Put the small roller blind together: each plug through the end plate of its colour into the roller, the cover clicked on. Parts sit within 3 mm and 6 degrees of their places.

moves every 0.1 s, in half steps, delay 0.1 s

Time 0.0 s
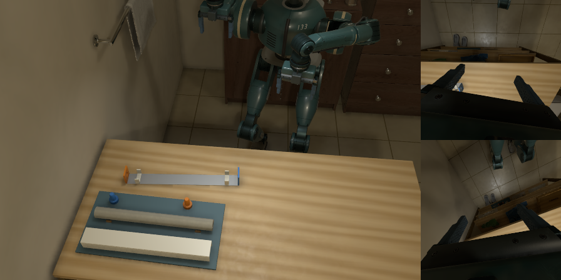C549 R500731597500600499594499466110e477695666 L570750522500600500594500466110e635709558

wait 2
R494500501500504500500
R487498504497508499500
R477498507496514500500
R469500509494518501500e497506526
R461500512494524501500e498508532
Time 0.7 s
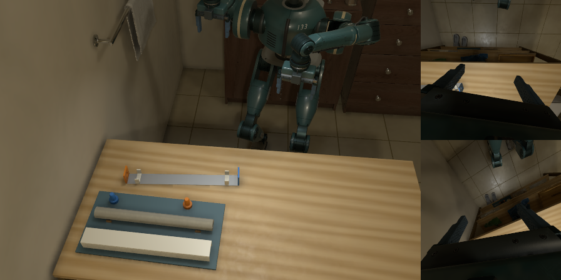C549 R495730599500600496590498457110e476697670 L570750522500600500594500466110e635709558

R454500516493528499500e494514534
R445502520490534498500e491518540
R440504523490538498500e490524543
R438508528491540495500e489528546
R434514530490542494500e487534546
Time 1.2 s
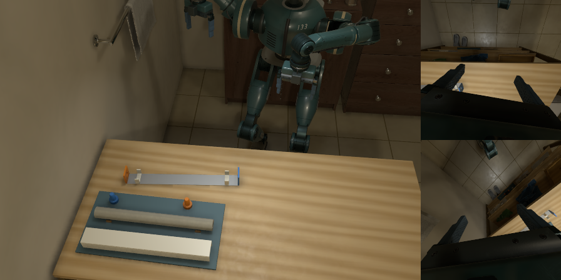C549 R480731604501599487571491430110e473702681 L570750522500600500594500466110e635709558

R431520532489544492500e486540549
R431528532488546490500e484546545
R434536530490546489500e483552542
R439546530493546486500e483556537
R443552525494544483500
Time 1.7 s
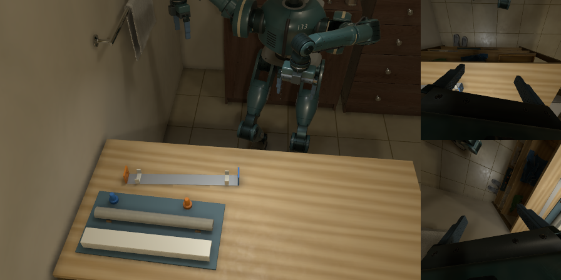C549 R461740613505597477533477409110e468716693 L570750522500600500594500466110e635709558

R448558517494542483500
R459564507497540484500e478566515
R468570498498538483500e476570505
R477572489500534482500e477568498
R485574478500532482500e477562485
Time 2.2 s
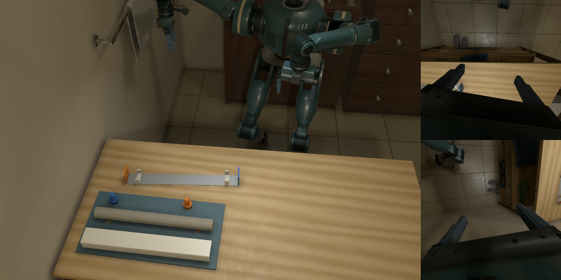C549 R451758613512595471493471404110e462735696 L570750522500600500594500466110e635708558

R493572468503528483500e476562478
R503568461505524487500e475556468
R510560453506522490500e477544462
R517554447505518493500e477536458
R520548446506516495500
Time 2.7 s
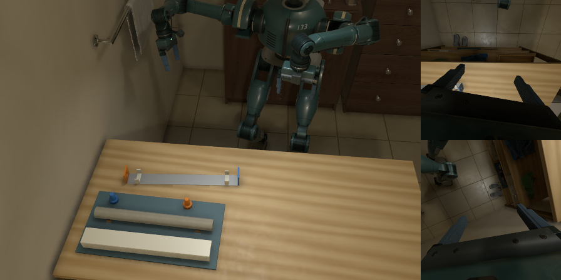C549 R452776601517594471468477408110e456749687 L570750522500600500594500467110e635709558

R523542447508514498500
R525534446508512503500e485514447 Le500500500
R526526445505512506500e488502448
R527520442504512509500e489494445 Le500500500
R525518450507510510500e494492447
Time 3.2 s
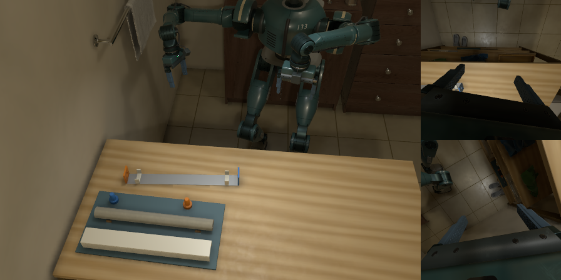C549 R459784587511596476458482411110e452752672 L570750522500600500594500466110e635708558

R518512460505510511500e496486455 Le500496500
R516506463503508512500e499482461
R513502467502508513500e499482462
R510500471502508513500e500482464
R506498477502506513500e501478475
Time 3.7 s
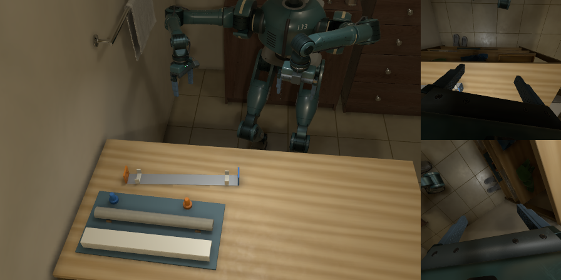C549 R463786577498598479452481414110e451748661 L570750522500600500594500466110e635708558

R504498480499506512500e502482477
R504498485500506509500e502486481
R501498488500504509500e502486486
R500496491499502507500e502488490
R502498495500502504500
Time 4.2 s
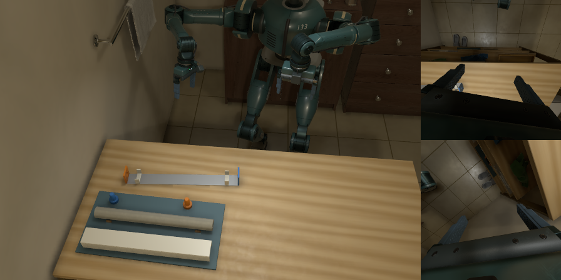C549 R463785573488597479451476416110e452743656 L570750522500600500594500466110e635708558

R501500497
hold
hold
R486500494500500500460
R471502485500500500460
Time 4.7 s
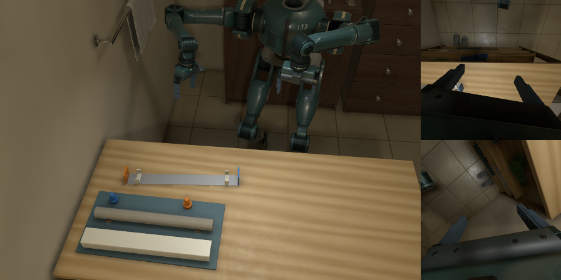C549 R462785572487597479450476417108e452743655 L570750522500600500594500466110e635708558

R448506476500500500460
R428510466500500500467
R417512463
R412510461
R411510459
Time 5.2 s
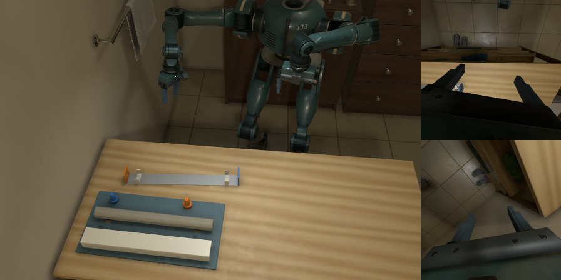C549 R443788563488597480450476417066e453744648 L570750522500600500594500466110e635708558

R410510457
R414510460
R420510463498500501500
R440508474
R463506483
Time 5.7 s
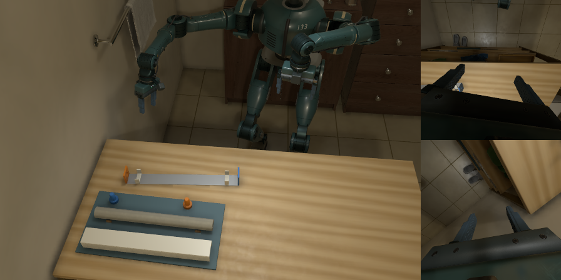C549 R422790553488597479450476417066e457745633 L570750522500600500594500466110e635708558

R482502491
hold
hold
hold
B503499502
B511497508
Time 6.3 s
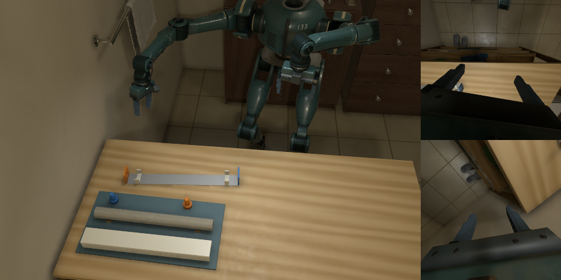C549 R419790551488597479450475417066e457745630 L570750522500600500594500467110e635708558

B522494518
B533491527
B544489534
B552488540
B558486545
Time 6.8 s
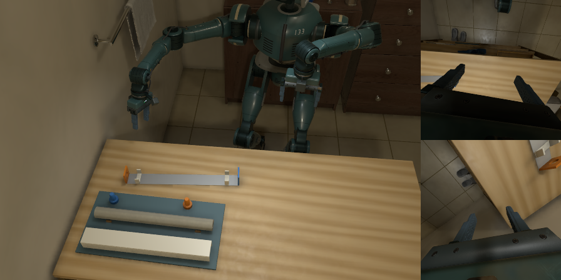C549 R420790522490597477458475413066e450745599 L573750507500600500597500475110e634708546

B560486548
B562485549
B560486547
B558487546
B552488541
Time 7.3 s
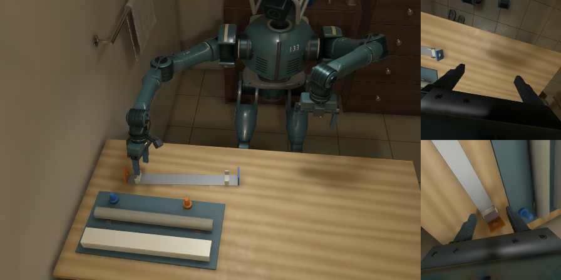C549 R429790464494597476474475406066e445745546 L582750477500600500600500493110e635708527

B544489534
B534491527
B523494519
B511497509
hold
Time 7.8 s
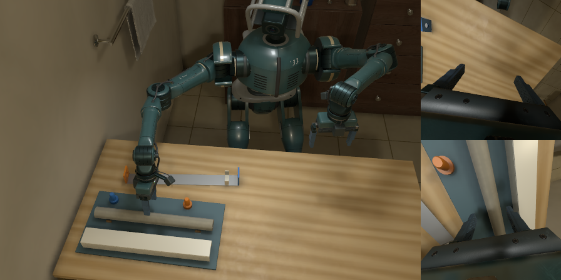C549 R440791431496597476485476404066e446745519 L591750460500600500600500504110e637708518

hold
hold
hold
hold
R500502500500500500497
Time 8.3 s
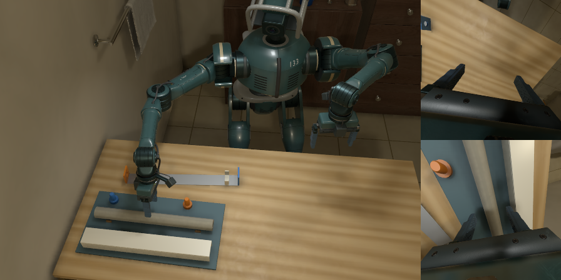C549 R440790431496597476485475404066e445745519 L590750461500600500600500504110e637708518

R501514497
R502530495
R505546491
R503556488
R501550488499500498500
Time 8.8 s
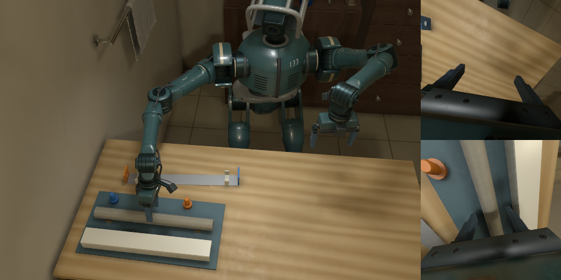C549 R440800429496597476485475404063e447749517 L590750461500600500600500504110e637708518

R498536492
R500518496
hold
hold
R500500500500500500464
hold
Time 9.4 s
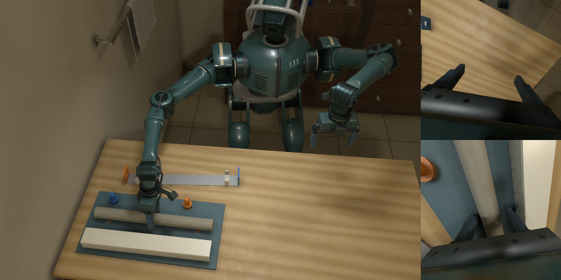C549 R440804428497597475485475404063e448751516 L590750461500600500600500504110e637708518

hold
hold
hold
hold
R500498500
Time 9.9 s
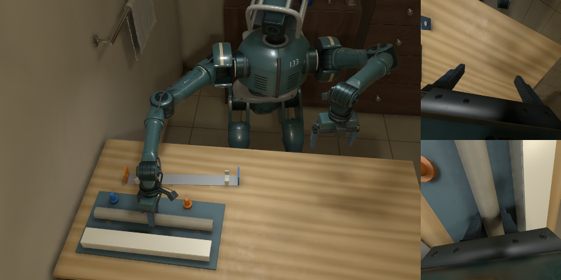C549 R440805428497597475485475404039e448751516 L590750461500600500600500504110e637708518

R500486500
R500468500
R501440502
R503418505
R514416524503498501500
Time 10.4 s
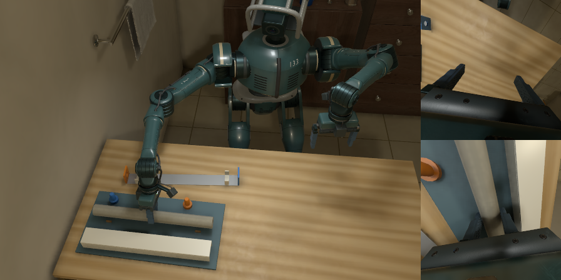C549 R440796428497597475485475404039e448746517 L590750461500600500600500504110e637708518

R526428548506496499500
R536456569510494497500
R544482585513494496500
R548496590515494495500
R549498592515494495500
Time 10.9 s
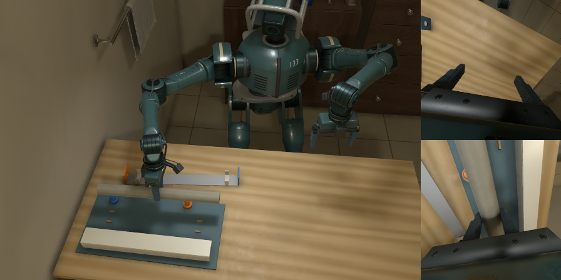C549 R449783445499599483489483402039e438743529 L590750461500600500600500504110e637708518

R549498592514494497500
R547496593514494497500e475498544
R545500587515494495500
R542508577513496496500
R526518549508498498500
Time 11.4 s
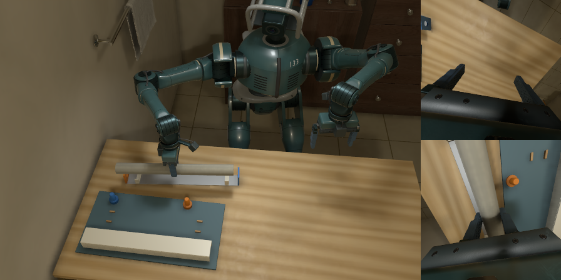C549 R462783470503600496494496400039e431744540 L590750461500600500600500504110e637708518

R513524522504498498500
R504518507
hold
hold
hold
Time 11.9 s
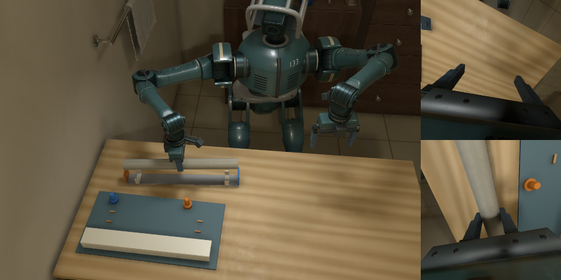C549 R464787474504600498495499400039e430745542 L590750461500600500600500504110e637708518

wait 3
R503510501502500499500
R503520501
R501526502502500499500
R498524501
R496518500
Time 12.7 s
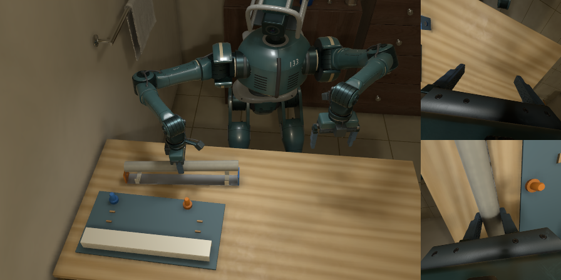C549 R464792475504600500495500400039e430746542 L590750461500600500600500504110e637708518

R494508501
R494504501
R497506499499502503500
R500510500
R500516500502500504500
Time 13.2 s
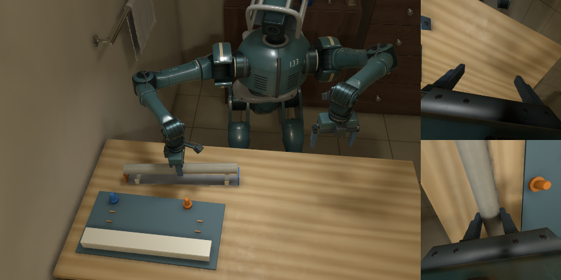C549 R463795474503600499494500400039e429747542 L590750461500600500600500504110e637708518

R500526500
R502534499499500503500
R501532502
R501526502
R502516499
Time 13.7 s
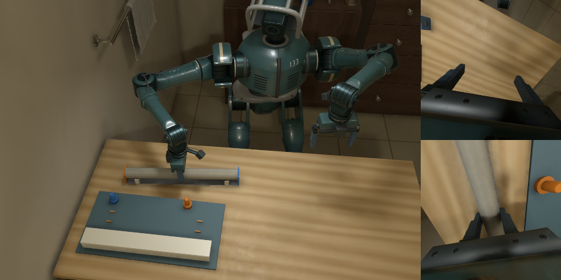C549 R463803475501600500494500400039e429749542 L590750461500600500600500504110e637708518

R500510500
R500504500
hold
hold
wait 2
R500502500500500500519 L495504498501496502460
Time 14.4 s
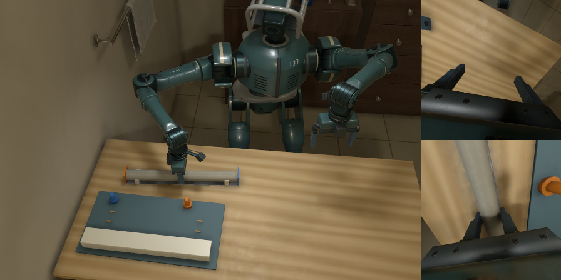C549 R463805474501600499494499400039e429749542 L590750461500600500600500504110e637708518

L488508495503490505460
L477516489504480509460
L469522486508472512460
L465526484509470513460
R500498500 L464524482507468514468
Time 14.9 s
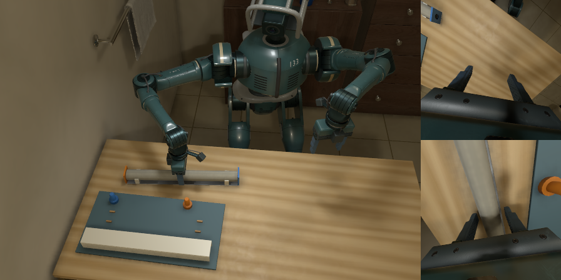C549 R463805474501600499494499400058e429750542 L584755458491599505597508524069e633712514

R500484500 L463524483507468514500
R500466500 L463526483508468516500
R500438500 L463524483508470516500
R506416495501500497496e505474493 L464524482507468514500
R525422479496496487500e511474481 L464524482507468514500
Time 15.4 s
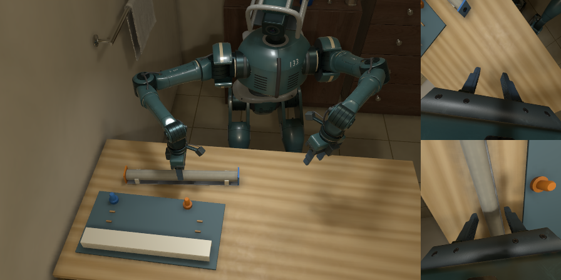C549 R464792474502600499494499400055e430746541 L574762453475597507583518553046e630718510

R545440460493494477500e515480475 L464524482507468514500
R555460449491492469500e516490470 L463524483510468515500
R560470444490492467500 L464524480510468515500
R561478443488492466500 L464524480507468514500
R562478445488492466500 L464524480507468514500
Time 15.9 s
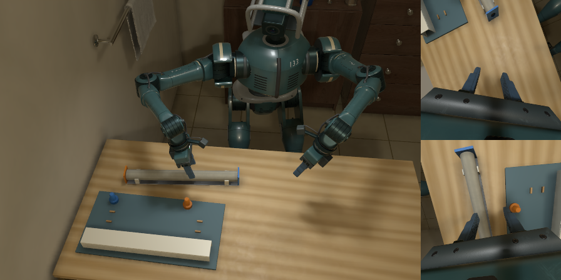C549 R479780461530595492500492400054e435744533 L564768447460592504559523577046e627723507

R560476446490492465500 L464524482507470514500
R561476443490492465500 L464524480507470514500e493512495
R560476446490492465500 L465524479507468514500e493510495
R559476447489492468500 L465524479508468516500
R559476447489494468500 L465524479508468516500
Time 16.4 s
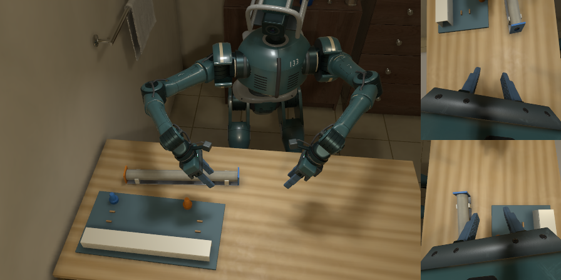C549 R495773446559580487504482402054e442746523 L554775442448585496530523593046e626728505

R554476451490494469500 L465524479509468513500
R540482463492494475500 L465524479507468514500
R524488477495496485500 L465524479507468514500
R513494489 L467524478507468514500
R504498498499500498500 L467522478507468514500
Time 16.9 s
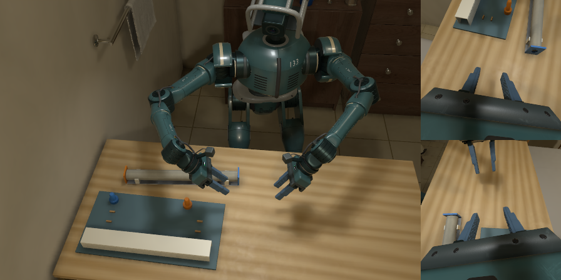C549 R505769437574566486504475403054e448749517 L544782436439578485498517598046e623732503

R500500500 L467524478508468516500
L467524478508468516500
L467524478507468514500
L467522478509468513500
L467522478509470513500
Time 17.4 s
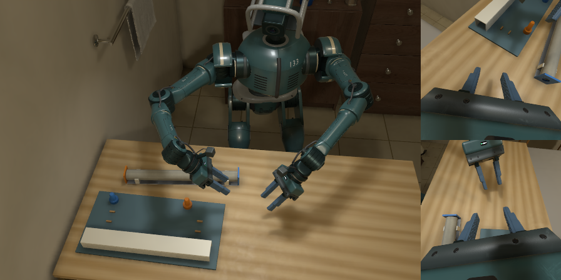C549 R505769437574566486504475403054e448749517 L535788430435571472466507594046e618736502

L470520479506472513500
L480516486504478509500
L487510491504486507500
hold
L497502499500498500500
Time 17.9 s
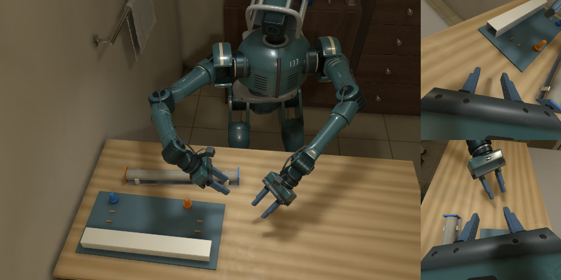C549 R505769437574566486504475403054e448749517 L530792426435567463450499587046e613738502

hold
hold
B499500499
B499500490
B500500475
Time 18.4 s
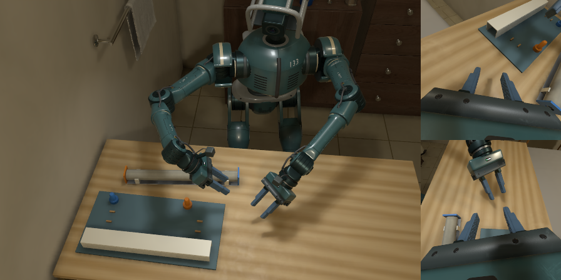C549 R504769438574566485503475403054e447749518 L528792426435567464451500587046e612738501

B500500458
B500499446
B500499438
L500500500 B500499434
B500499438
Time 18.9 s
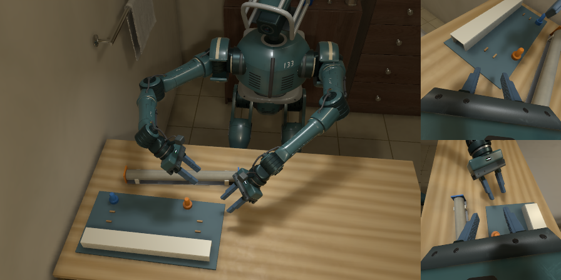C549 R473769452569566470483475405054e434749542 L495792436429567478470500595046e592738492

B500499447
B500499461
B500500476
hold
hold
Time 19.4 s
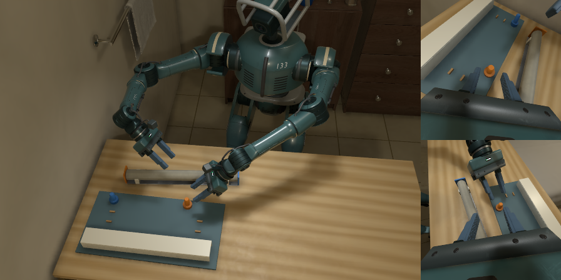C549 R456769464565566462471475408054e429749558 L476792445427567487482500598046e579738488

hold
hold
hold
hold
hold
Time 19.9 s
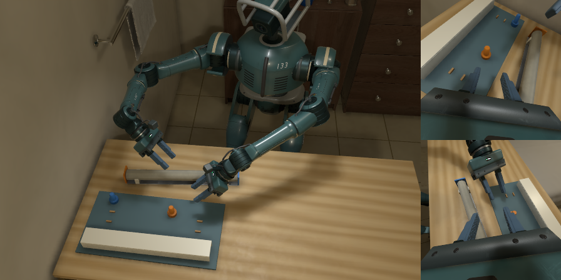C549 R457769464565566462471475408054e429749558 L476792445427567487482500598046e580738488

R506500495498504501500 L502500495500496500500
R514500489496510500500 L504500489500490500500
R526502481494518501500 L509500482500480500500
R538502473489526501500 L513500476500474500500
R542500468487528502500 L515498471500470500500
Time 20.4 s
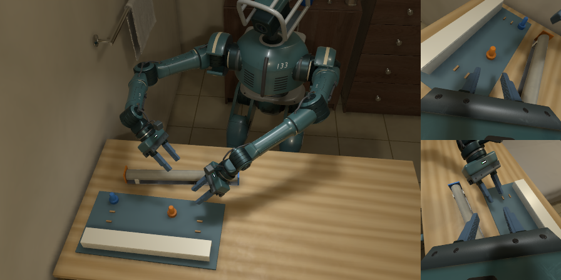C549 R462769460559564450459470414054e428749561 L478792441429567477469500595046e579733489

R541500471489528501500 L516500468500466500500
R530500479491520500500 L516500468500466500500
R518498487493512499500 L517498467499466498500e468470527
R508500494497506499500 L518498469499466498500e468476527
R504500498 L518500469500466500500e474488519
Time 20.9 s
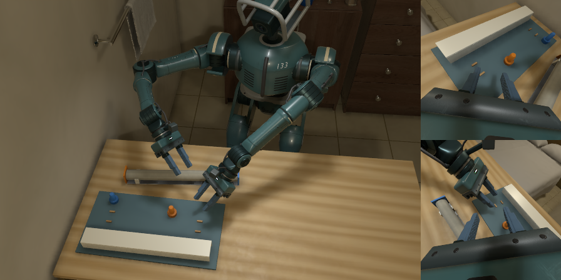C549 R469769455549560437446465424054e427749562 L483792432441567456441500580046e572725496

L517502472500468500500e485500510
L515500472500470500500e489504505
L513500480501478502500e491502504
L507498488501486502500e493502504
L504498494500492500500e496502502
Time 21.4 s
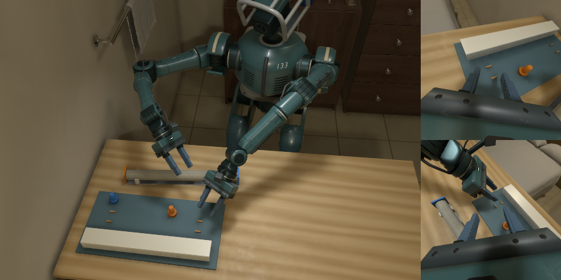C549 R470769455549560437446465424054e427749562 L487792426452567444424500565046e569725498

hold
hold
hold
B500500495
B499501481
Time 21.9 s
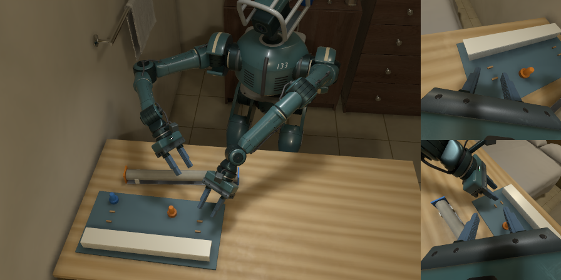C549 R469769455549560437446465424054e427749562 L486792426452567443423500564046e568725498

B499503463
L498500501 B499504452
B499504451
B499503460
B499501477
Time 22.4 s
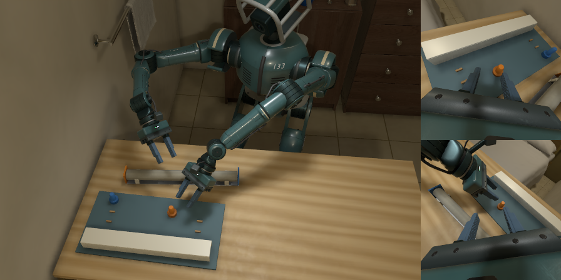C549 R451769471539560430434465433054e427749583 L463792439444567451434500575046e555725497

hold
hold
hold
hold
hold
L496512495500500500494
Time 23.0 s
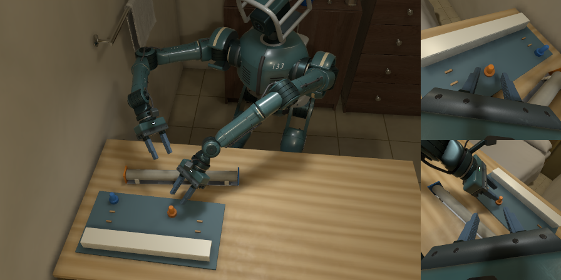C549 R450769472538560430434465434054e427749585 L461792440444567452435500576046e554725497

L490524489e497536486
L480536483e496564478
L474540475e490582485
L476536478e488578495
L483526484e489560501
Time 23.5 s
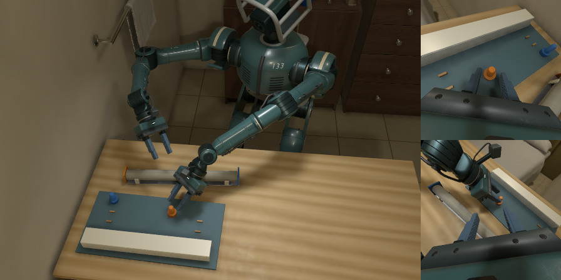C549 R450769472538560430434465434054e427749585 L457800436444567452435500576040e552742493

L493512490
hold
hold
L498500501498500501468
hold
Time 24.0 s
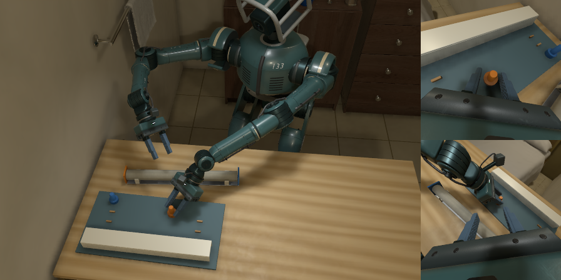C549 R450769472538560430434465434054e427749585 L455803434444567452435500576040e551746494

L500500500
hold
hold
hold
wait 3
L500500500
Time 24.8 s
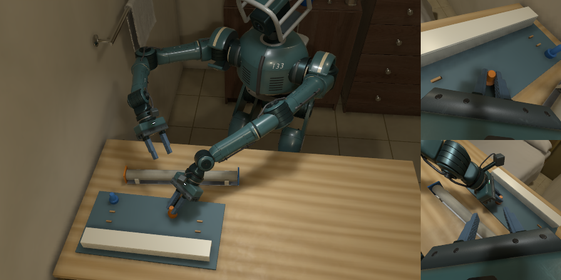C549 R450769472538560430434465434054e427749585 L455803434443567452435500576018e551746494

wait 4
L500498500
L500486500
L500470500e509494491
R503496492498500496500 L500444500503500501500e519486489
R505488482497500490500 L503420501504500503500e519468489
R509480469496500482500 L504406505504502507500
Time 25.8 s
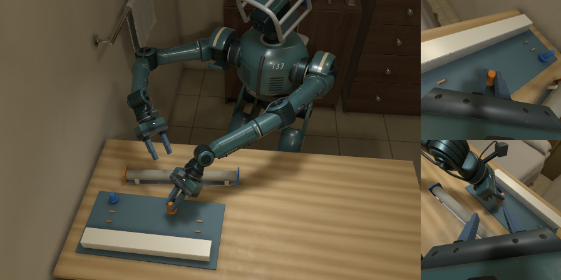C549 R450768470540558429432467434054e427749583 L455791434443567452435499576018e554742492

R512472456494500474500 L508404512509504513500
R514468446494500470500 L514402515514506520500
R516466446493500468500 L518404518517508525500
R515466448492500470500 L517406521516508528500
R512470452493500472500 L516414519515508526500
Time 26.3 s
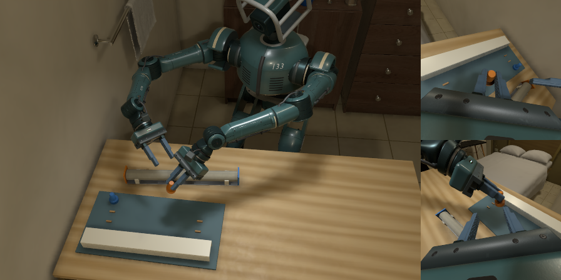C549 R454759456554541427426483435054e432753570 L459764439428559463442477578018e569729486

R509478464494502478500 L511438514511506519500
R505488478497502486500 L509462509508504512500
R499492489 L503482505
R501498497
hold
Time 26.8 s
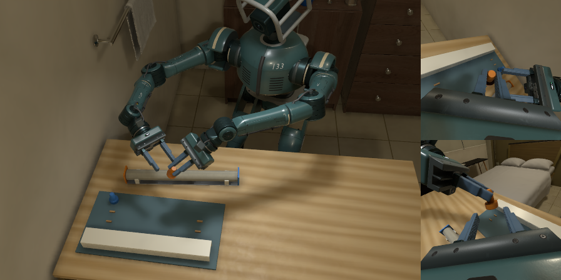C549 R455756451558533425424490436054e435754564 L461754441421553469447467578018e575727484

hold
hold
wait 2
R505502491500500500494
R510504480
R520510468
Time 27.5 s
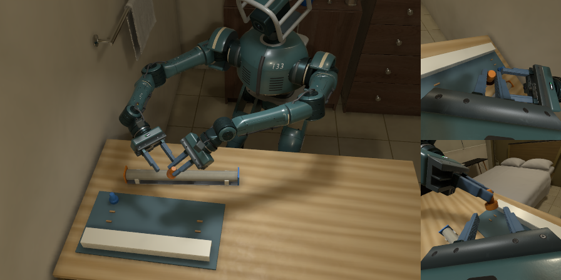C549 R456756449558533425424490436048e436754562 L461754441421554469447467578018e575727484

R524514464
R523514469
R515510477
hold
R501502497
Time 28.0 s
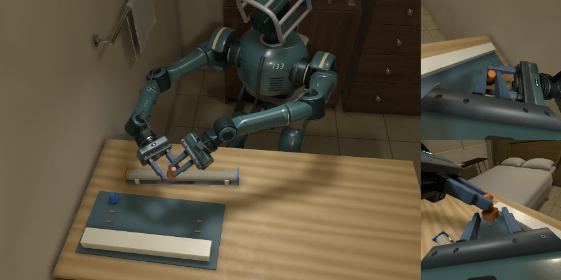C549 R461759442558533426424490436048e441755556 L461754441421554469447467578018e575727484

R500500500500500500472
hold
hold
hold
hold
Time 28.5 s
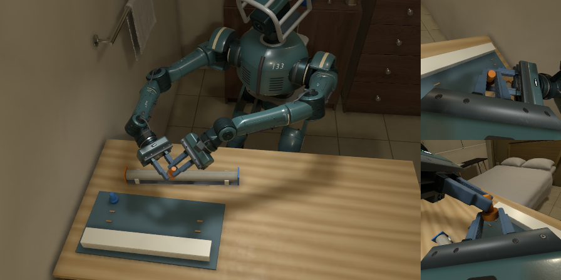C549 R461759442558533425424490436032e441755556 L461754441421554469447467578018e575727484

hold
hold
hold
L500500500500500500522
hold
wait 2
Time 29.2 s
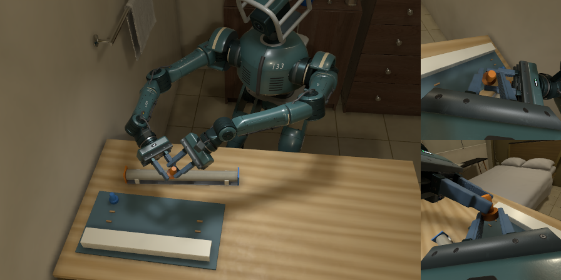C549 R461759442558533426424490436032e441755556 L461754441421554469447467578040e575727484

hold
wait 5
R496508502 L506496504
R492522506 L519488506
R478534515501498506500 L537486516499504498522
R457538526503494519500 L557490530499510494500
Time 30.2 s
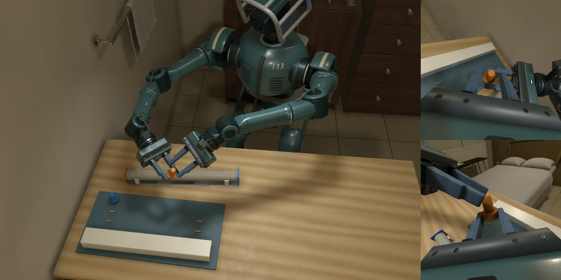C549 R459763443558534426424488436032e440757557 L465752443421554470448467579045e580724483

R444534532506492530500 L560508537499516489500
R441528533506490535500 L550538538498524483500
R434526534507490537500 L541560538497530479500
R435526536507490537500 L536564538497530479500
R437522535506490535500 L539562539499530480500
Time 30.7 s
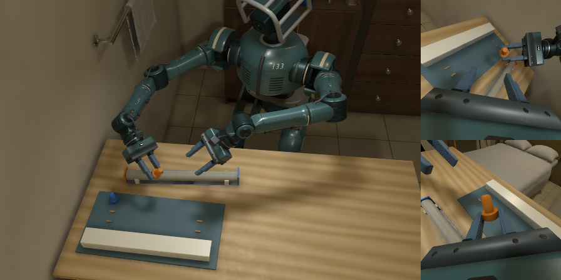C549 R442772452549555433437469429032e438753560 L478763453425565485462477589062e593727479

R435524536506490535500 L542562540499530480500e522520489
R436524533506490535500 L541562538497530481500
R434522534506490535500 L541562538497530479500
R434522534506490535500 L543562537498530479500
R433520535507490537500 L542562540499530480500
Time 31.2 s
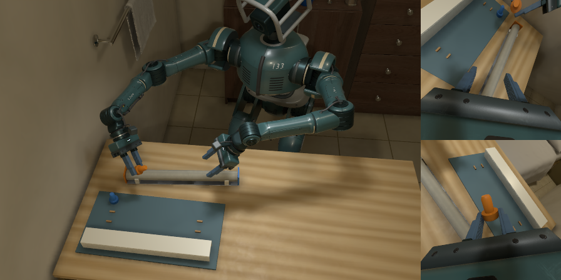C549 R424778462534573440457455421032e436750562 L490780464438578504486483598062e598733476

R433520535507490537500 L540564536497530481500
R434520534506490535500 L539572534497528481500
R434520532506490535500 L524574526497520486500
R430520534504490536500 L502576517499510494500
R433526535504492536500 L487566509
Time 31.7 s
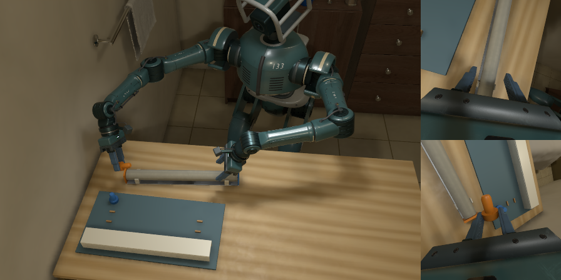C549 R405783471512583446482448416032e434748566 L497799472450586514504486599062e598740475

R436538533506492535500 L483546506
R451558524506492526500e494510514 L486524503500500500466
R477580511502496513500 L494510501
R495578503
R503558501 L500500500
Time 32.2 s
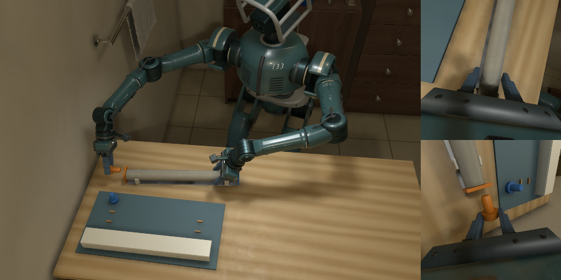C549 R394801476498586449496449414032e432753570 L494806473451586515505486599041e594744474

R504530500
hold
R500502500
R500500500
hold
hold
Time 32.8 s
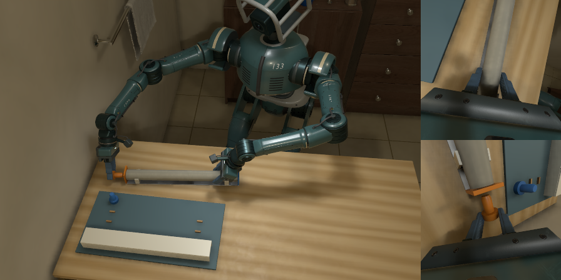C549 R395805476498586449496449414032e432755571 L494806473451586515505486599040e594744474

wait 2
R505498502501502502500
R511496504502502504500
R512496503
R518498500
R523500498
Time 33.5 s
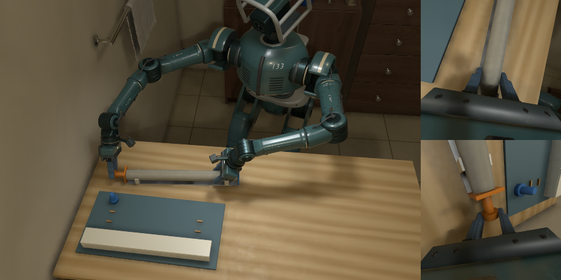C549 R397804477496586449496449414032e430754573 L494806473451586515505486599040e594744474

R528500498
R530500498 L497500499
R530500498 L496500500
R529500499 L492500502
R524500499 L487500502
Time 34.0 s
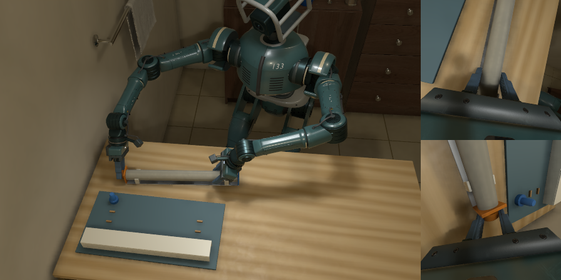C549 R405804476496586449496449414032e429753576 L494806473451586515505486599040e594744474

R521500497
L487500502500498500500
R520500495
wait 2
R512500497 L494500501
R505500496501496497515 L498500501500498500519
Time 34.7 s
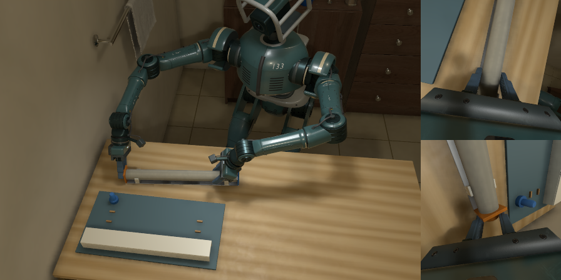C549 R405804477494586449495449414032e429753577 L494806473451586515505485599040e594744474

R503500496
hold
L500500500
Le498492501
hold
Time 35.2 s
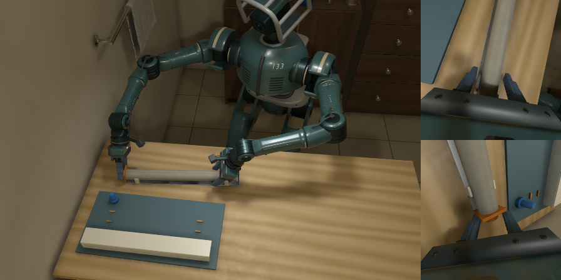C549 R406804476496586450496450414047e429753576 L494806473451586515504485599059e594743474

hold
hold
R500498500 L502496499
R497486504 L504484498
R495468507 L508464498
R489442514 L514434497
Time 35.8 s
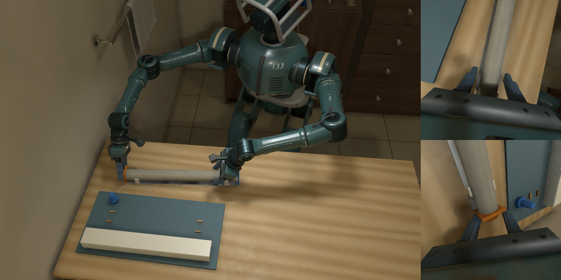C549 R405802477496586450496450414047e429752577 L494803473451586515504485599059e595741475

R486422516501498502500 L513414498503504501496
R480434514505496511500 L486418513509514505500
R476462505512494521500 L456436528515524508500
R477488498516490528500 L437452535519530511500
R478500495517490530500 L434458539520530513500
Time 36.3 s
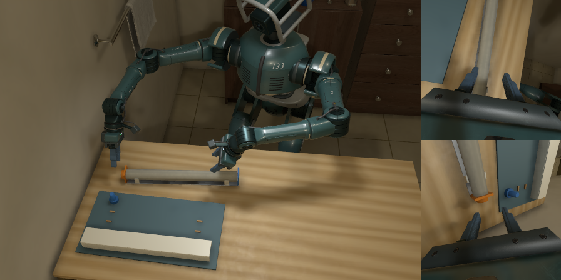C549 R400787480489588454504455411047e430745575 L490784477450582528518478596055e589739476

R479504494517490530500 L435462541520530513500
R479504494517490530500 L434462539517530512500
R478506495517490530500 L435462536517530512500
R479506494517490530500 L441464533517528512500
R479504494517490530500 L457472526513520509500
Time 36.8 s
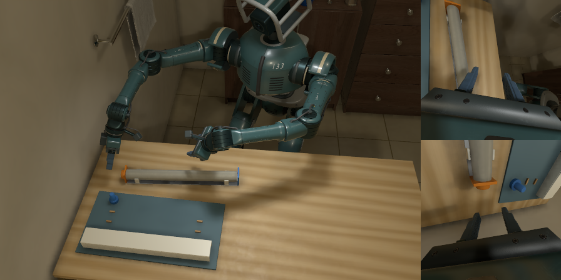C549 R395789478467588466524473407047e433743568 L472773487454569556547466581055e565744484

R479502494517490530500 L472482516509512505500
R481502494516490528500 L487492506
R483502493514490524500
R487502495511494519500 L499500498
R492502497508496512500
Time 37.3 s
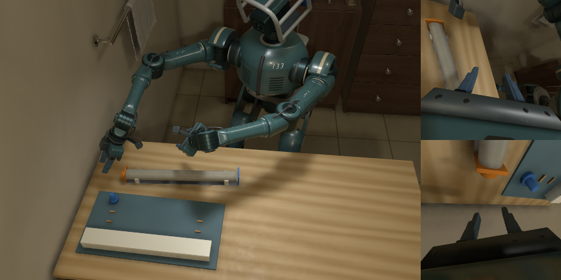C549 R389789477448581475537495407047e437742563 L467770490456564563555463575055e557744489

R496500500504498507500
hold
R500500500500500500500
hold
B500500501
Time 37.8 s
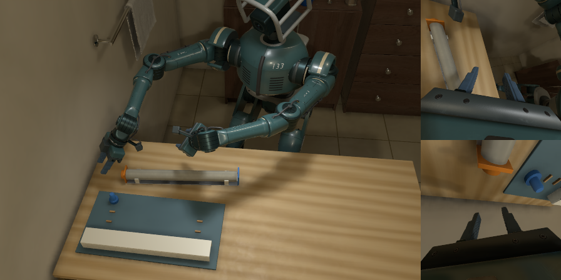C549 R389789477444580477538499407047e437742562 L467770490456564563555464575055e557744489

B500500511
B500500528
B500500542
B500500544
B500500535
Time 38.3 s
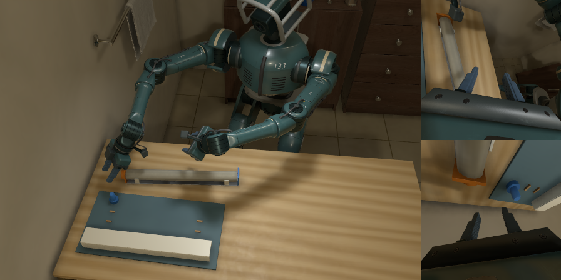C549 R400789461447580471546499411047e441742549 L476770482450564558547464580055e568744489

B500500518
hold
hold
hold
hold
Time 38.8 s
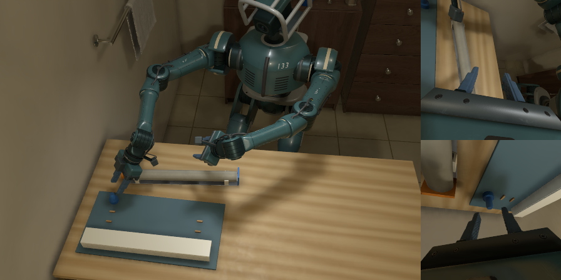C549 R406789454448580469550499414047e442742546 L481770478448564556543464582055e571744490

R495512498500500500493
R488526497
R479540494500502500500
R473548491
R475542490
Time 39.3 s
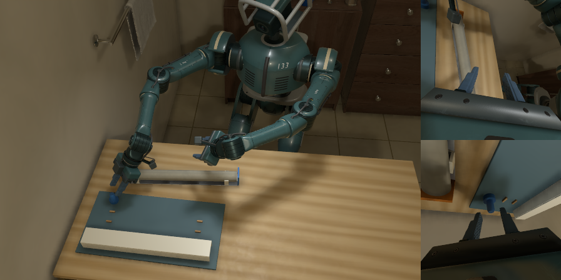C549 R403796453448580469550499413040e444747543 L481770478448564556543464582055e571744490

R482530491
R491514495
hold
hold
R500498500500500500468
hold
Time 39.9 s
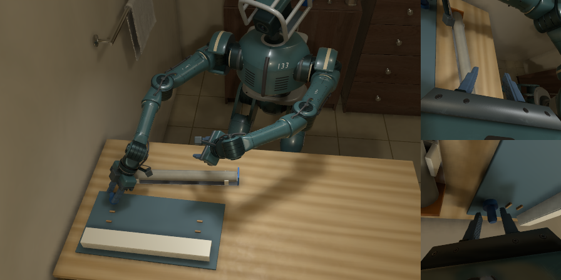C549 R399801451448580469550499413040e446750541 L481770478448564556543464582055e571744490

hold
hold
hold
hold
R500498500
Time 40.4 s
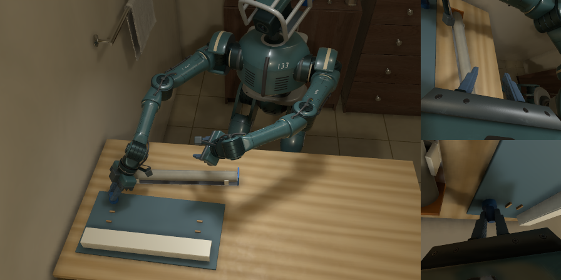C549 R399801451448580469550499413018e446750541 L481770478448564556543464582055e571744490

R500484500
R502462499
R510434502498498496500
R524416508498496492500
R553428521494490483500
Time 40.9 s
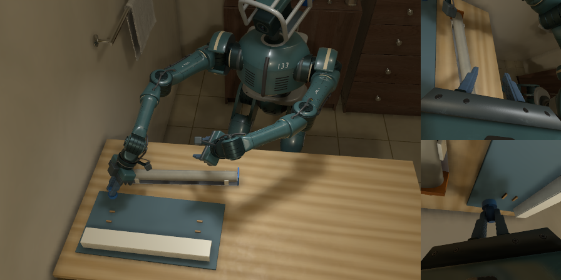C549 R402788452451581468551497414018e444743543 L481770478448564556543464582055e571744490

R581454534490484474500
R596472542488482470500
R601480542489482468500
R601482542489482468500
R601484542489482468500
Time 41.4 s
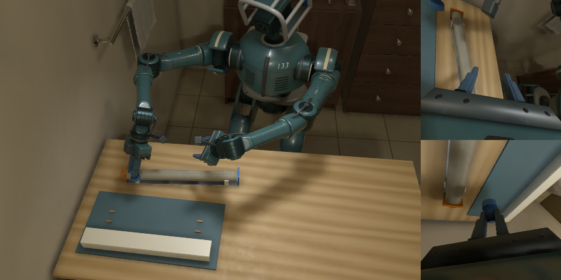C549 R427779463479586453560473425018e431739563 L481770478448564556543464582055e571744490

R603484543489480468500
R603482543489480468500
R603482543488482466500e483508548
R604482545488482466500
R602482544489482468500
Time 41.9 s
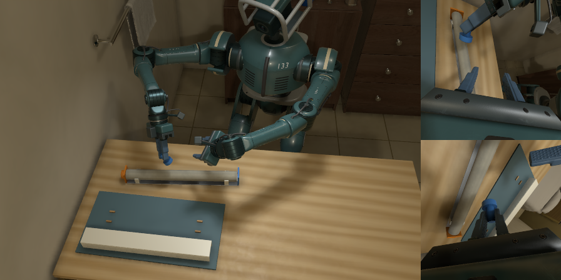C549 R455774475514581443560447440018e425742578 L481770478448564556543464582055e571744490

R593482539490482469500
R570486530492486475500
R548490521494490483500
R524496508
hold
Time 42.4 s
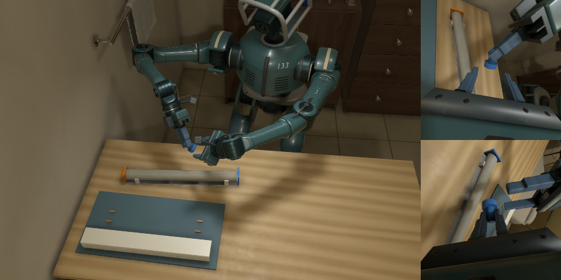C549 R472770483534572440555433451018e424745584 L481770478448564556543464582055e571744490

hold
hold
hold
L495506507500500500494
L487514515
L479526521
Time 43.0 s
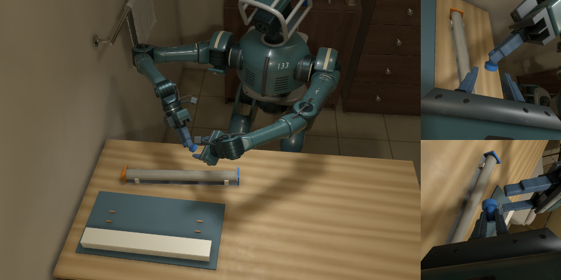C549 R472770483535572440555433451018e424745584 L480771480448564556543464582048e571745490

L477530525
L480526523
L486518516
L493510508
hold
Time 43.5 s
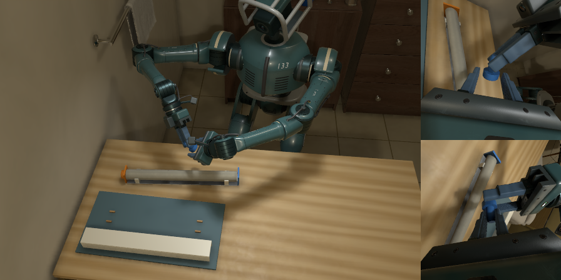C549 R472770483535572440555433451018e424745584 L475777485448564556543463582049e569748490

hold
L500500500500500500472
hold
hold
hold
hold
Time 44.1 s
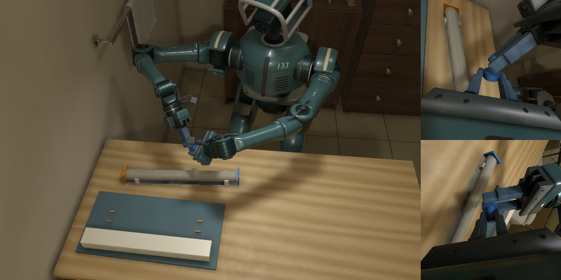C549 R472770483535572440556433451018e424745584 L475777485448564556543463582033e569748490

L500500500
hold
hold
R500500500500500500522
hold
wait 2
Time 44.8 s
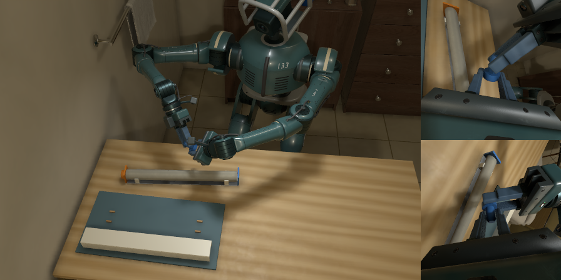C549 R472770483535572440555433451031e424745584 L475777485448564556543463582033e569748490

hold
hold
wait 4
R496494506 L506506499
R492482515 L517516498
R480474523504504498522 L535522494496498495500
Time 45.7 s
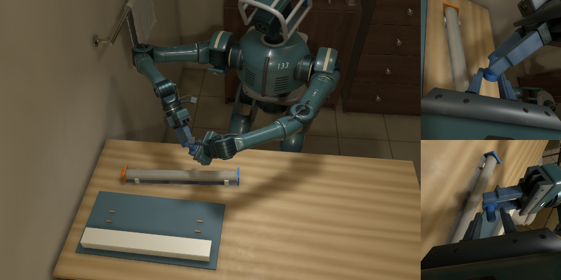C549 R471769484535572440555433451040e424744585 L476778484448564556543464582033e572749489

R462474527509510496500 L556524488489496487500
R451490517515516495500 L567520483483492479500
R446518500522520494500 L571516481481490474500
R445536487525524492500 L571512481478490473500
R446542484527526491500e504492476 L571510481478490473500
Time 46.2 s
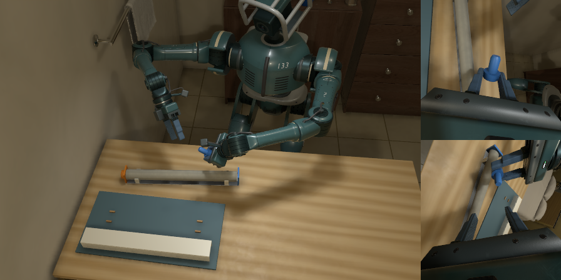C549 R459768487531579446545438435062e423744586 L493784481456579543532469590033e588743483

R447540483525526492500 L571508481480490472500
R447538483523526493500 L571510481480490472500
R446540486525526492500 L573510480478490473500
R446538486525524492500 L574508482478490473500e532456507
R446538486525524492500 L574508482480490472500
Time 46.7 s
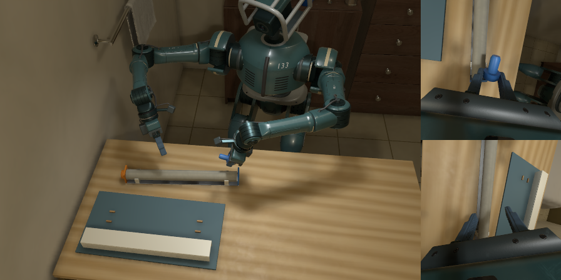C549 R444779483526588460521454414062e425743577 L513786476476595521516482597033e599732483

R446538486525526492500 L574508482480490472500
R448540485523526493500 L569516482479492475500
R451546486523524493500 L563532483480492477500
R464558486518518496500 L543554488487494482500
R488572488508510498500 L515576495493498490500
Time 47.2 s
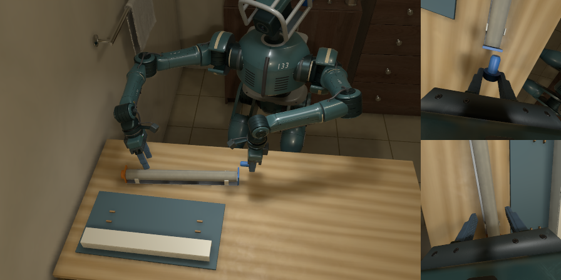C549 R430791478525593475497475403062e429746565 L532792471498600501505499600033e605727485

R502568490 L494574501498500496500
R507550492 L487550502
R508528494 L491526500
R505512497
hold
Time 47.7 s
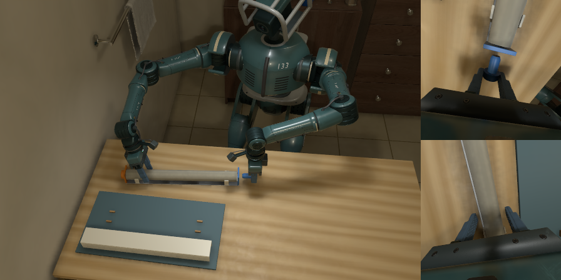C549 R431805476525594476495477403062e430751563 L531806471501600500505500600033e602732483

hold
R500498500500500500465
hold
hold
hold
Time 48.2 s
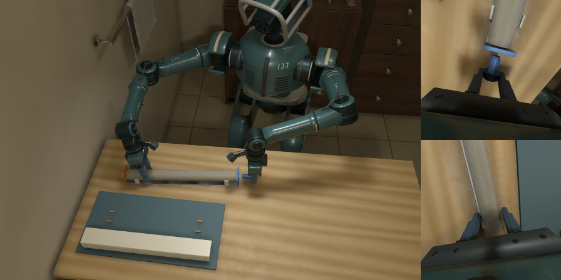C549 R431804476525594476495477403040e430751563 L531806471501600500505500600033e602732483

hold
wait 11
L496502500
L489504501501502502500
L483504502
L481502503
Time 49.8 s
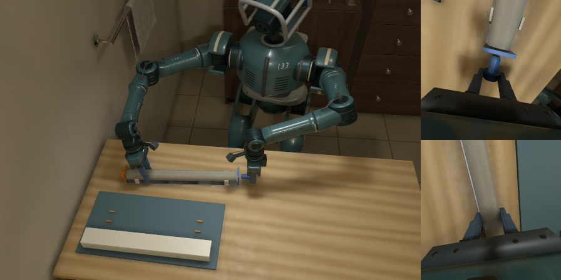C549 R431804476525594476495477403039e430751563 L529807471500600500505500600033e600733483

L477500502e475498503
L472500502e471496505
R502500499 L470502502
R504500498 L470500502
R508500498 L471500501
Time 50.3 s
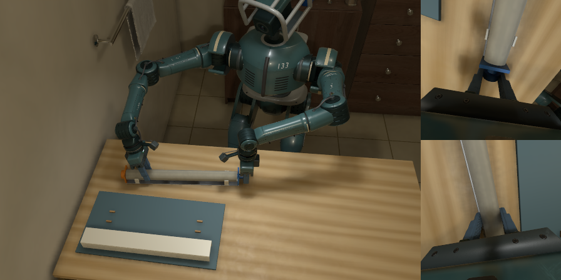C549 R431804476525594476495477403039e430750563 L522807472501600500505499600033e592733484

R511500499 L476500501
R511500499 L483500502
L483500502
hold
hold
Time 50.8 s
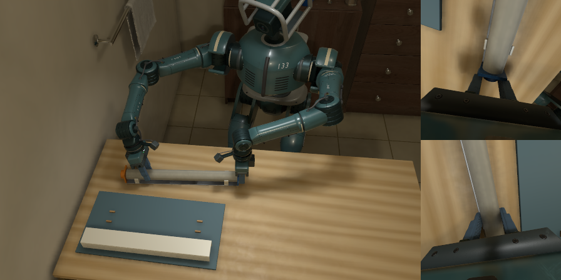C549 R431804476524594476494477403039e430750563 L520807471502600500506499600033e590734484

hold
hold
R507502496 L490500503
R503500496502498499519 L496500502500498504515
R502500499 L498500501
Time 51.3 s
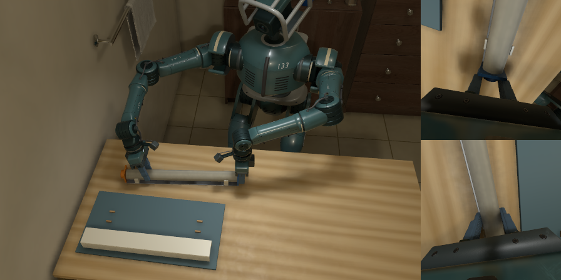C549 R431804476525594477495477403042e430750563 L520807471501600500505500600035e591734484

R500500500500500500500
L500500500500500500500
hold
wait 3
R498498501 L500498500
R496486502 L503484501
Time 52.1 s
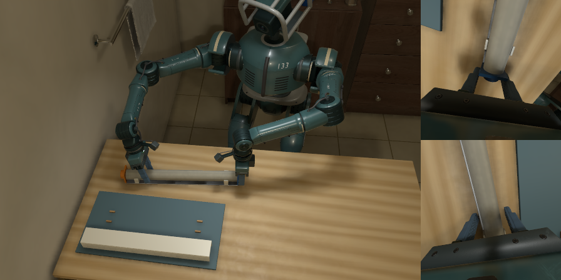C549 R431804476525594477495477403058e430750563 L520807472501600500505500600048e591734484

R495466504e499480507 L507464501
R494438505e500470509 L511438499
R493422508e501468506 L513422500
R493434508 L511432499
R494456505 L507452501
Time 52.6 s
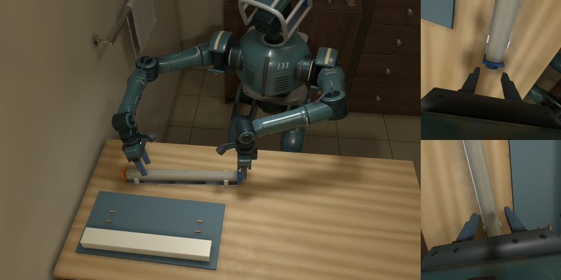C549 R430790477525594476495477403058e430744564 L522792471500600500505500600048e595726486

R496480502 L504478498
L502494499
hold
hold
hold
B500500505
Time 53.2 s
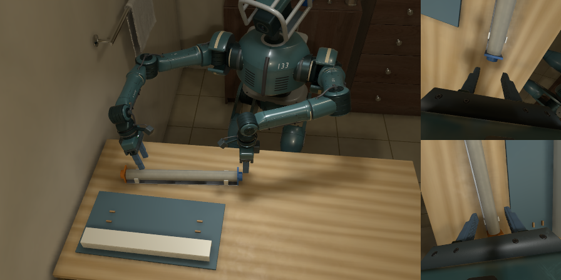C549 R429786478525594477495477403058e430743564 L523788471501600500505500600048e596725486

B500500514
B500499524
B500499533
B500499541
L500500500 B500499549
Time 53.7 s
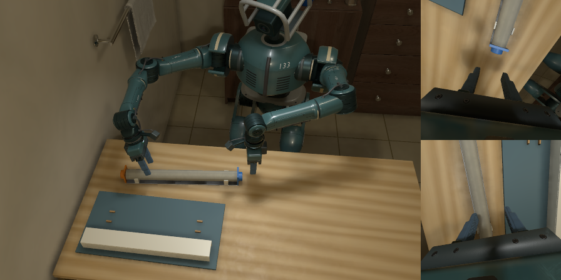C549 R439786468527594479503477403058e433743551 L532788469501600500497500600048e605725491

B500499556
B500499563
B500499569
B500499574
B500499576
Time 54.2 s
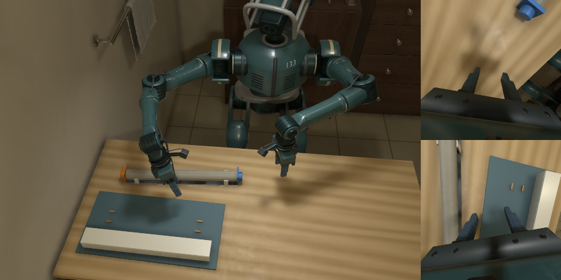C549 R470786443531594486526477406058e445743522 L561788466500600501473500596048e627725505

B500498579
B500498580
B500499580
B500499577
B499499575
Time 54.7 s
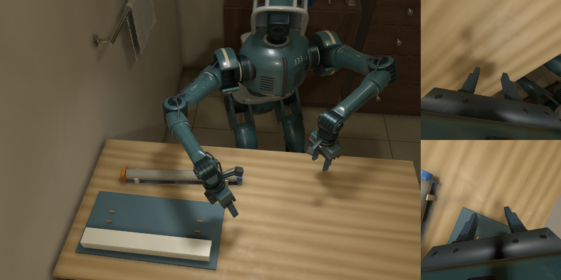C549 R517786424534594496553477418058e470743491 L597788473500600501446500584048e649725530

B499498571
B500498566
B500499561
B500499553
B500499546
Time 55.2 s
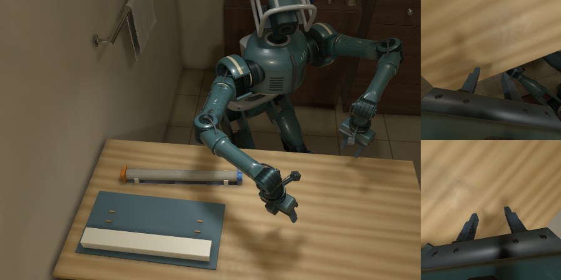C549 R560786419534594505572477434058e496743473 L624788487500600501426499567048e659725555

B500499538
B500500528
B500500519
B500500510
hold
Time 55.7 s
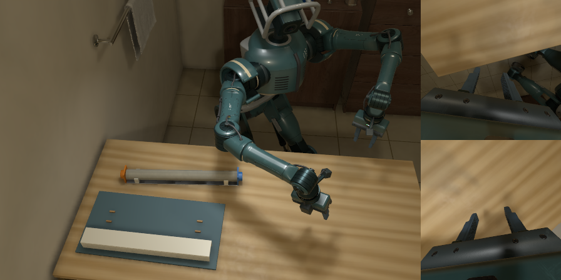C549 R579786420533594508579477443058e507743467 L635788496500600501419499558048e662725565

hold
hold
hold
R483500497499504503527
R462502496498510505500
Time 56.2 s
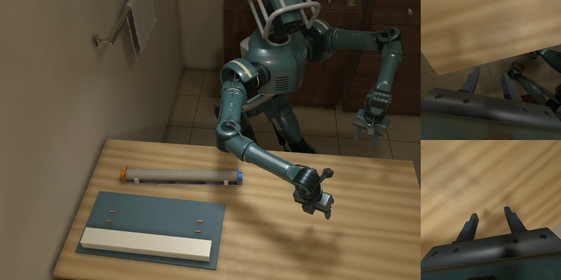C549 R579786420533594508579477443058e506743468 L635788496500600501419500558048e662725565

R432502493496516511500
R408504489496520515500
R394504487495524518500
R391504486496526520500
R391504486496526520500
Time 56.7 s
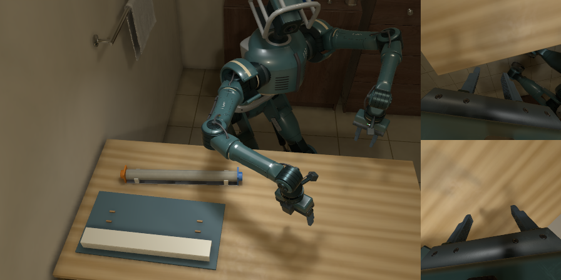C549 R556787418522598500570484430085e491743472 L635788496500600501419500558048e662725565

R389506487496526520500
R390504489496526520500
R390502489495526518500
R390502489495526518500
R390502489495526518500e464500522
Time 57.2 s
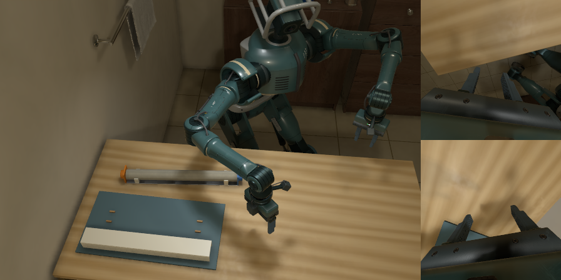C549 R526788414503600492552492415085e478745478 L635788496500600501419500558048e662725565

R390502489496526520500
R390502489494526521500
R388504490494526519500
R388502490495526518500
R391500491495526518500
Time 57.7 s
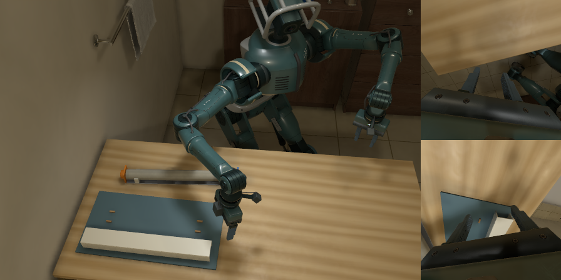C549 R495790411484598489530495405085e470746483 L635788496500600501419500558048e662725565

R390500489496526520500
R391500491496526520500
R389502492494526519500
R389502492494526519500
R389500492496526520500
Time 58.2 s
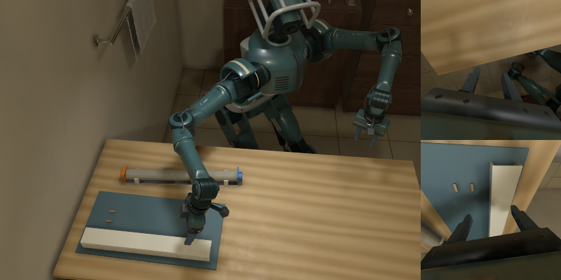C549 R464790408465593492506493400085e467748485 L635788496500600501419500558048e662725565

R394500492496526520500
R401500493495524518500
R426500494495516513500
R453500494495510509500
R479498494
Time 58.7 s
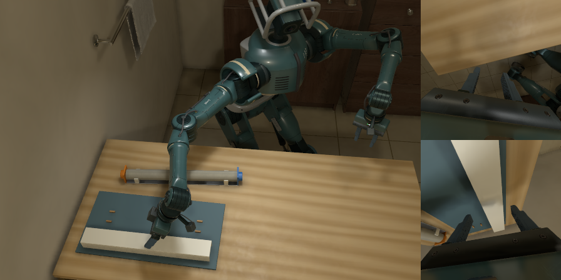C549 R439790406451587498486489402085e471748482 L635788496500600501419500558048e662725565

R495500498
R500500500501500502500
hold
R502500499500500500500
hold
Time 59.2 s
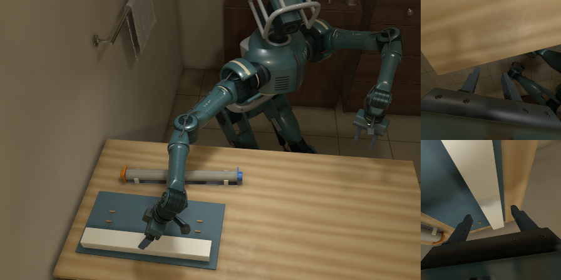C549 R438790406449586498485489402085e471748482 L635788496500600501419500558048e662725565

hold
R504516498500500500491
R503532496499500498500
R497550495
R491558495501498497500
R488552497
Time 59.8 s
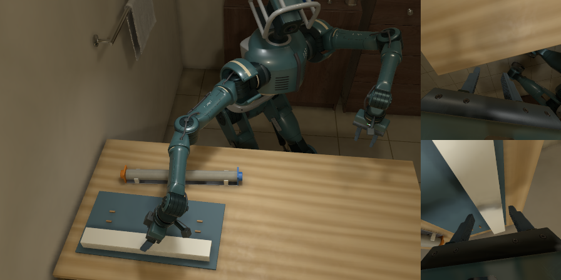C549 R437798405450587498485489402076e473750481 L635788496500600501419500558048e662725565

R488534497
R491516500
hold
R500500500
R500500500500500500468
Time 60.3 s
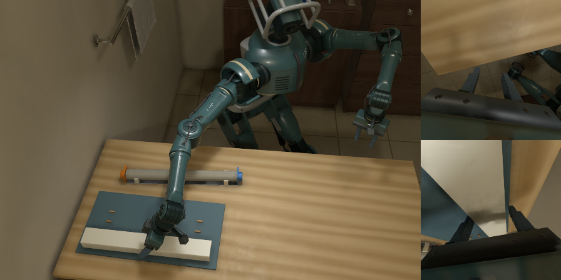C549 R435805405451587497486489402076e474752480 L635788496500600501419500558048e662725565

hold
hold
hold
hold
hold
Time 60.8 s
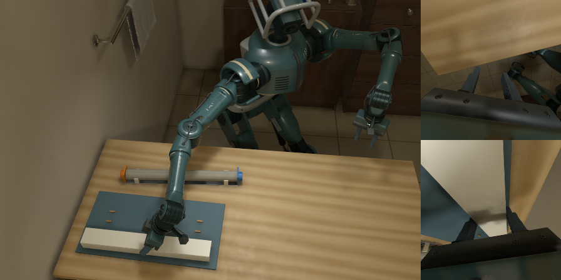C549 R435805405451587498486489402059e474752480 L635788496500600501419500558048e662725565

R500498500
R500484500
R502464499
R504436498e504474503
R509414500499498503500
R535414503498492501500
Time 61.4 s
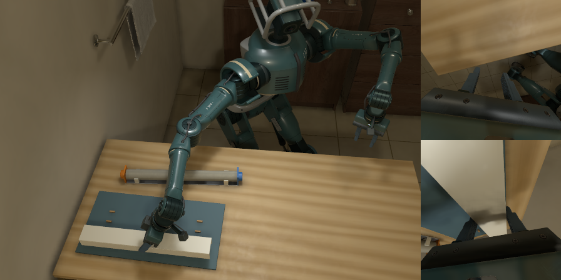C549 R436795404451587497486489402059e473747481 L635788495500600501419500558048e662725565

R564436509498486501500
R586466512496480502500
R598488514496476500500
R604498516495476498500
R605500515495478498500
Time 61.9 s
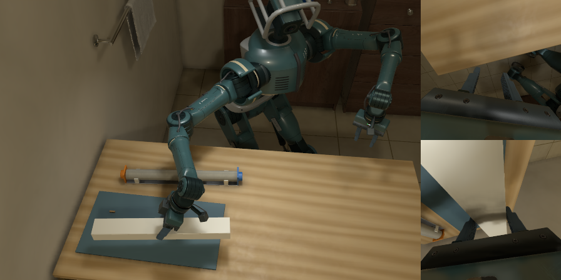C549 R456783408451586486503485401059e464748488 L635788496500600501419500558048e662725565

R607500514495476498500
R607500514495476498500
R605502513497476499500
R596502513497478499500
R572500511497484499500
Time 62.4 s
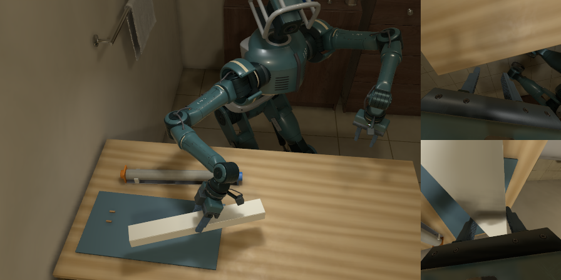C549 R485782412456585471525480405059e465748487 L635788496500600501419500558048e662725565

R546500508497490499500
R523500502
hold
hold
hold
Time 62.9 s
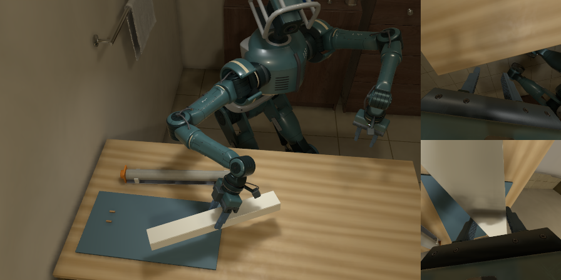C549 R493782413459585467531479407059e466748486 L635788496500600501419500558048e662725565

B500501498
B498506492
B496513483
B495519474
B493524466
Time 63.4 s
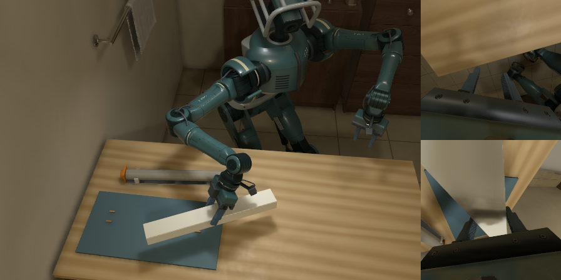C549 R488782420457585469526479406059e464748495 L634788496500600501422500562048e664725564

B492529461
B491532456
B491534453
B491535452
B492534454
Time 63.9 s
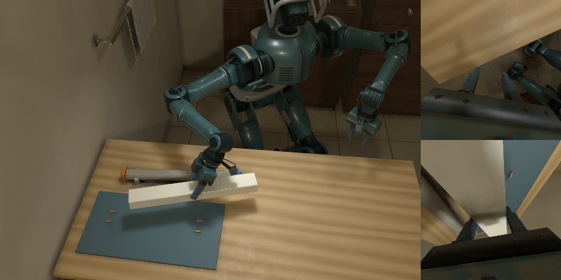C549 R472783448453585477510479403059e461748525 L629788498500600501433500574048e670725560

B492531457
B492528461
B493524467
B495519474
B497512482
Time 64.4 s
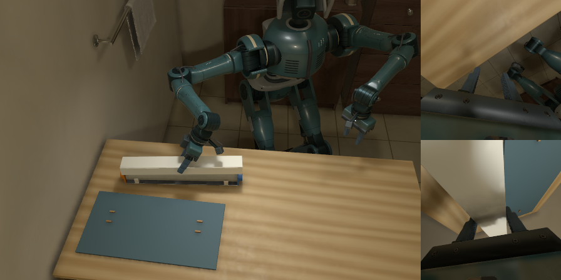C549 R463782473450585483496479402059e463748551 L625788501500600501444500583048e674725556

B498506491
hold
hold
hold
hold
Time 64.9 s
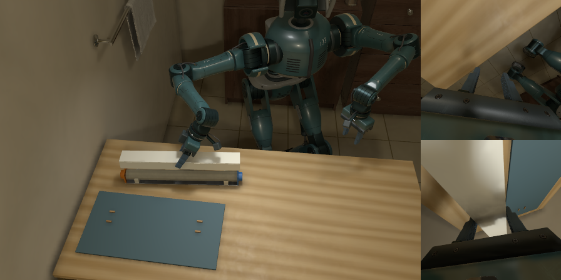C549 R462783476450585484495479402059e463748554 L624788501500600501445500584048e674725556

R500500500
R499508503497500499500
R497516504496500500500
R495520504494500501500
R497520504493500499500
R499520503
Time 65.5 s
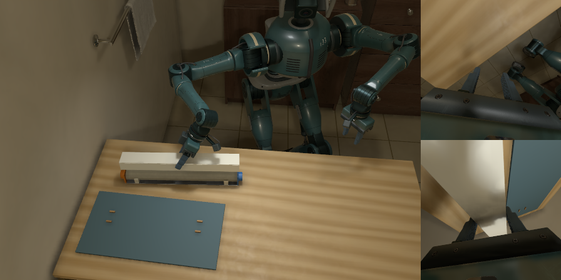C549 R461786476450584481495475403059e462750557 L624788501500600501445500584048e675725556

R498520501
R499526498
R499526498
R500516496503500501500
R500508491504500500500
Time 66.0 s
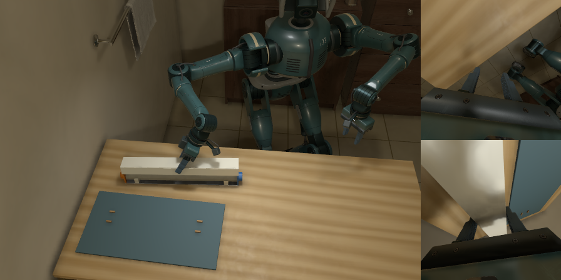C549 R461793476450584481494474403059e462750556 L624788501500600501445500584048e675725556

R502506490513500498500
R501506493520500499500
R502510495518500500500
R500516496512500501500
R499522498
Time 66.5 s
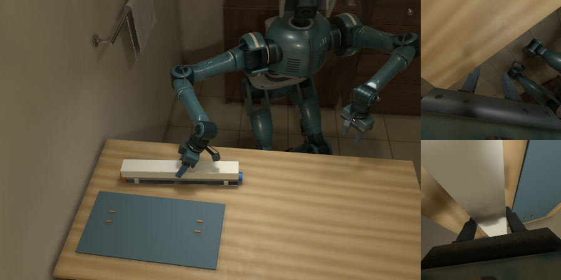C549 R461795475450587493494488401059e466748549 L624788501500600501445500584048e675725556

R500526500
R500526500
R500522500
R502518499
R499520498
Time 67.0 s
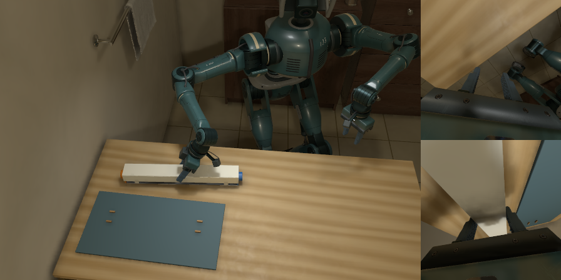C549 R461801475450587494494490401058e466749549 L625788501500600501445500584048e675725556

hold
R498520496499498498500
hold
hold
hold
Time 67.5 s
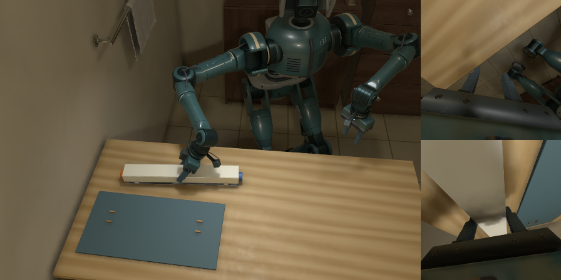C549 R461801475450586495494491401058e466749548 L625788501500600500445500584048e675725556

R499508498498498501500
R499498498501500502500
R501494497
R501492497
hold
hold
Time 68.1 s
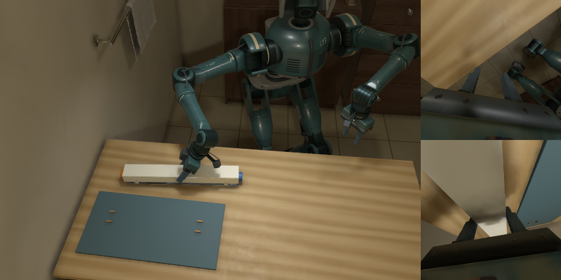C549 R461801474449586496494492401058e466749548 L624788501500600501445500584048e675725556

hold
hold
hold
R500496500
R501500502498500501519
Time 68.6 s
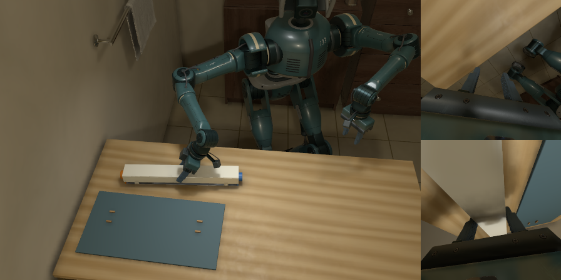C549 R461801474449586496494492401058e466749548 L624788501500600501445500584048e675725556

hold
hold
hold
R500500500502500499510
R504486500
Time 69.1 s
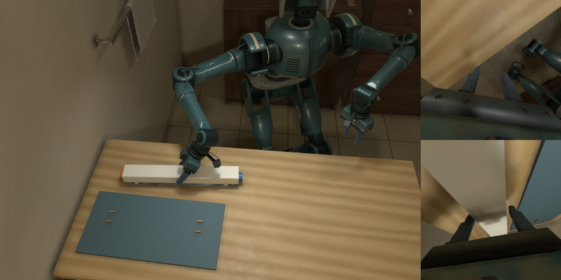C549 R461801475449586496494491401085e466749548 L624788501500600501445500584048e675725556

R511468499500500500500
R519440497
R522416494
R518406487e515468481
R512410479
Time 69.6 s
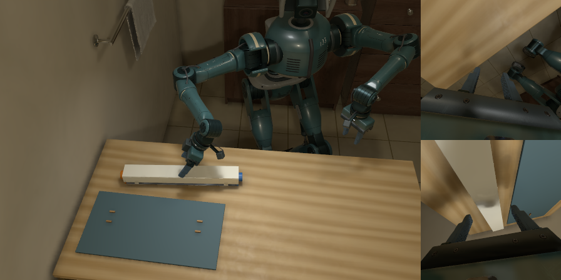C549 R466783473449586495494491401087e468745546 L624788501500600501445500584048e675725556

R506430481
R504456489
R500480496
R501494497
hold
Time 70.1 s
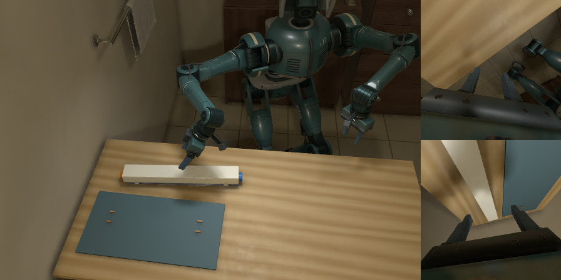C549 R467772470449586496494491401087e471741542 L624788501500600501445500584048e675725556

hold
hold
hold
hold
hold
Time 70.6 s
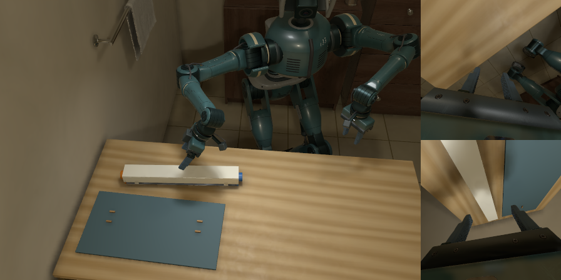C549 R467772470449586496494491401087e471741542 L624788501500600501445500584048e675725556

hold
hold
hold
hold
hold
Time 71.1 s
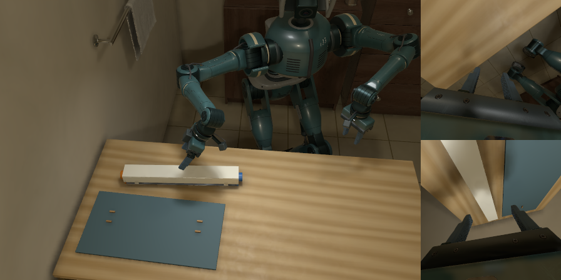C549 R467772470449586496494491401087e471741542 L624788501500600501445500584048e675725556

done
